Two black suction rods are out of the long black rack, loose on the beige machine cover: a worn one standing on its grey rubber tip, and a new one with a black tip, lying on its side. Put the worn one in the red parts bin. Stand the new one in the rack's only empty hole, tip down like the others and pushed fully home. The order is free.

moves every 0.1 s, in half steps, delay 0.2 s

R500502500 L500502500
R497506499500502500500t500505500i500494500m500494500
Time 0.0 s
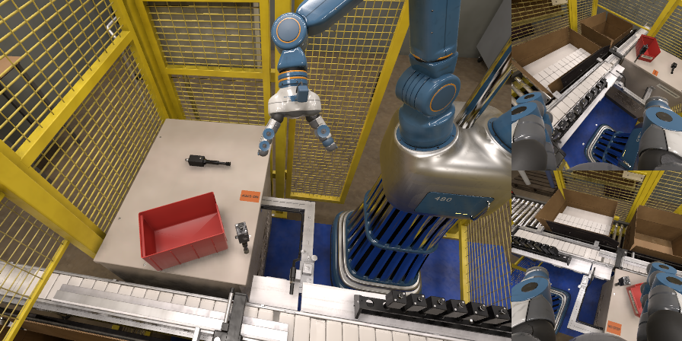C553 R513613351503567426400497494115t500428616i515570617m485570617e579547415 L656618308424558471452479585114t500572616i515429617m485429617e721549386

R490514495501506497500t500511500i500488500m500488500
R481524490503514497500t500511500
R471536486505522496500t500510499i500490499m500490499
R464546484506528493500t500510499i500490499m500490499
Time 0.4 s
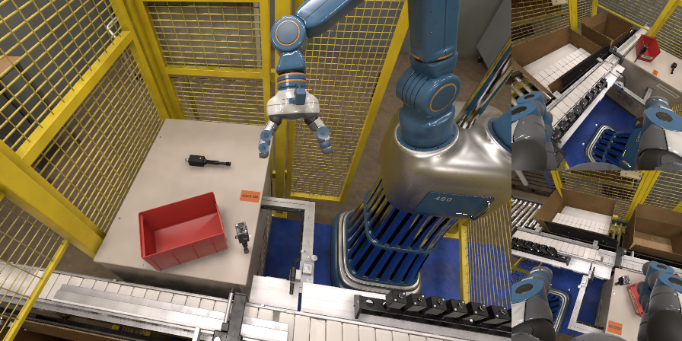C553 R511615350500568427400498499102t500437617i515561618m485561618e578548414 L656618308424558471452479585114t500572616i515429617m485429617e721549386

R456554480508534493500t500511500i500489500m500489500
R453558479508536493500t500511500i500488500m500488500
R454560481506538493500t500512500i500488500m500488500
R457560482507538495500t500511500i500490500m500490500
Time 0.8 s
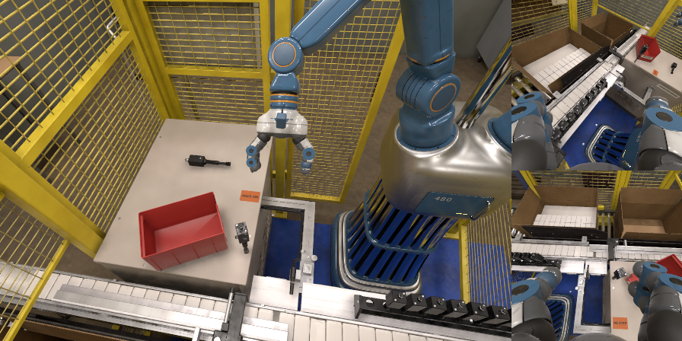C553 R502626346487572432403504523080t500448616i515550617m485550617e571550410 L656618308424558471452479585114t500572616i515429617m485429617e721549386

R459560484507538495500t500505500i500496500m500496500
R462558485506538498500t500501500i500498500m500498500
R465556486504540500500t500502500i500499500m500499500
R467556487503540501500t500509498i500493499m500493499
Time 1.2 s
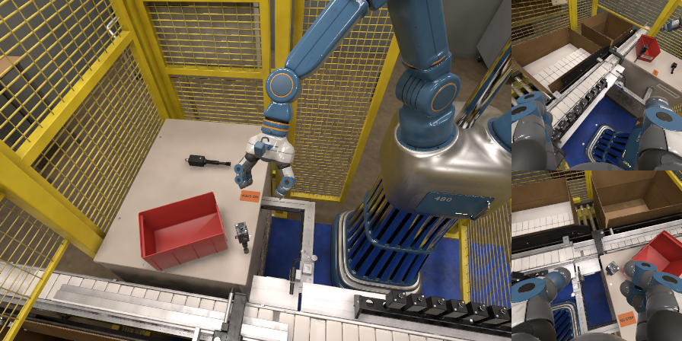C553 R494638342474576440412506546063t500456616i515542617m485542617e565553407 L656618308424558471452479585114t500572616i515429617m485429617e721549386

R468554489503538501500t500503500i500497500m500497500
R471552492501538504500t500505499i500495499m500495499
R475550490500538506500t500498500i500501500m500501500
R477548492501538508500t500498500
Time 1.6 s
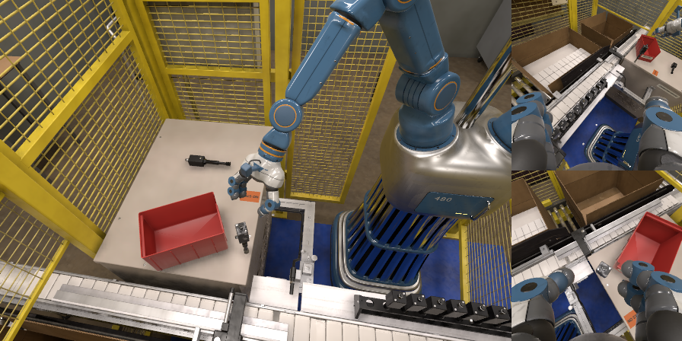C553 R486650339455577454431504572055t500461616i515539617m485539617e557559399 L656618308424558471452479585114t500572616i515429617m485429617e721549386

R480546493499538509500
R484542493498536511500
R487538494496534512500
R492530495496528512500
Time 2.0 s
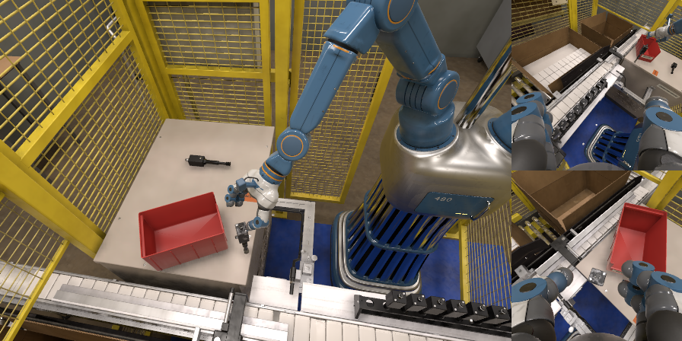C553 R481660337439573468454500589058t500459616i515539617m485539617e552564391 L656618308424558471452479585114t500572616i515429617m485429617e721549386

R494522496496522512500
R497514497497514508500
hold
hold
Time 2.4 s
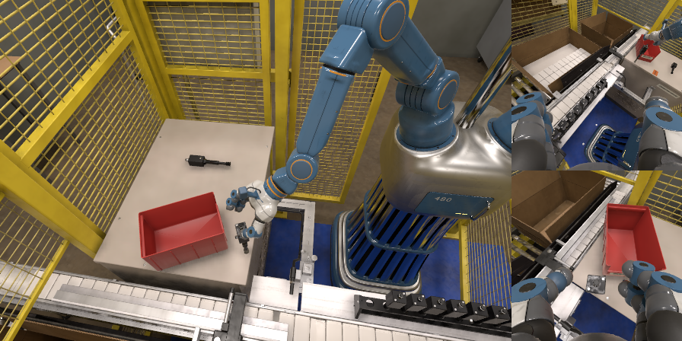C553 R480665336429567477470500595058t500459616i515540617m485540617e548569386 L656618308424558471452479585114t500572616i515429617m485429617e721549386

hold
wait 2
R501504502
hold
hold
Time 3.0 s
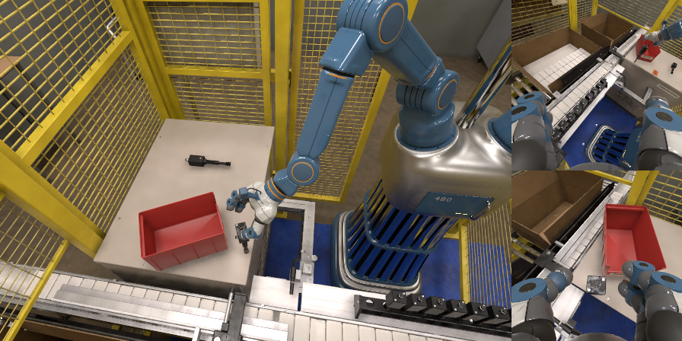C553 R480665336429567477470500595058t500459616i515540617m485540617e548569386 L656618308424558471452479585114t500572616i515429617m485429617e721549386

R500504500
R500514500t500501500i500499500m500499500
R500526500t500504500i500497500m500497500
R500542500t500501500i500499500m500499500
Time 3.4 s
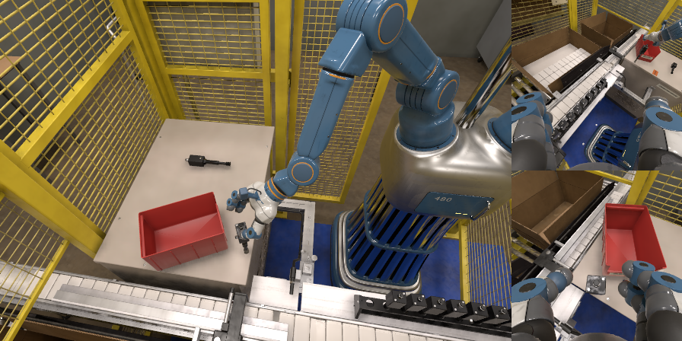C553 R480666336429567477470500595058t500459616i515540617m485540617e548569386 L656618308424558471452479585114t500572616i515429617m485429617e721549386

R500554500t500505500i500496500m500496500
R500558500500502500500t500499500i500500501m500500501
R500552500t500499500
R500538500i500501500m500501500
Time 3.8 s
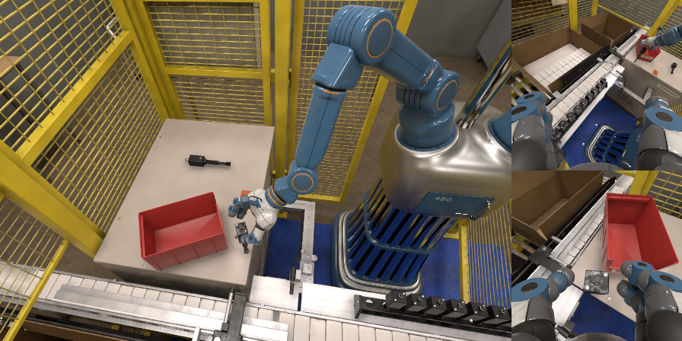C553 R480675336429567478470500595053t500462616i515537617m485537617e544574384 L656618308424558471452479585114t500572616i515429617m485429617e721549386

R501524502
hold
R500504500
hold
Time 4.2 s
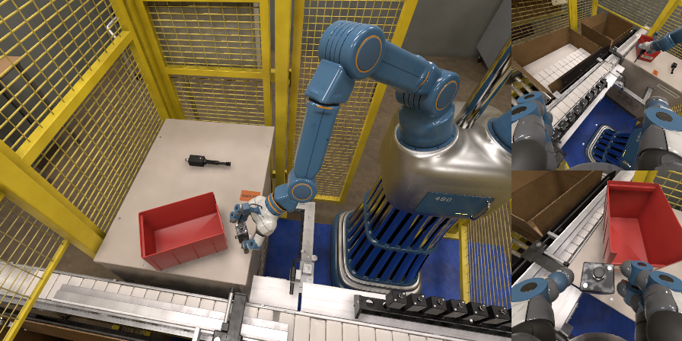C553 R480682336429567478471500596055t500460616i515538617m485538617e541580381 L656618308424558471452479585114t500572616i515429617m485429617e721549386

hold
Rt500502500i500497500m500497500
Rt500508500i500492500m500492500
Rt500512500i500488500m500488500
Rt500512500i500488500m500488500
Rt500512500i500488500m500488500
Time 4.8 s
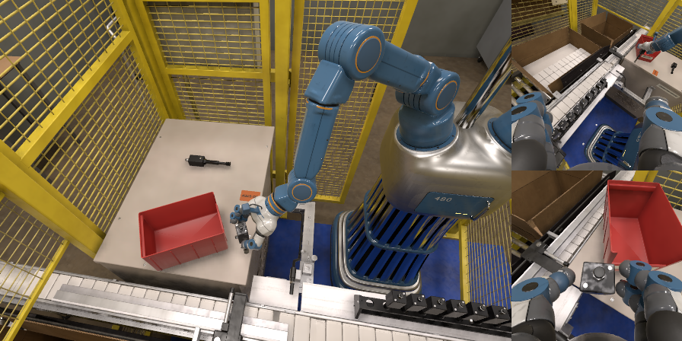C553 R480682336429567478471500596045t500465616i515533617m485533617e540580381 L656618308424558471452479585114t500572616i515429617m485429617e721549386

Rt500504500i500497500m500497500
Rt500505498i500496498m500496498
Rt500509495i500492496m500493496
Rt500512494i500489495m500489495
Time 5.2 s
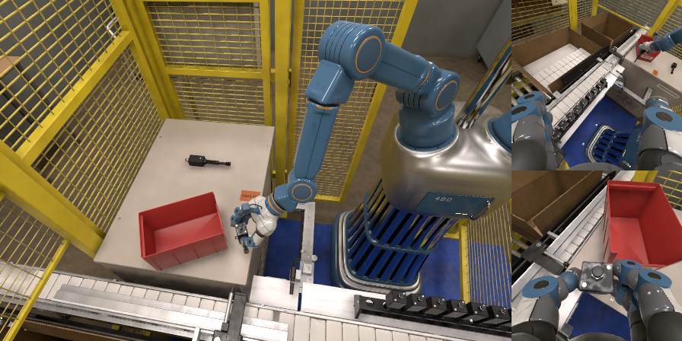C553 R480682336429567478471500596031t500473616i515526618m485526618e541580381 L656618308424558471452479585114t500572616i515429617m485429617e721549386

hold
Rt500512495i500488496m500489496
hold
hold
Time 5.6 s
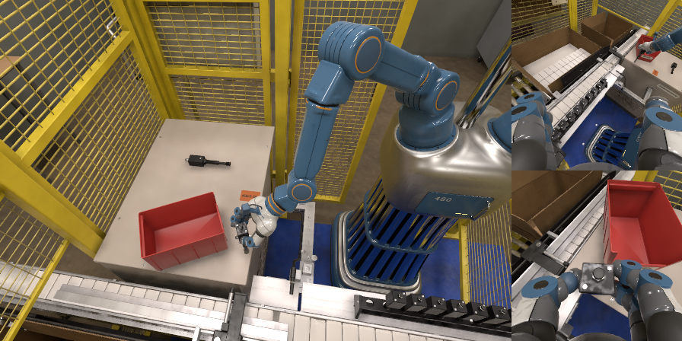C553 R480682336429567478471500596029t500474615i515526617m485525617e540580381 L656618308424558471452479585114t500572616i515429617m485429617e721549386

Ri500489495
R501500502
R503488501
R500472500499500503500
R500450500493500505500
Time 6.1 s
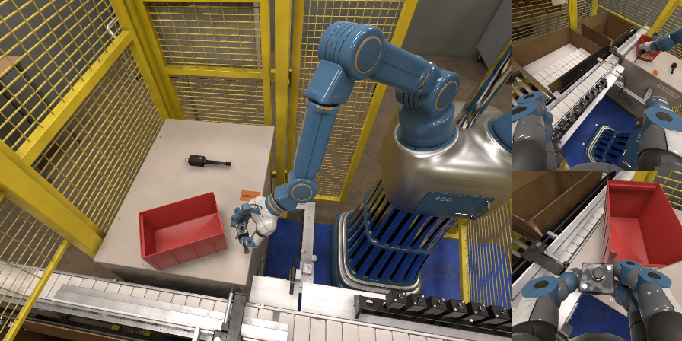C553 R480681336429567478471500596029t500474615i515525617m485525617e541579381 L656618308424558471452479585114t500572616i515429617m485429617e721549386

R501430502489500504500
R497414503485500506500
R490406502483502506500
R473414502481502507500
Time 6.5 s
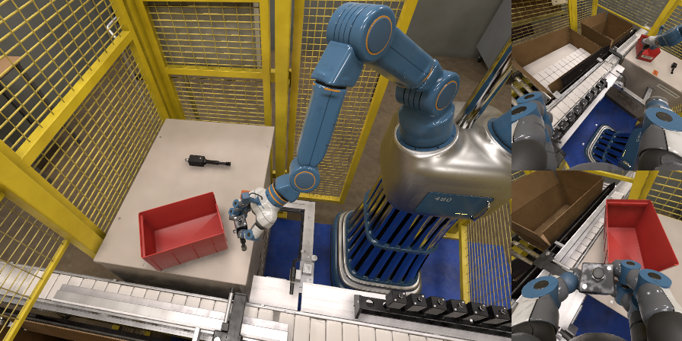C553 R480669336427563474471505595029t500474615i515525617m485525617e544573385 L656618308424558471452479585114t500572616i515429617m485429617e721549386

R453428501484500508500
R429446499487500511500
R409460498492502514500
R400470502499502515500
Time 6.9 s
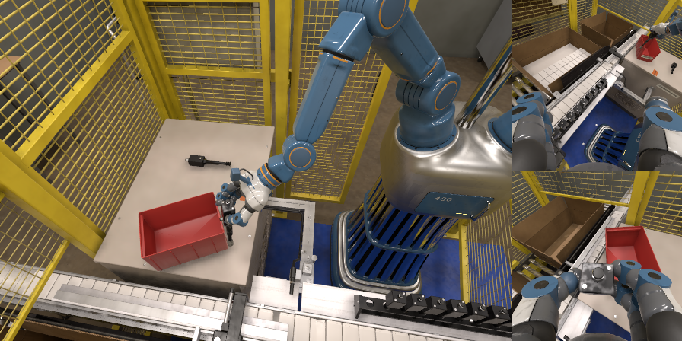C553 R470650336423554467471516594029t500474615i515525617m485525617e549566393 L656618308424558471452479585114t500572616i515429617m485429617e721549386

R398476507505500518500
R401486517508500521500
R408498527509502522500
R419510535508502521500
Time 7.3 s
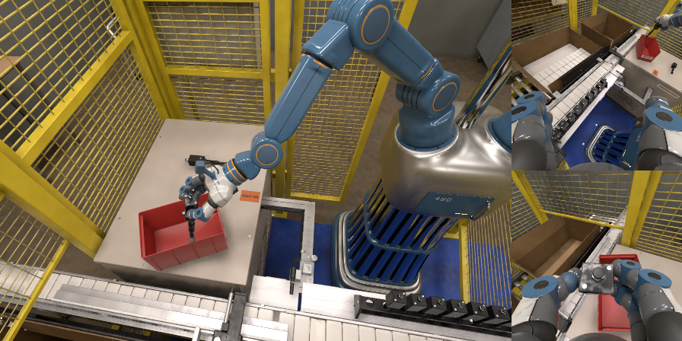C553 R450645337417546468470511595029t500474615i515525617m485525617e544571391 L656618308424558471452479585114t500572616i515429617m485429617e721549386

R435516538508500516500
R455514532507500512500
R474510523503500507500
R489508511
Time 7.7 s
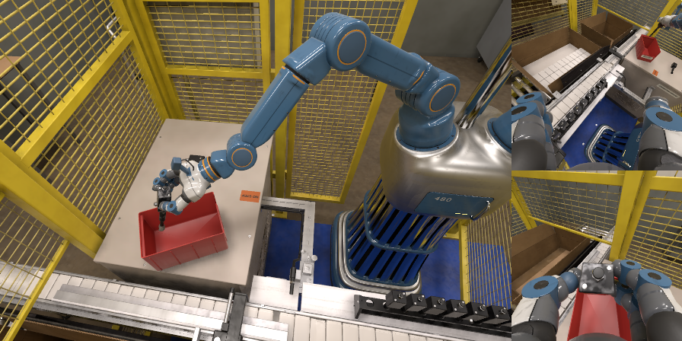C553 R434647344411537471469501595029t500474615i515525617m485525617e537581391 L656618308424558471452479585114t500572616i515429617m485429617e721549386

hold
R501502502501500502500
hold
hold
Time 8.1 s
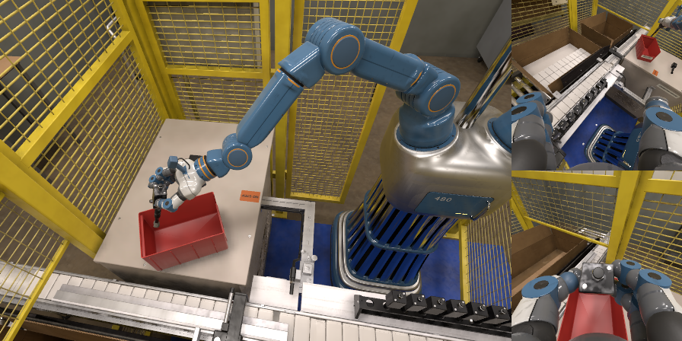C553 R431647346411535471469500595029t500474615i515525617m485525617e535584392 L656618308424558471452479585114t500572616i515429617m485429617e721549386

R496518500t500511495
R489540498t500509496i500491496m500492496
R481570495498502501500t500508497i500492497m500493497
R474590495498502501500t500507497i500493497
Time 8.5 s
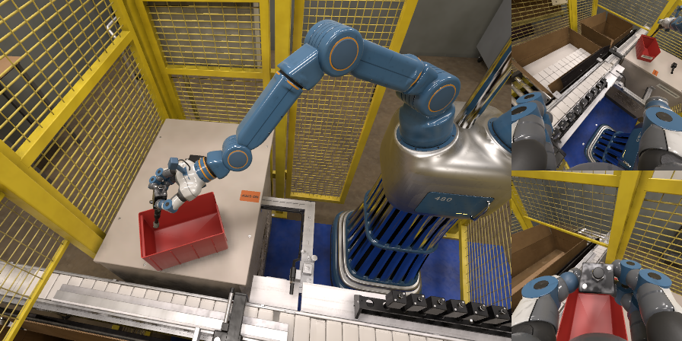C553 R430651346411534472469499595029t500474615i515525617m485525617e533587391 L656618308424558471452479585114t500572616i515429617m485429617e721549386

R474598495t500506498m500494498
R480596497499500498500i500494497
R490588497t500506498m500495498
R501576502500500496500i500494498
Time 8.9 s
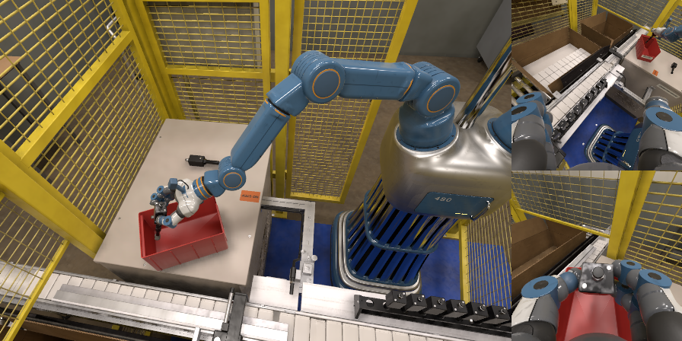C553 R425669345410534472470500595029t500473615i515525617m485525617e528600389 L656618308424558471452479585114t500572616i515429617m485429617e721549386

R517558506504500488500t500505498
R532540511507500478500m501495498
R544530513510500470500
R547536516512500463500i500495498m500495498
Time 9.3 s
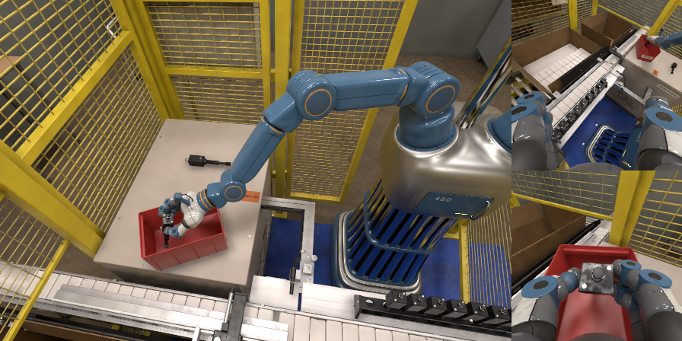C553 R427683345413541473470500595030t500473616i515525617m485525617e525611388 L656618308424558471452479585114t500572616i515429617m485429617e721549386

R544540513512500463500m499495498
R540544515512500463500
R537544513512500463500
R534544510512500463500
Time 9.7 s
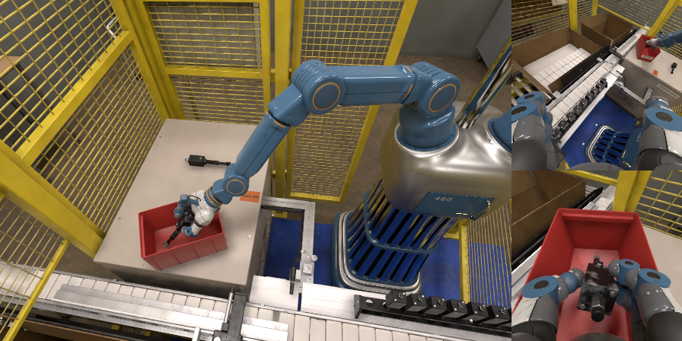C553 R436691348426563477470500595026t500475615i516522616m484525617e527604385 L656618308424558471452479585114t500572616i515429617m485429617e721549386

R529546508512500463500
R522546507510500466500m503494498
R515544505510500470500
R512540504510500475500
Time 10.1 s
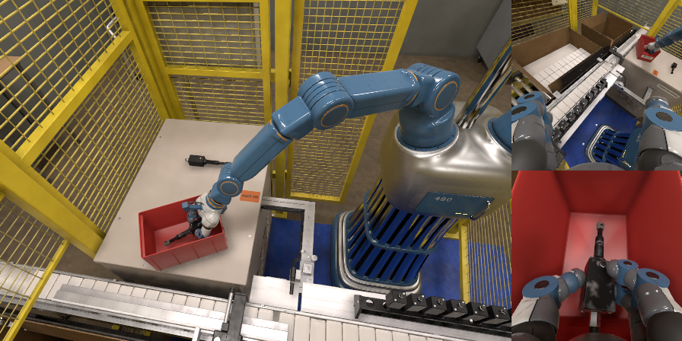C553 R443701350448584483470501595025t500475615i516521615m483525617e531609373 L656618308424558471452479585114t500572616i515429617m485429617e721549386

R510534503507500480500
R505530502506502483500i498500501
R503524503505502485500
R503528503504500488500
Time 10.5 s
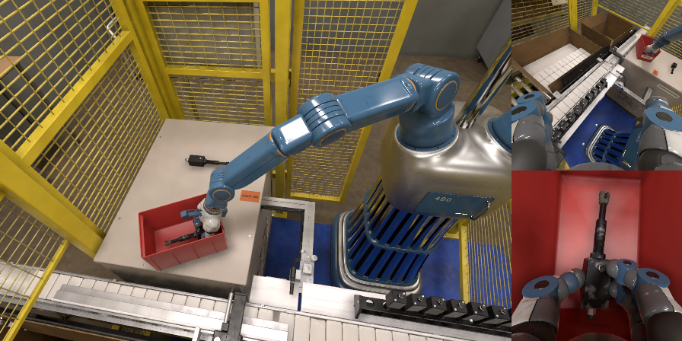C553 R445708351462592488471500596026t500474615i518519614m485525618e530618370 L656618308424558471452479585114t500572616i515429617m485429617e721549386

Ri494503502
Rt500506498i496502503m499495498
R501524502
hold
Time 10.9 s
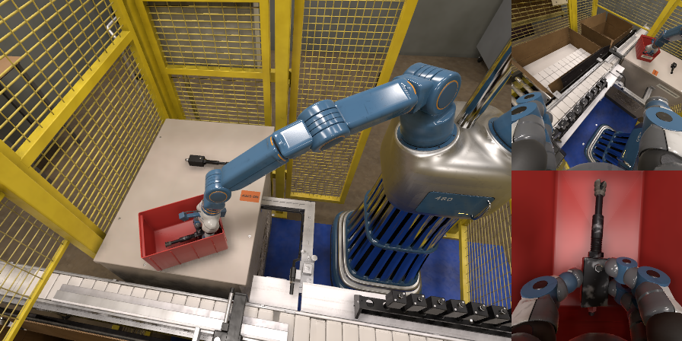C553 R446708351465593490471499596026t500473616i519518612m486524617e530621370 L656618308424558471452479585114t500572616i515429617m485429617e721549386

R501522502t500505499i498502503m500497499
R501514502499500498500t500502500i499501501m500499500
R500502500500500500500t500499500i500501500m500501500
R497488499m500501500
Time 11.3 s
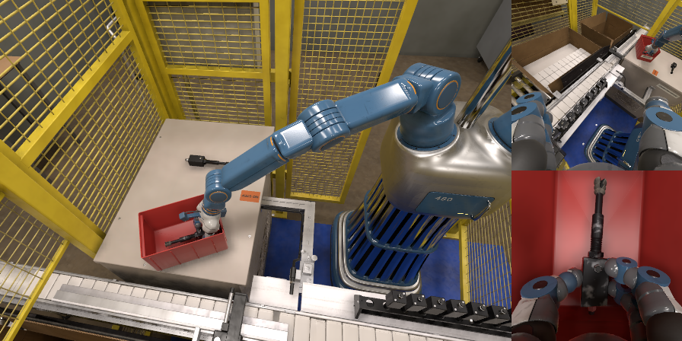C553 R446708351465593490471499596026t500472616i519518612m485524617e530621370 L656618308424558471452479585114t500572616i515429617m485429617e721549386

R498472501t500498499i500503500m500502499
R501448502t500497499i500503500m500503499
R503426501500502500500t500496500i499507503m500506500
R501408502501506502500i497509503
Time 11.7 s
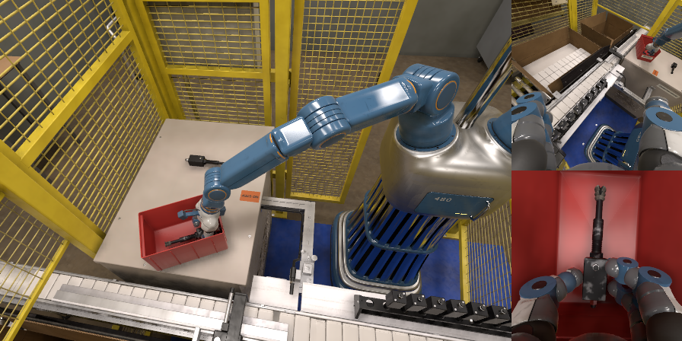C553 R446702351465593490471499596030t500470616i519520612m485526617e531615370 L656618308424558471452479585114t500572616i515429617m485429617e721549386

R500398500499508503500i497509504
R498400507499510503500i497507503
R496412519500512504500i498505502
R493438537500514504500
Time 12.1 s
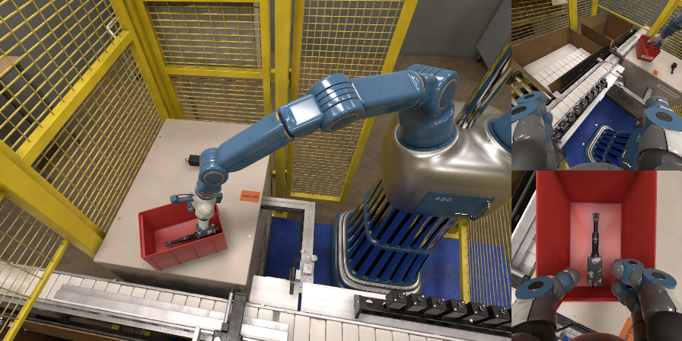C553 R446680351463592492476499597039t500468616i516528616m485531617e535600369 L656618308424558471452479585114t500572616i515429617m485429617e721549386

R488464558500514504500
R482490582500514504500
R478508599500514504500
R476520606500514504500i500501500
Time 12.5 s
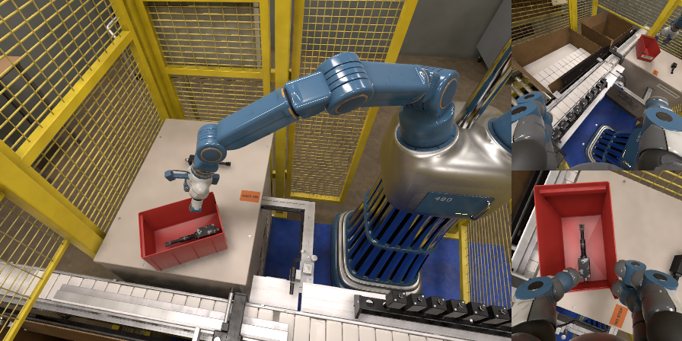C553 R444671361459591495485499599041t500468616i515530617m485531617e537593372 L656618308424558471452479585114t500572616i515429617m485429617e721549386

R477524607500514504500
R478532605500512504500
R479538602500512504500
R480546598500514504500
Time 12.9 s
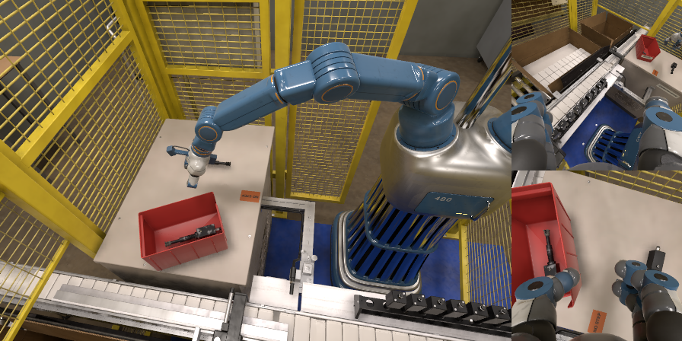C553 R438676387455590499497499600041t500467616i515531617m485531617e532594383 L656618308424558471452479585114t500572616i515429617m485429617e721549386

R479550596500514504500
R481554595500514504500
R480554593500514504500
R482552586500512504500
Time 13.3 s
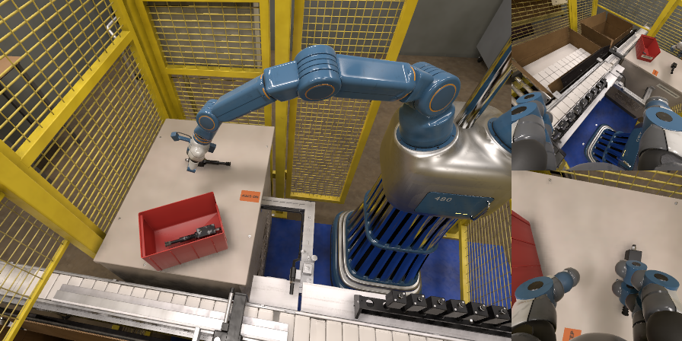C553 R434685405453588503506499600041t500467616i515531617m485531617e528599391 L656618308424558471452479585114t500572616i515429617m485429617e721549386

R485546577500510504500
R490534557500508504500
R494524539501506502500
R496514519
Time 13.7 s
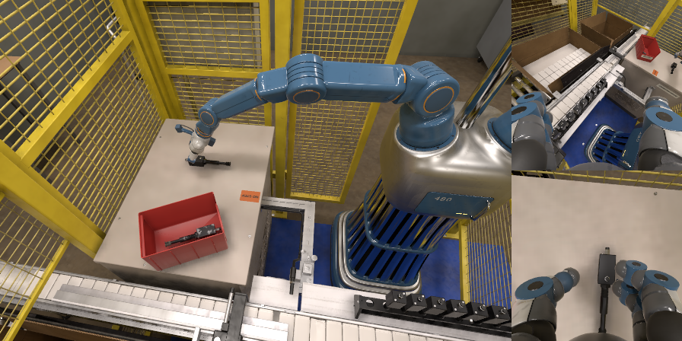C553 R431695423451587507515500599041t500467616i515531617m485531617e523610401 L656618308424558471452479585114t500572616i515429617m485429617e721549386

hold
hold
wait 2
R500512500t500497500i500503500m500503500
R500524500
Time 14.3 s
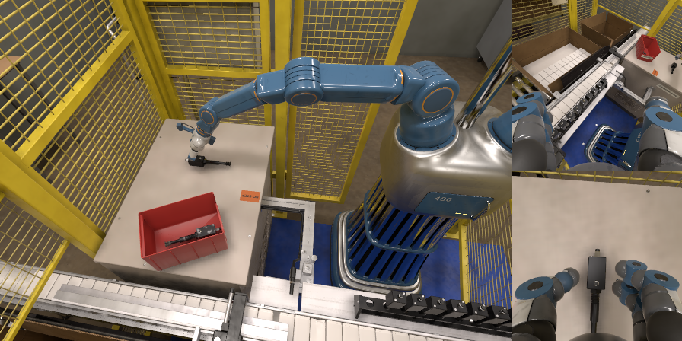C553 R430697427451587508516500599041t500467616i515531617m485531617e522614404 L656618308424558471452479585114t500572616i515429617m485429617e721549386

R502538499t500497500
R500546500499500503500
R500550500
R501546502
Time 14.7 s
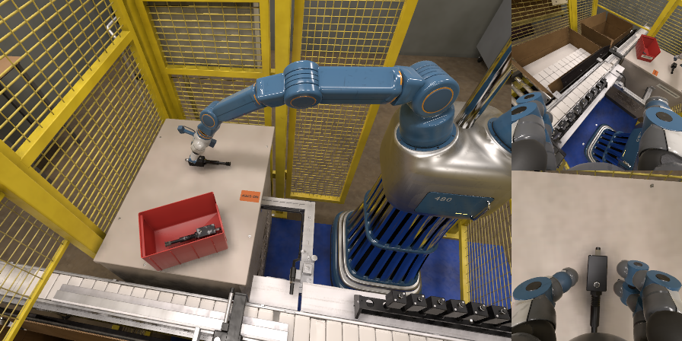C553 R430703427451587508516500599046t500465616i515534617m485534617e522619404 L656618308424558471452479585114t500572616i515429617m485429617e721549386

R500534500
R500522500
R500510500
hold
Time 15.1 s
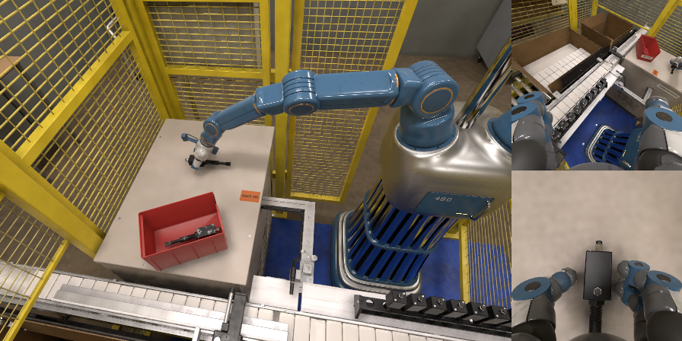C553 R430711427450586508516500599047t500464616i515534617m485534617e521625405 L656618308424558471452479585114t500572616i515429617m485429617e721549386

hold
Rm499501500
Rt500503500i500498500m499498500
Rt500508500i500492500m499492500
Rt500512500i500489500m499488500
Rt500512500i500489500m500488500
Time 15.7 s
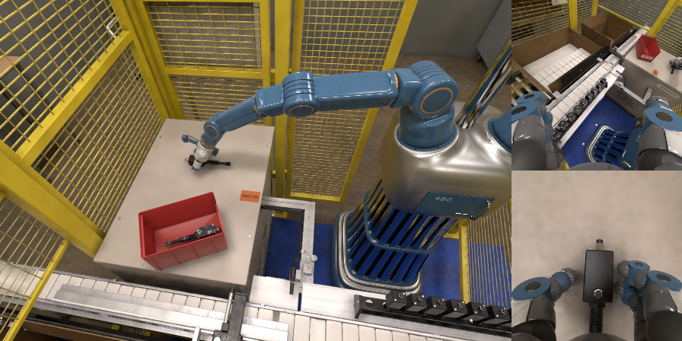C553 R430712427450586508516500599047t500464616i515534617m485534617e521625405 L656618308424558471452479585114t500572616i515429617m485429617e721549386

Rt500504500i500497500m500497500
Rt500503498i500498499m499498499
Rt500508495i500495497m499494496
hold
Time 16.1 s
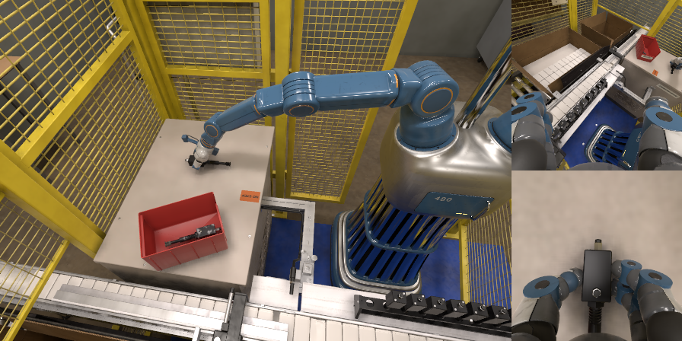C553 R430712427450586508516500599031t500473617i515527618m485527618e521625405 L656618308424558471452479585114t500572616i515429617m485429617e721549386

Rt500510496i500492497m499491497
R500502500
Rt500508497
hold
hold
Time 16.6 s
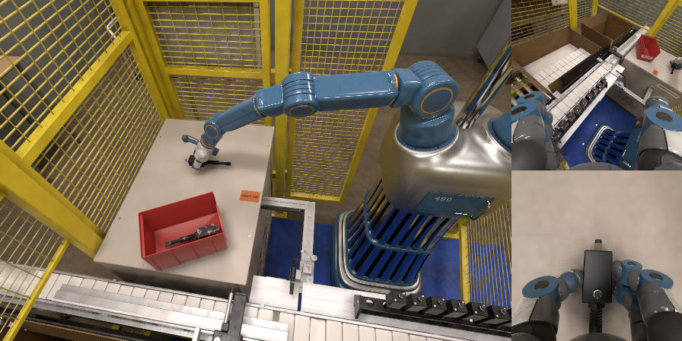C553 R430712427450586508516500599029t500474615i515526617m485526617e521625405 L656618308424558471452479585114t500572616i515429617m485429617e721549386

R502494499
R506484498500496500500
R514472497500488500500t500509496i500492497m500491496
R528466496500478500500
R539468491500470500500
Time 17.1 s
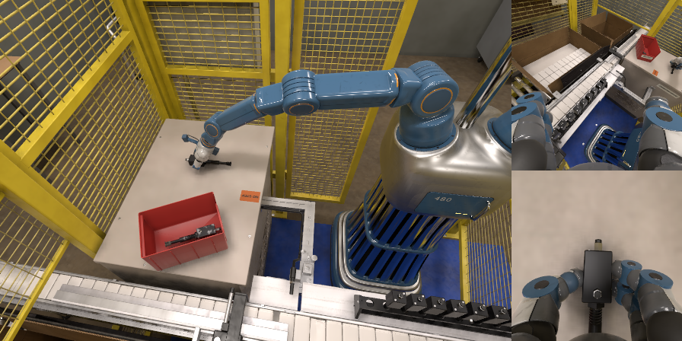C553 R431710426450586507515500599029t500474615i515526617m485526618e521623405 L656618308424558471452479585114t500572616i515429617m485429617e721549386

R546474486500464500500t500510495i501491496m500490496
R552482484500462500500t500512495i501490496m500489496
R554488484499460498500t500512494i501489496m500489495
R554496484499460498500
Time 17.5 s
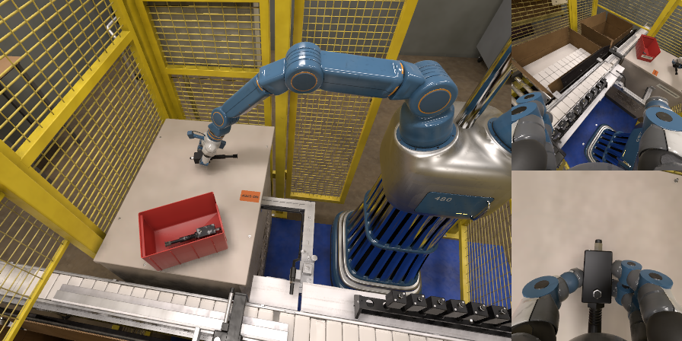C553 R440703424450586496491500600029t500474615i515526617m485526617e525604417 L656618308424558471452479585114t500572616i515429617m485429617e721549386

R554500484497460499500
R556502483498462501500
R556502485500462500500
R554510485499460498500
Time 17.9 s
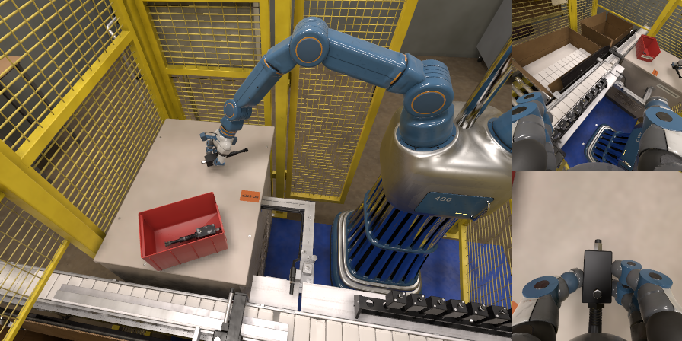C553 R452702420454586481462500592028t500475615i515526617m485526617e530597430 L656618308424558471452479585114t500572616i515429617m485429617e721549386

R552516484499460498500
R548524486499462498500
R544530487498466501500
R535532491498472501500
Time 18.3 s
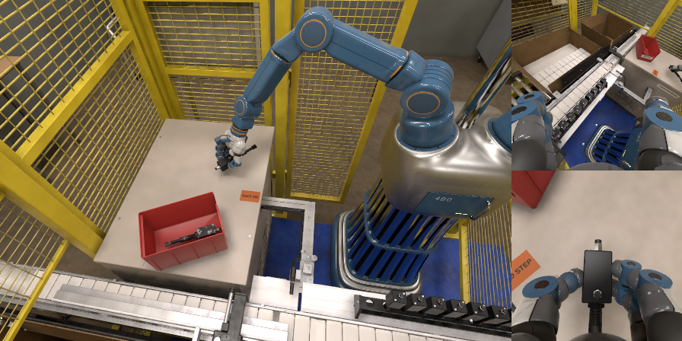C553 R462703417460587470439500579028t500475615i515526617m485526617e532597436 L656618308424558471452479585114t500572616i515429617m485429617e721549386

R524530495500480500500
R514524497
R506516498499498498500
R502508499
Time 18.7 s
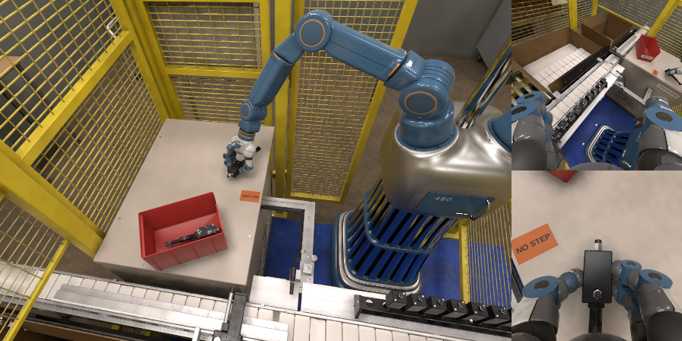C553 R470710415468586461423500564028t500475615i515526617m485526617e533602442 L656618308424558471452479585114t500572616i515429617m485429617e721549386

R501504502
hold
hold
R500502500t500509496i500492496m500491496
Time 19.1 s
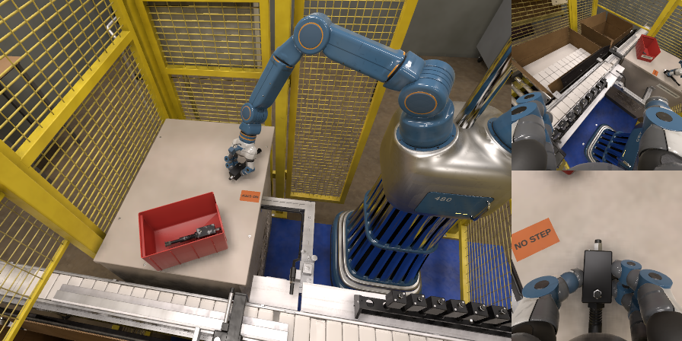C553 R471712414468586461423501564028t500475615i515526617m485526617e532603442 L656618308424558471452479585114t500572616i515429617m485429617e721549386

Rt500503499i500497499m500497499
Rt500499500i500501500m500501500
Rt500499500
Rt500499500i500502500m500502500
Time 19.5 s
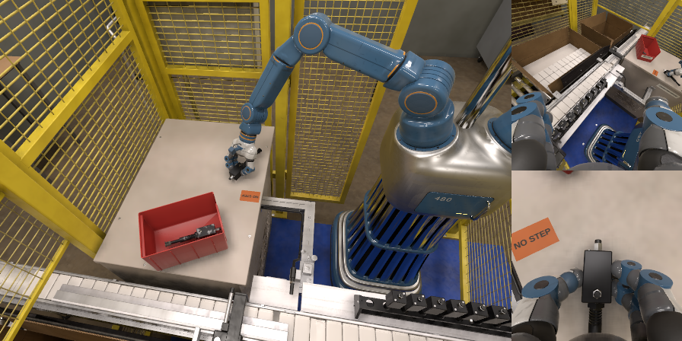C553 R471712414468586461423501564030t500473616i515526617m485526617e532603442 L656618308424558471452479585114t500572616i515429617m485429617e721549386

Rt500498500i500503500m500503500
Rt500495500i500506500m500506500
Rt500494500i500505500m500506500
hold
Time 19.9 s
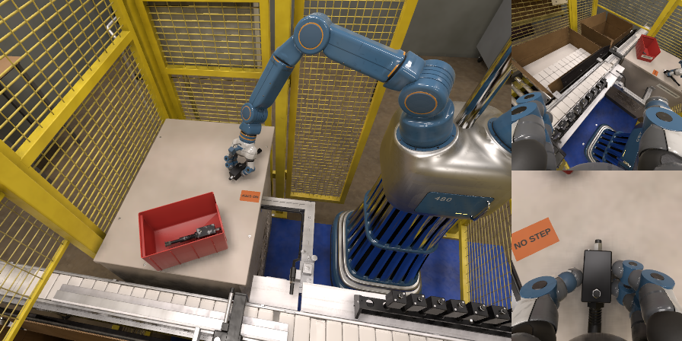C553 R471712414468586461423501564035t500471616i515529617m485529617e532603442 L656618308424558471452479585114t500572616i515429617m485429617e721549386

Rm500502500
hold
R500504500505500496500
R499504498510500492500
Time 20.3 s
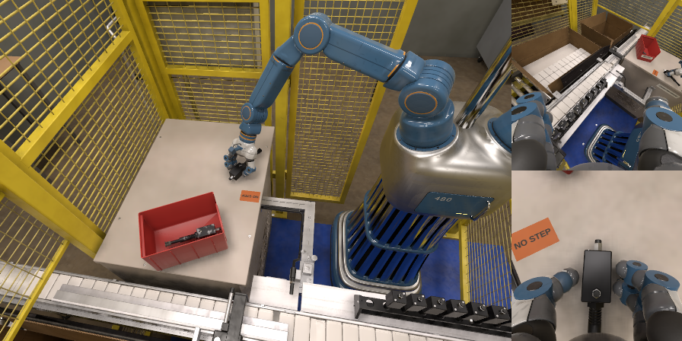C553 R471712414468586461423501564043t500466616i515532617m485532617e532603442 L656618308424558471452479585114t500572616i515429617m485429617e721549386

R498502494518500486500m499500500
R496504495525500482500
R496502495526500479500
R496500495527500477500
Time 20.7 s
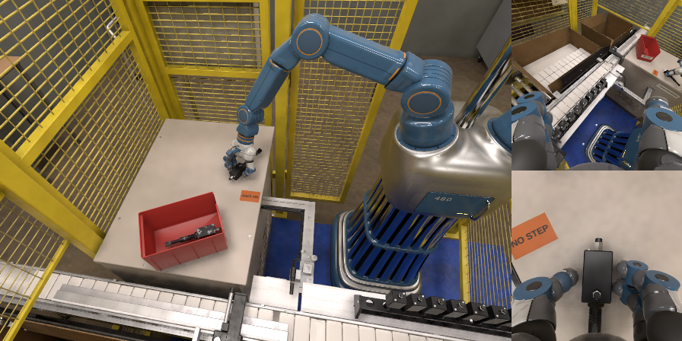C553 R470712414475592470423500564044t500466616i515532617m486532617e530600434 L656618308424558471452479585114t500572616i515429617m485429617e721549386

R494500496529500476500
R496502495530500478500
R496504495530500478500
R496502495529500476500
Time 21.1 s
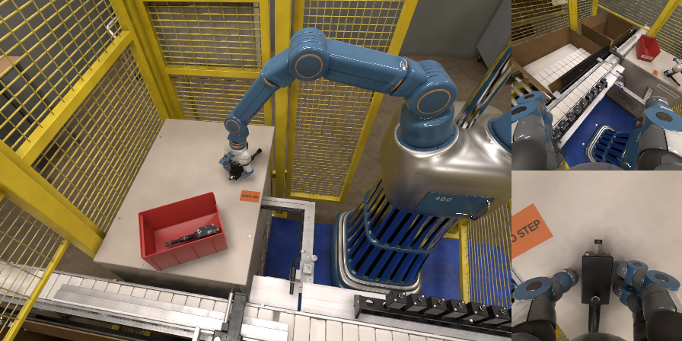C553 R469712413494599492423500564044t500466616i515532617m485532617e525602409 L656618308424558471452479585114t500572616i515429617m485429617e721549386

R497502497527500477500
R497504497526500479500
R499504496522498485500
R499504496513498491500
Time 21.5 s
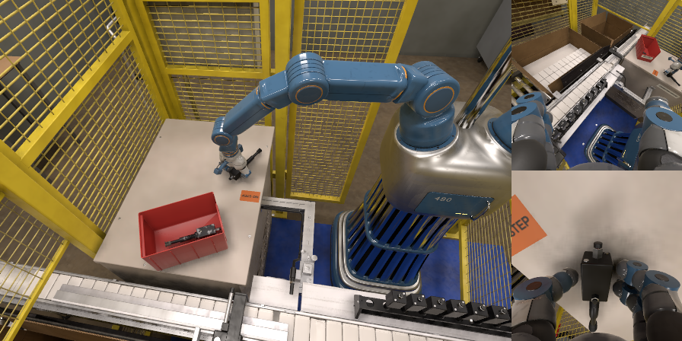C553 R468712412511599512423500564044t500466616i515532617m485532617e523612397 L656618308424558471452479585114t500572616i515429617m485429617e721549386

R500502500507500495500
hold
hold
R500502500
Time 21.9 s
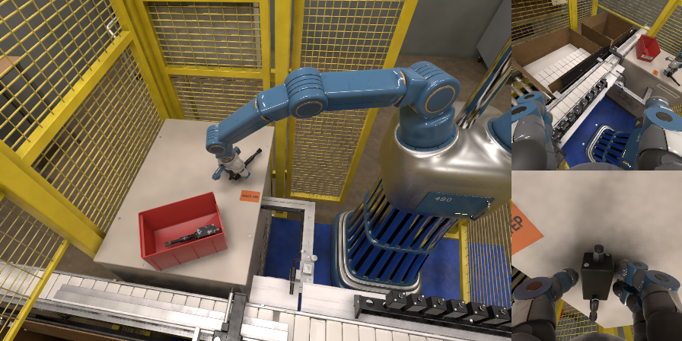C553 R468712412515597519423499564044t500466616i515532617m485532617e523615395 L656618308424558471452479585114t500572616i515429617m485429617e721549386

Rt500503500i500498500m500498500
Rt500508500i500492500m500492500
Rt500512500i500488500m500489500
Rt500511500i500488500m500489500
Rt500504499i500496499m500497499
Rt500510495i500493496m500493496
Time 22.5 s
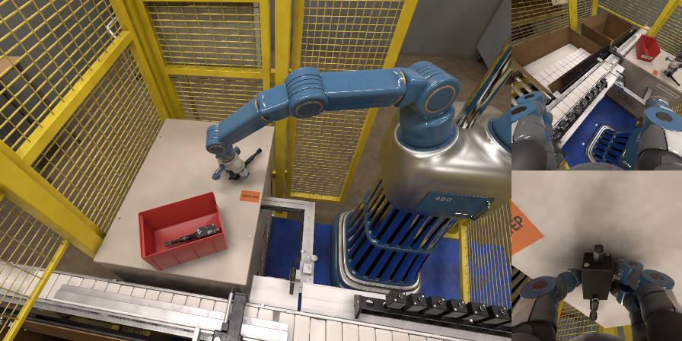C553 R468712411515597519423499564031t500473616i515526618m485526618e523615395 L656618308424558471452479585114t500572616i515429617m485429617e721549386

Rt500516490i500488493m500488493
Rt500517490i500487493m500487493
Rt500518490i500484493m500484493
hold
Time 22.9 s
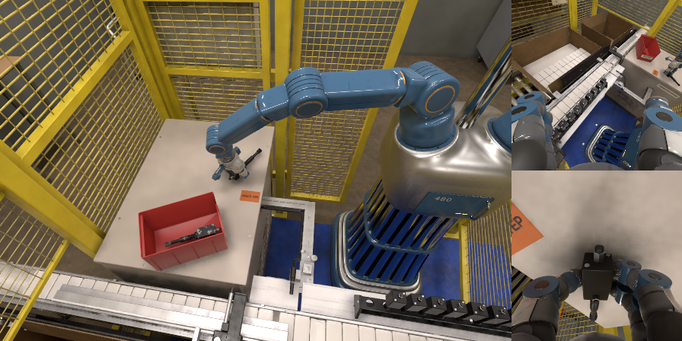C553 R468712411515597519423499564028t500475615i515525617m485525617e523615395 L656618308424558471452479585114t500572616i515429617m485429617e721549386

hold
R500490500497498499500
R500474500495496498500
R503456497490492497500
R510442492485488495500
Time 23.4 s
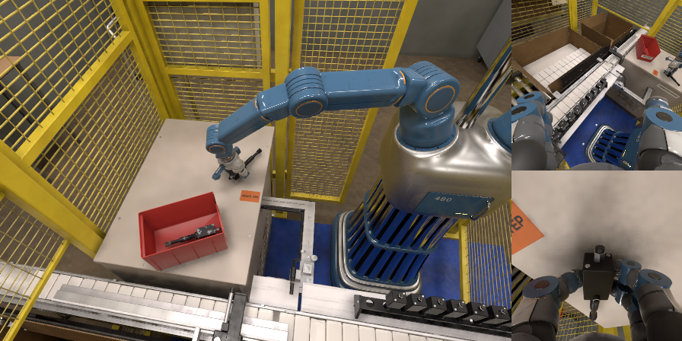C553 R468711411515597518422500563028t500475615i515525617m485526617e523615395 L656618308424558471452479585114t500572616i515429617m485429617e721549386

R520436479480482493500
R530440467476478492500
R543450451473476491500
R554458441472476489500
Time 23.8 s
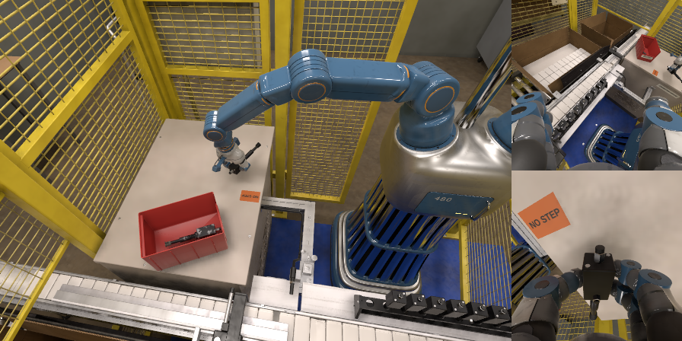C553 R470700409517598510417509555028t500475615i515525617m485526617e525604398 L656618308424558471452479585114t500572616i515429617m485429617e721549386

R558464433472476489500
R560468432473474491500
R560468432473474491500
R560466432472476489500
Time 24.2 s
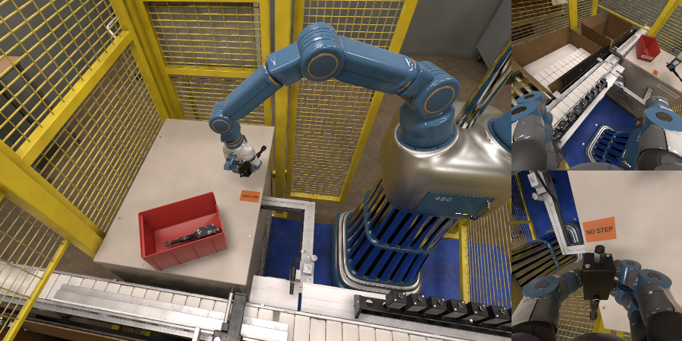C553 R481690397523597493410524535028t500475615i515525617m485526617e530590400 L656618308424558471452479585114t500572616i515429617m485429617e721549386

R560468432470476490500
R560468432470476490500
R560468432472476489500
R560468432472476489500
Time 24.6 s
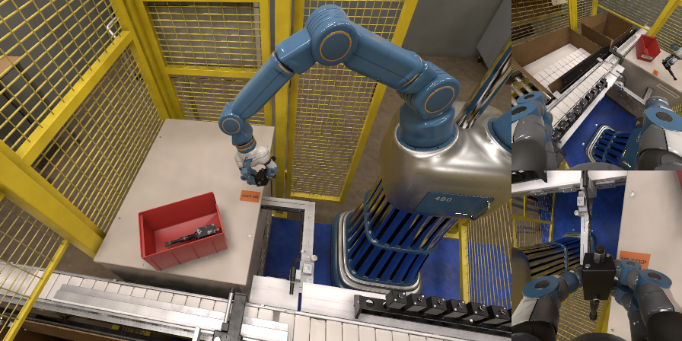C553 R494682382532592478407535511028t500475615i515525617m485526617e534582401 L656618308424558471452479585114t500572616i515429617m485429617e721549386

R560468432472474489500
R560470434472474489500
R560476432471476492500e505492502
R560484432471476492500
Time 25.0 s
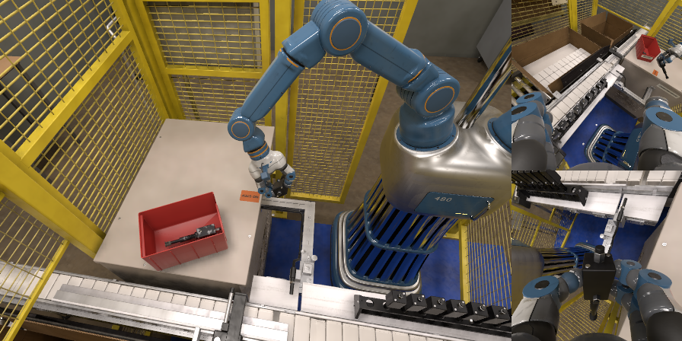C553 R507675367544584467410541485028t500475615i515525617m485526617e537577401 L656618308424558471452479585114t500572616i515429617m485429617e721549386

R561496431472476489500t500516492i500484492m499483492
R563506429472476489500
R562512427473476491500
R563516429473476491500
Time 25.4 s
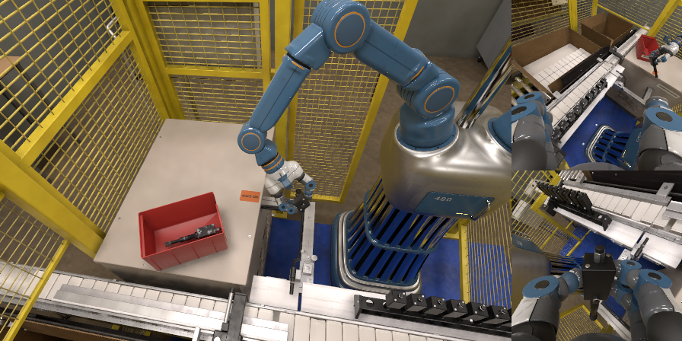C553 R520671352556572459418541460028t500475615i515525617m485526617e537578400 L656618308424558471452479585114t500572616i515429617m485429617e721549386

R563518429471476492500
R563518429470476490500
R563518429472474489500
R562516427471474492500
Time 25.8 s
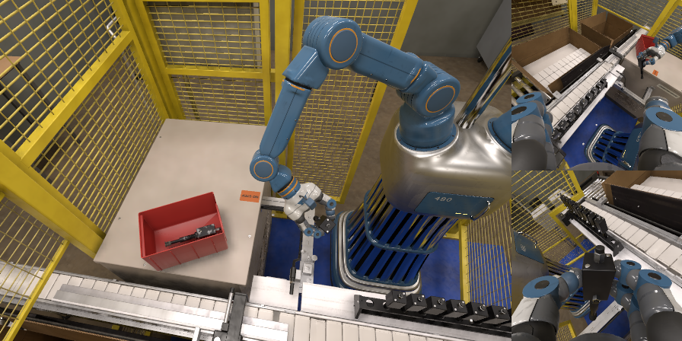C553 R536675333570557457432534435028t500475615i515525617m485525617e532588393 L656618308424558471452479585114t500572616i515429617m485429617e721549386

R563516429471476492500
R563518429473476491500
R563518429473476491500
R561520431473478491500
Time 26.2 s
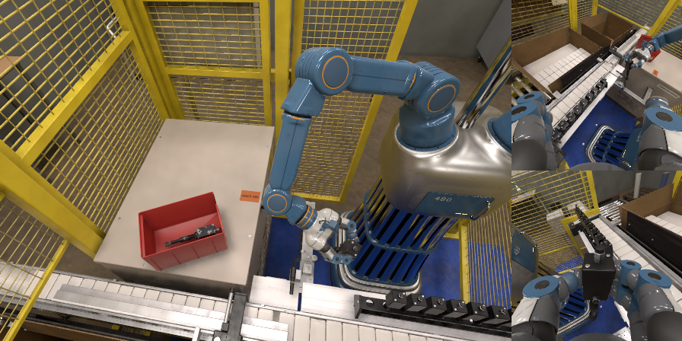C553 R549678317581543461449523417028t500475615i515525617m485525617e529600383 L656618308424558471452479585114t500572616i515429617m485429617e721549386

R552524441473478491500
R543528451476480492500
R530530467481484495500
R518528480486488497500
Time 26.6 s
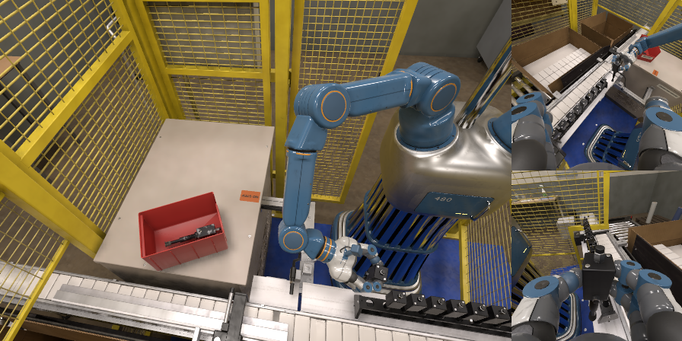C553 R562683303590530469466507406028t500475615i515525617m485525617e530616372 L656618308424558471452479585114t500572616i515429617m485429617e721549386

R507518491493494498500
hold
hold
hold
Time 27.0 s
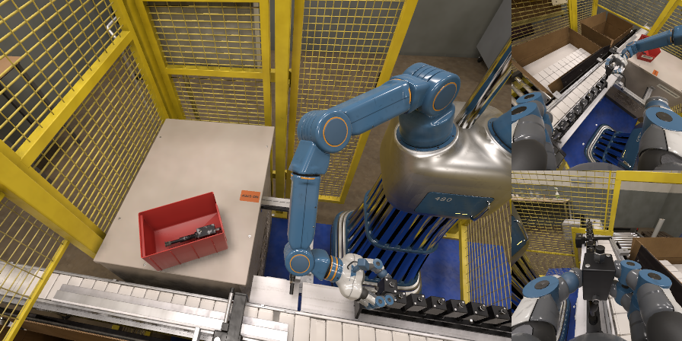C553 R565688299593526474473500404028t500475615i515525617m484525617e531622368 L656618308424558471452479585114t500572616i515429617m485429617e721549386

R501504502497500499500
R501508502
R499514503497500499500
R499518503
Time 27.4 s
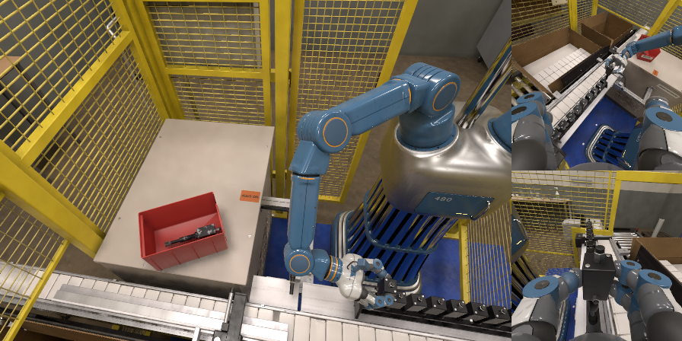C553 R565688299593525474473499404028t500475615i515525617m484525617e531623368 L656618308424558471452479585114t500572616i515429617m485429617e721549386

R499526503498500501500m501484492
R501532502
R500542500
R500550500
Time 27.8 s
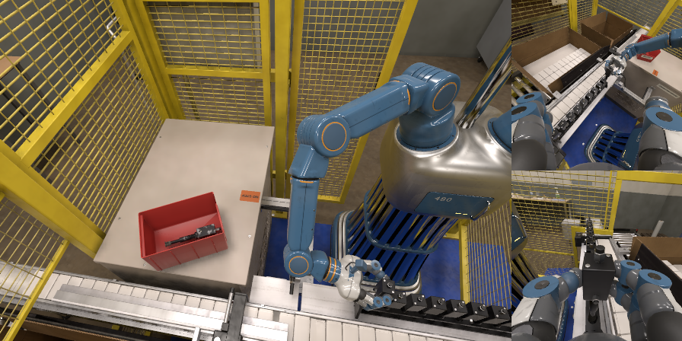C553 R565693299593525473473498404028t500475615i515525617m485525617e531628368 L656618308424558471452479585114t500572616i515429617m485429617e721549386

R500550500
R500546500
R500534500
R501520502
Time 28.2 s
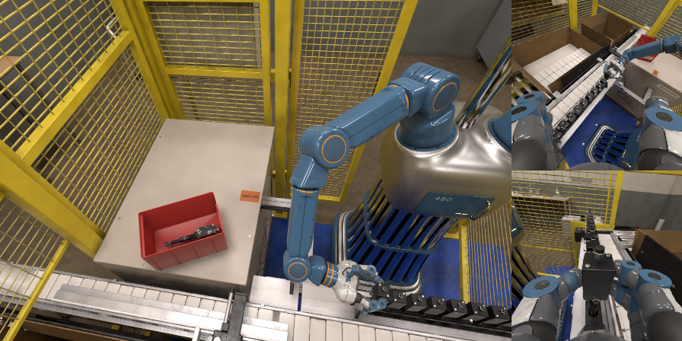C553 R565701299593525473473498404028t500475615i515525617m485525617e533635366 L656618308424558471452479585114t500572616i515429617m485429617e721549386

R501510502
hold
hold
hold
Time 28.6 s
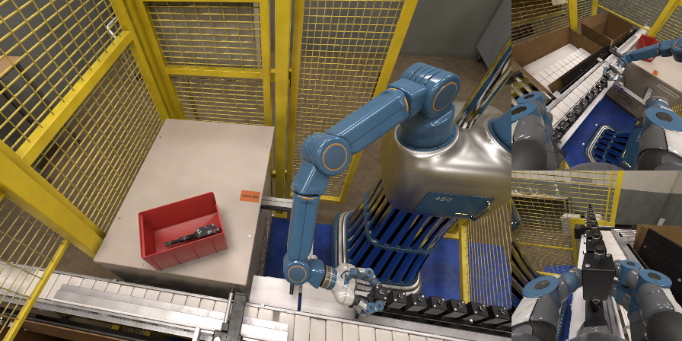C553 R565706299593525473473498404028t500475615i515525617m485525617e534639365 L656618308424558471452479585114t500572616i515429617m485429617e721549386

R500502500
R500506500
R500508500
R500510500
R500510500
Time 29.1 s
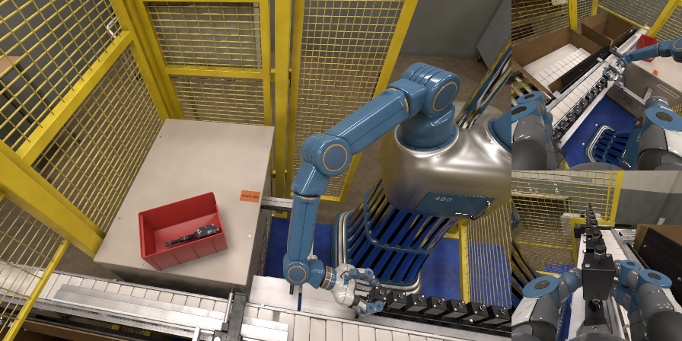C553 R565707299593525473473498404028t500475615i515525617m485525617e534640365 L656618308424558471452479585114t500572616i515429617m485429617e721549386

R500510500
R500512500
R500502500500500500500
hold
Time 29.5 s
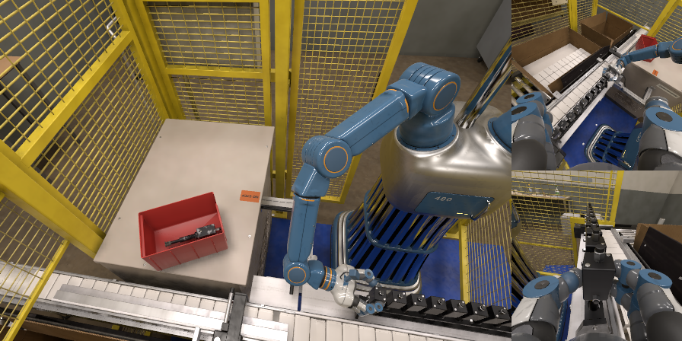C553 R565708299593524473473498404028t500475615i515525617m485525617e534641365 L656618308424558471452479585114t500572616i515429617m485429617e721549386

hold
hold
hold
hold
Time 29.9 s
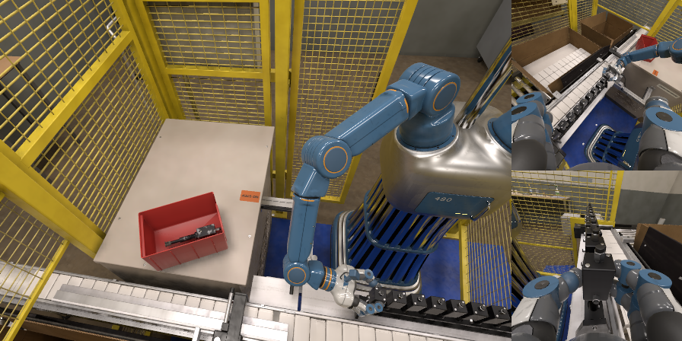C553 R565708299593524473473498404028t500475615i515525617m485525617e534641365 L656618308424558471452479585114t500572616i515429617m485429617e721549386

Rt500512494i500487494m500487494
Rt500504498i500495498m500495498
R501502502t500499500i500501500m500501500
Rt500499500
Rt500499500i500502500m500502500
Rt500498500i500502500m500502500
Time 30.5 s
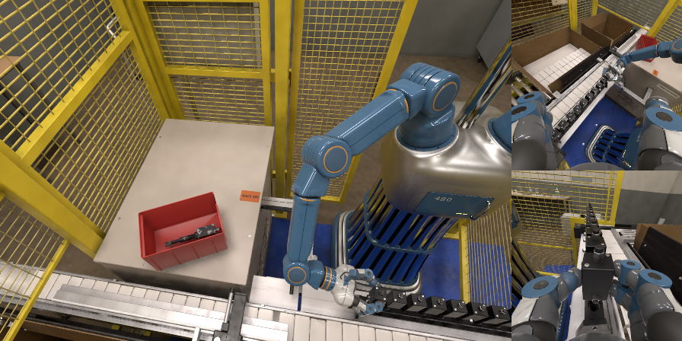C553 R565708299593525473473498404030t500473616i515526617m485525617e534641365 L656618308424558471452479585114t500572616i515429617m485429617e721549386

Rt500495500i500506500m500506500
Rt500492500i500507500m500507500
R500502500t500494500i500505500
Rm500503500
hold
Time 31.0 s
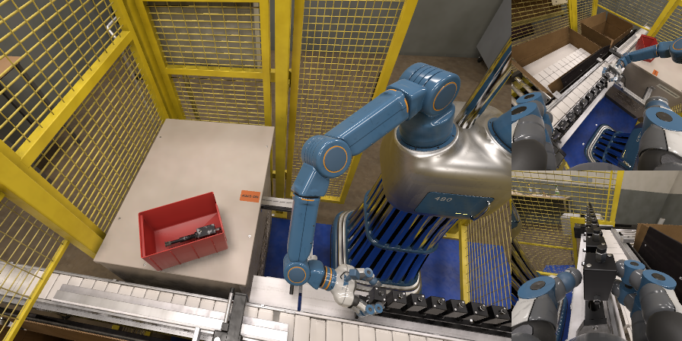C553 R565708299593525473473498404039t500469616i515531618m485530617e534641365 L656618308424558471452479585114t500572616i515429617m485429617e721549386

hold
R498502501
R493500503
R483496506
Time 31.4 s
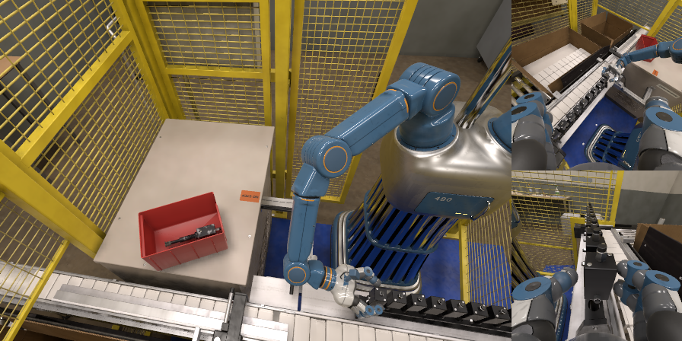C553 R565708299593524473473498404046t500465616i515533618m485533617e534641365 L656618308424558471452479585114t500572616i515429617m485429617e721549386

R468486510
R456474513
R442460516
R434448519
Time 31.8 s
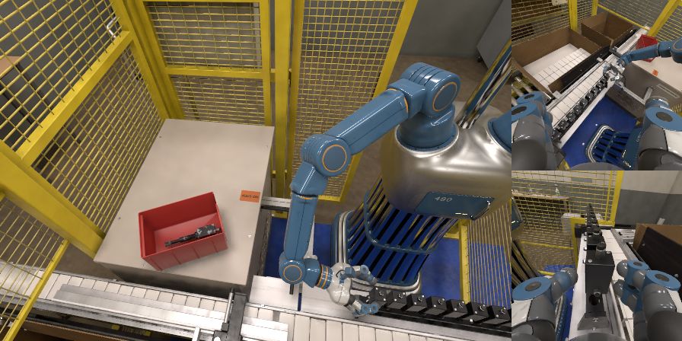C553 R560705301593525473473498404046t500465616i515533618m485533617e533639367 L656618308424558471452479585114t500572616i515429617m485429617e721549386

R437442520
R444444517
R458456512
R471472509
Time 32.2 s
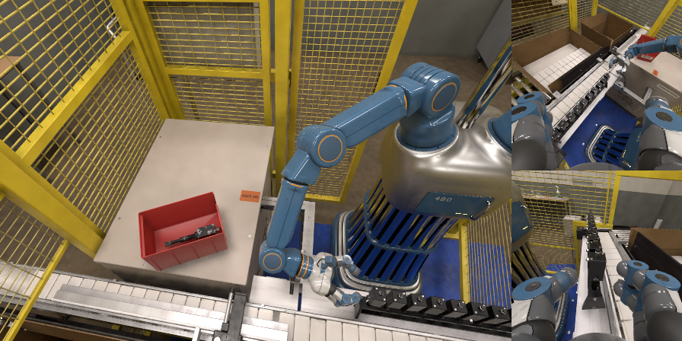C553 R548695304593525473473498404046t500465616i515533618m485533617e531634369 L656618308424558471452479585114t500572616i515429617m485429617e721549386

R484486504
hold
hold
hold
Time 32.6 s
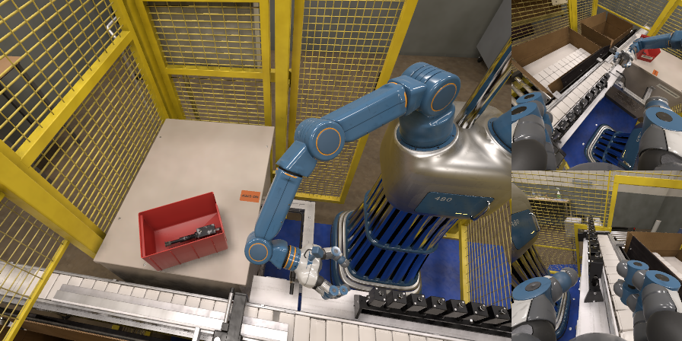C553 R541688306593525473473498404046t500465616i515533618m485533617e530631371 L656618308424558471452479585114t500572616i515429617m485429617e721549386

hold
hold
hold
hold
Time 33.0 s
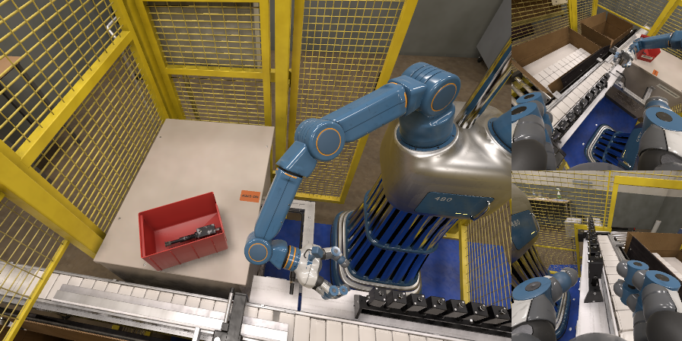C553 R541688306593524473473498404046t500465616i515533618m485533617e530632371 L656618308424558471452479585114t500572616i515429617m485429617e721549386

hold
hold
hold
hold
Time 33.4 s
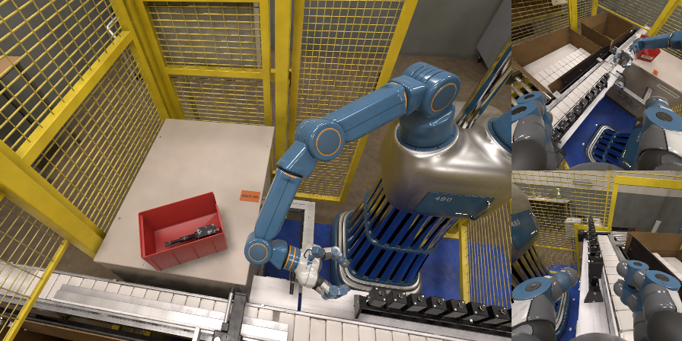C553 R541688306593524473473498404046t500465616i515533618m485533617e530632371 L656618308424558471452479585114t500572616i515429617m485429617e721549386

done
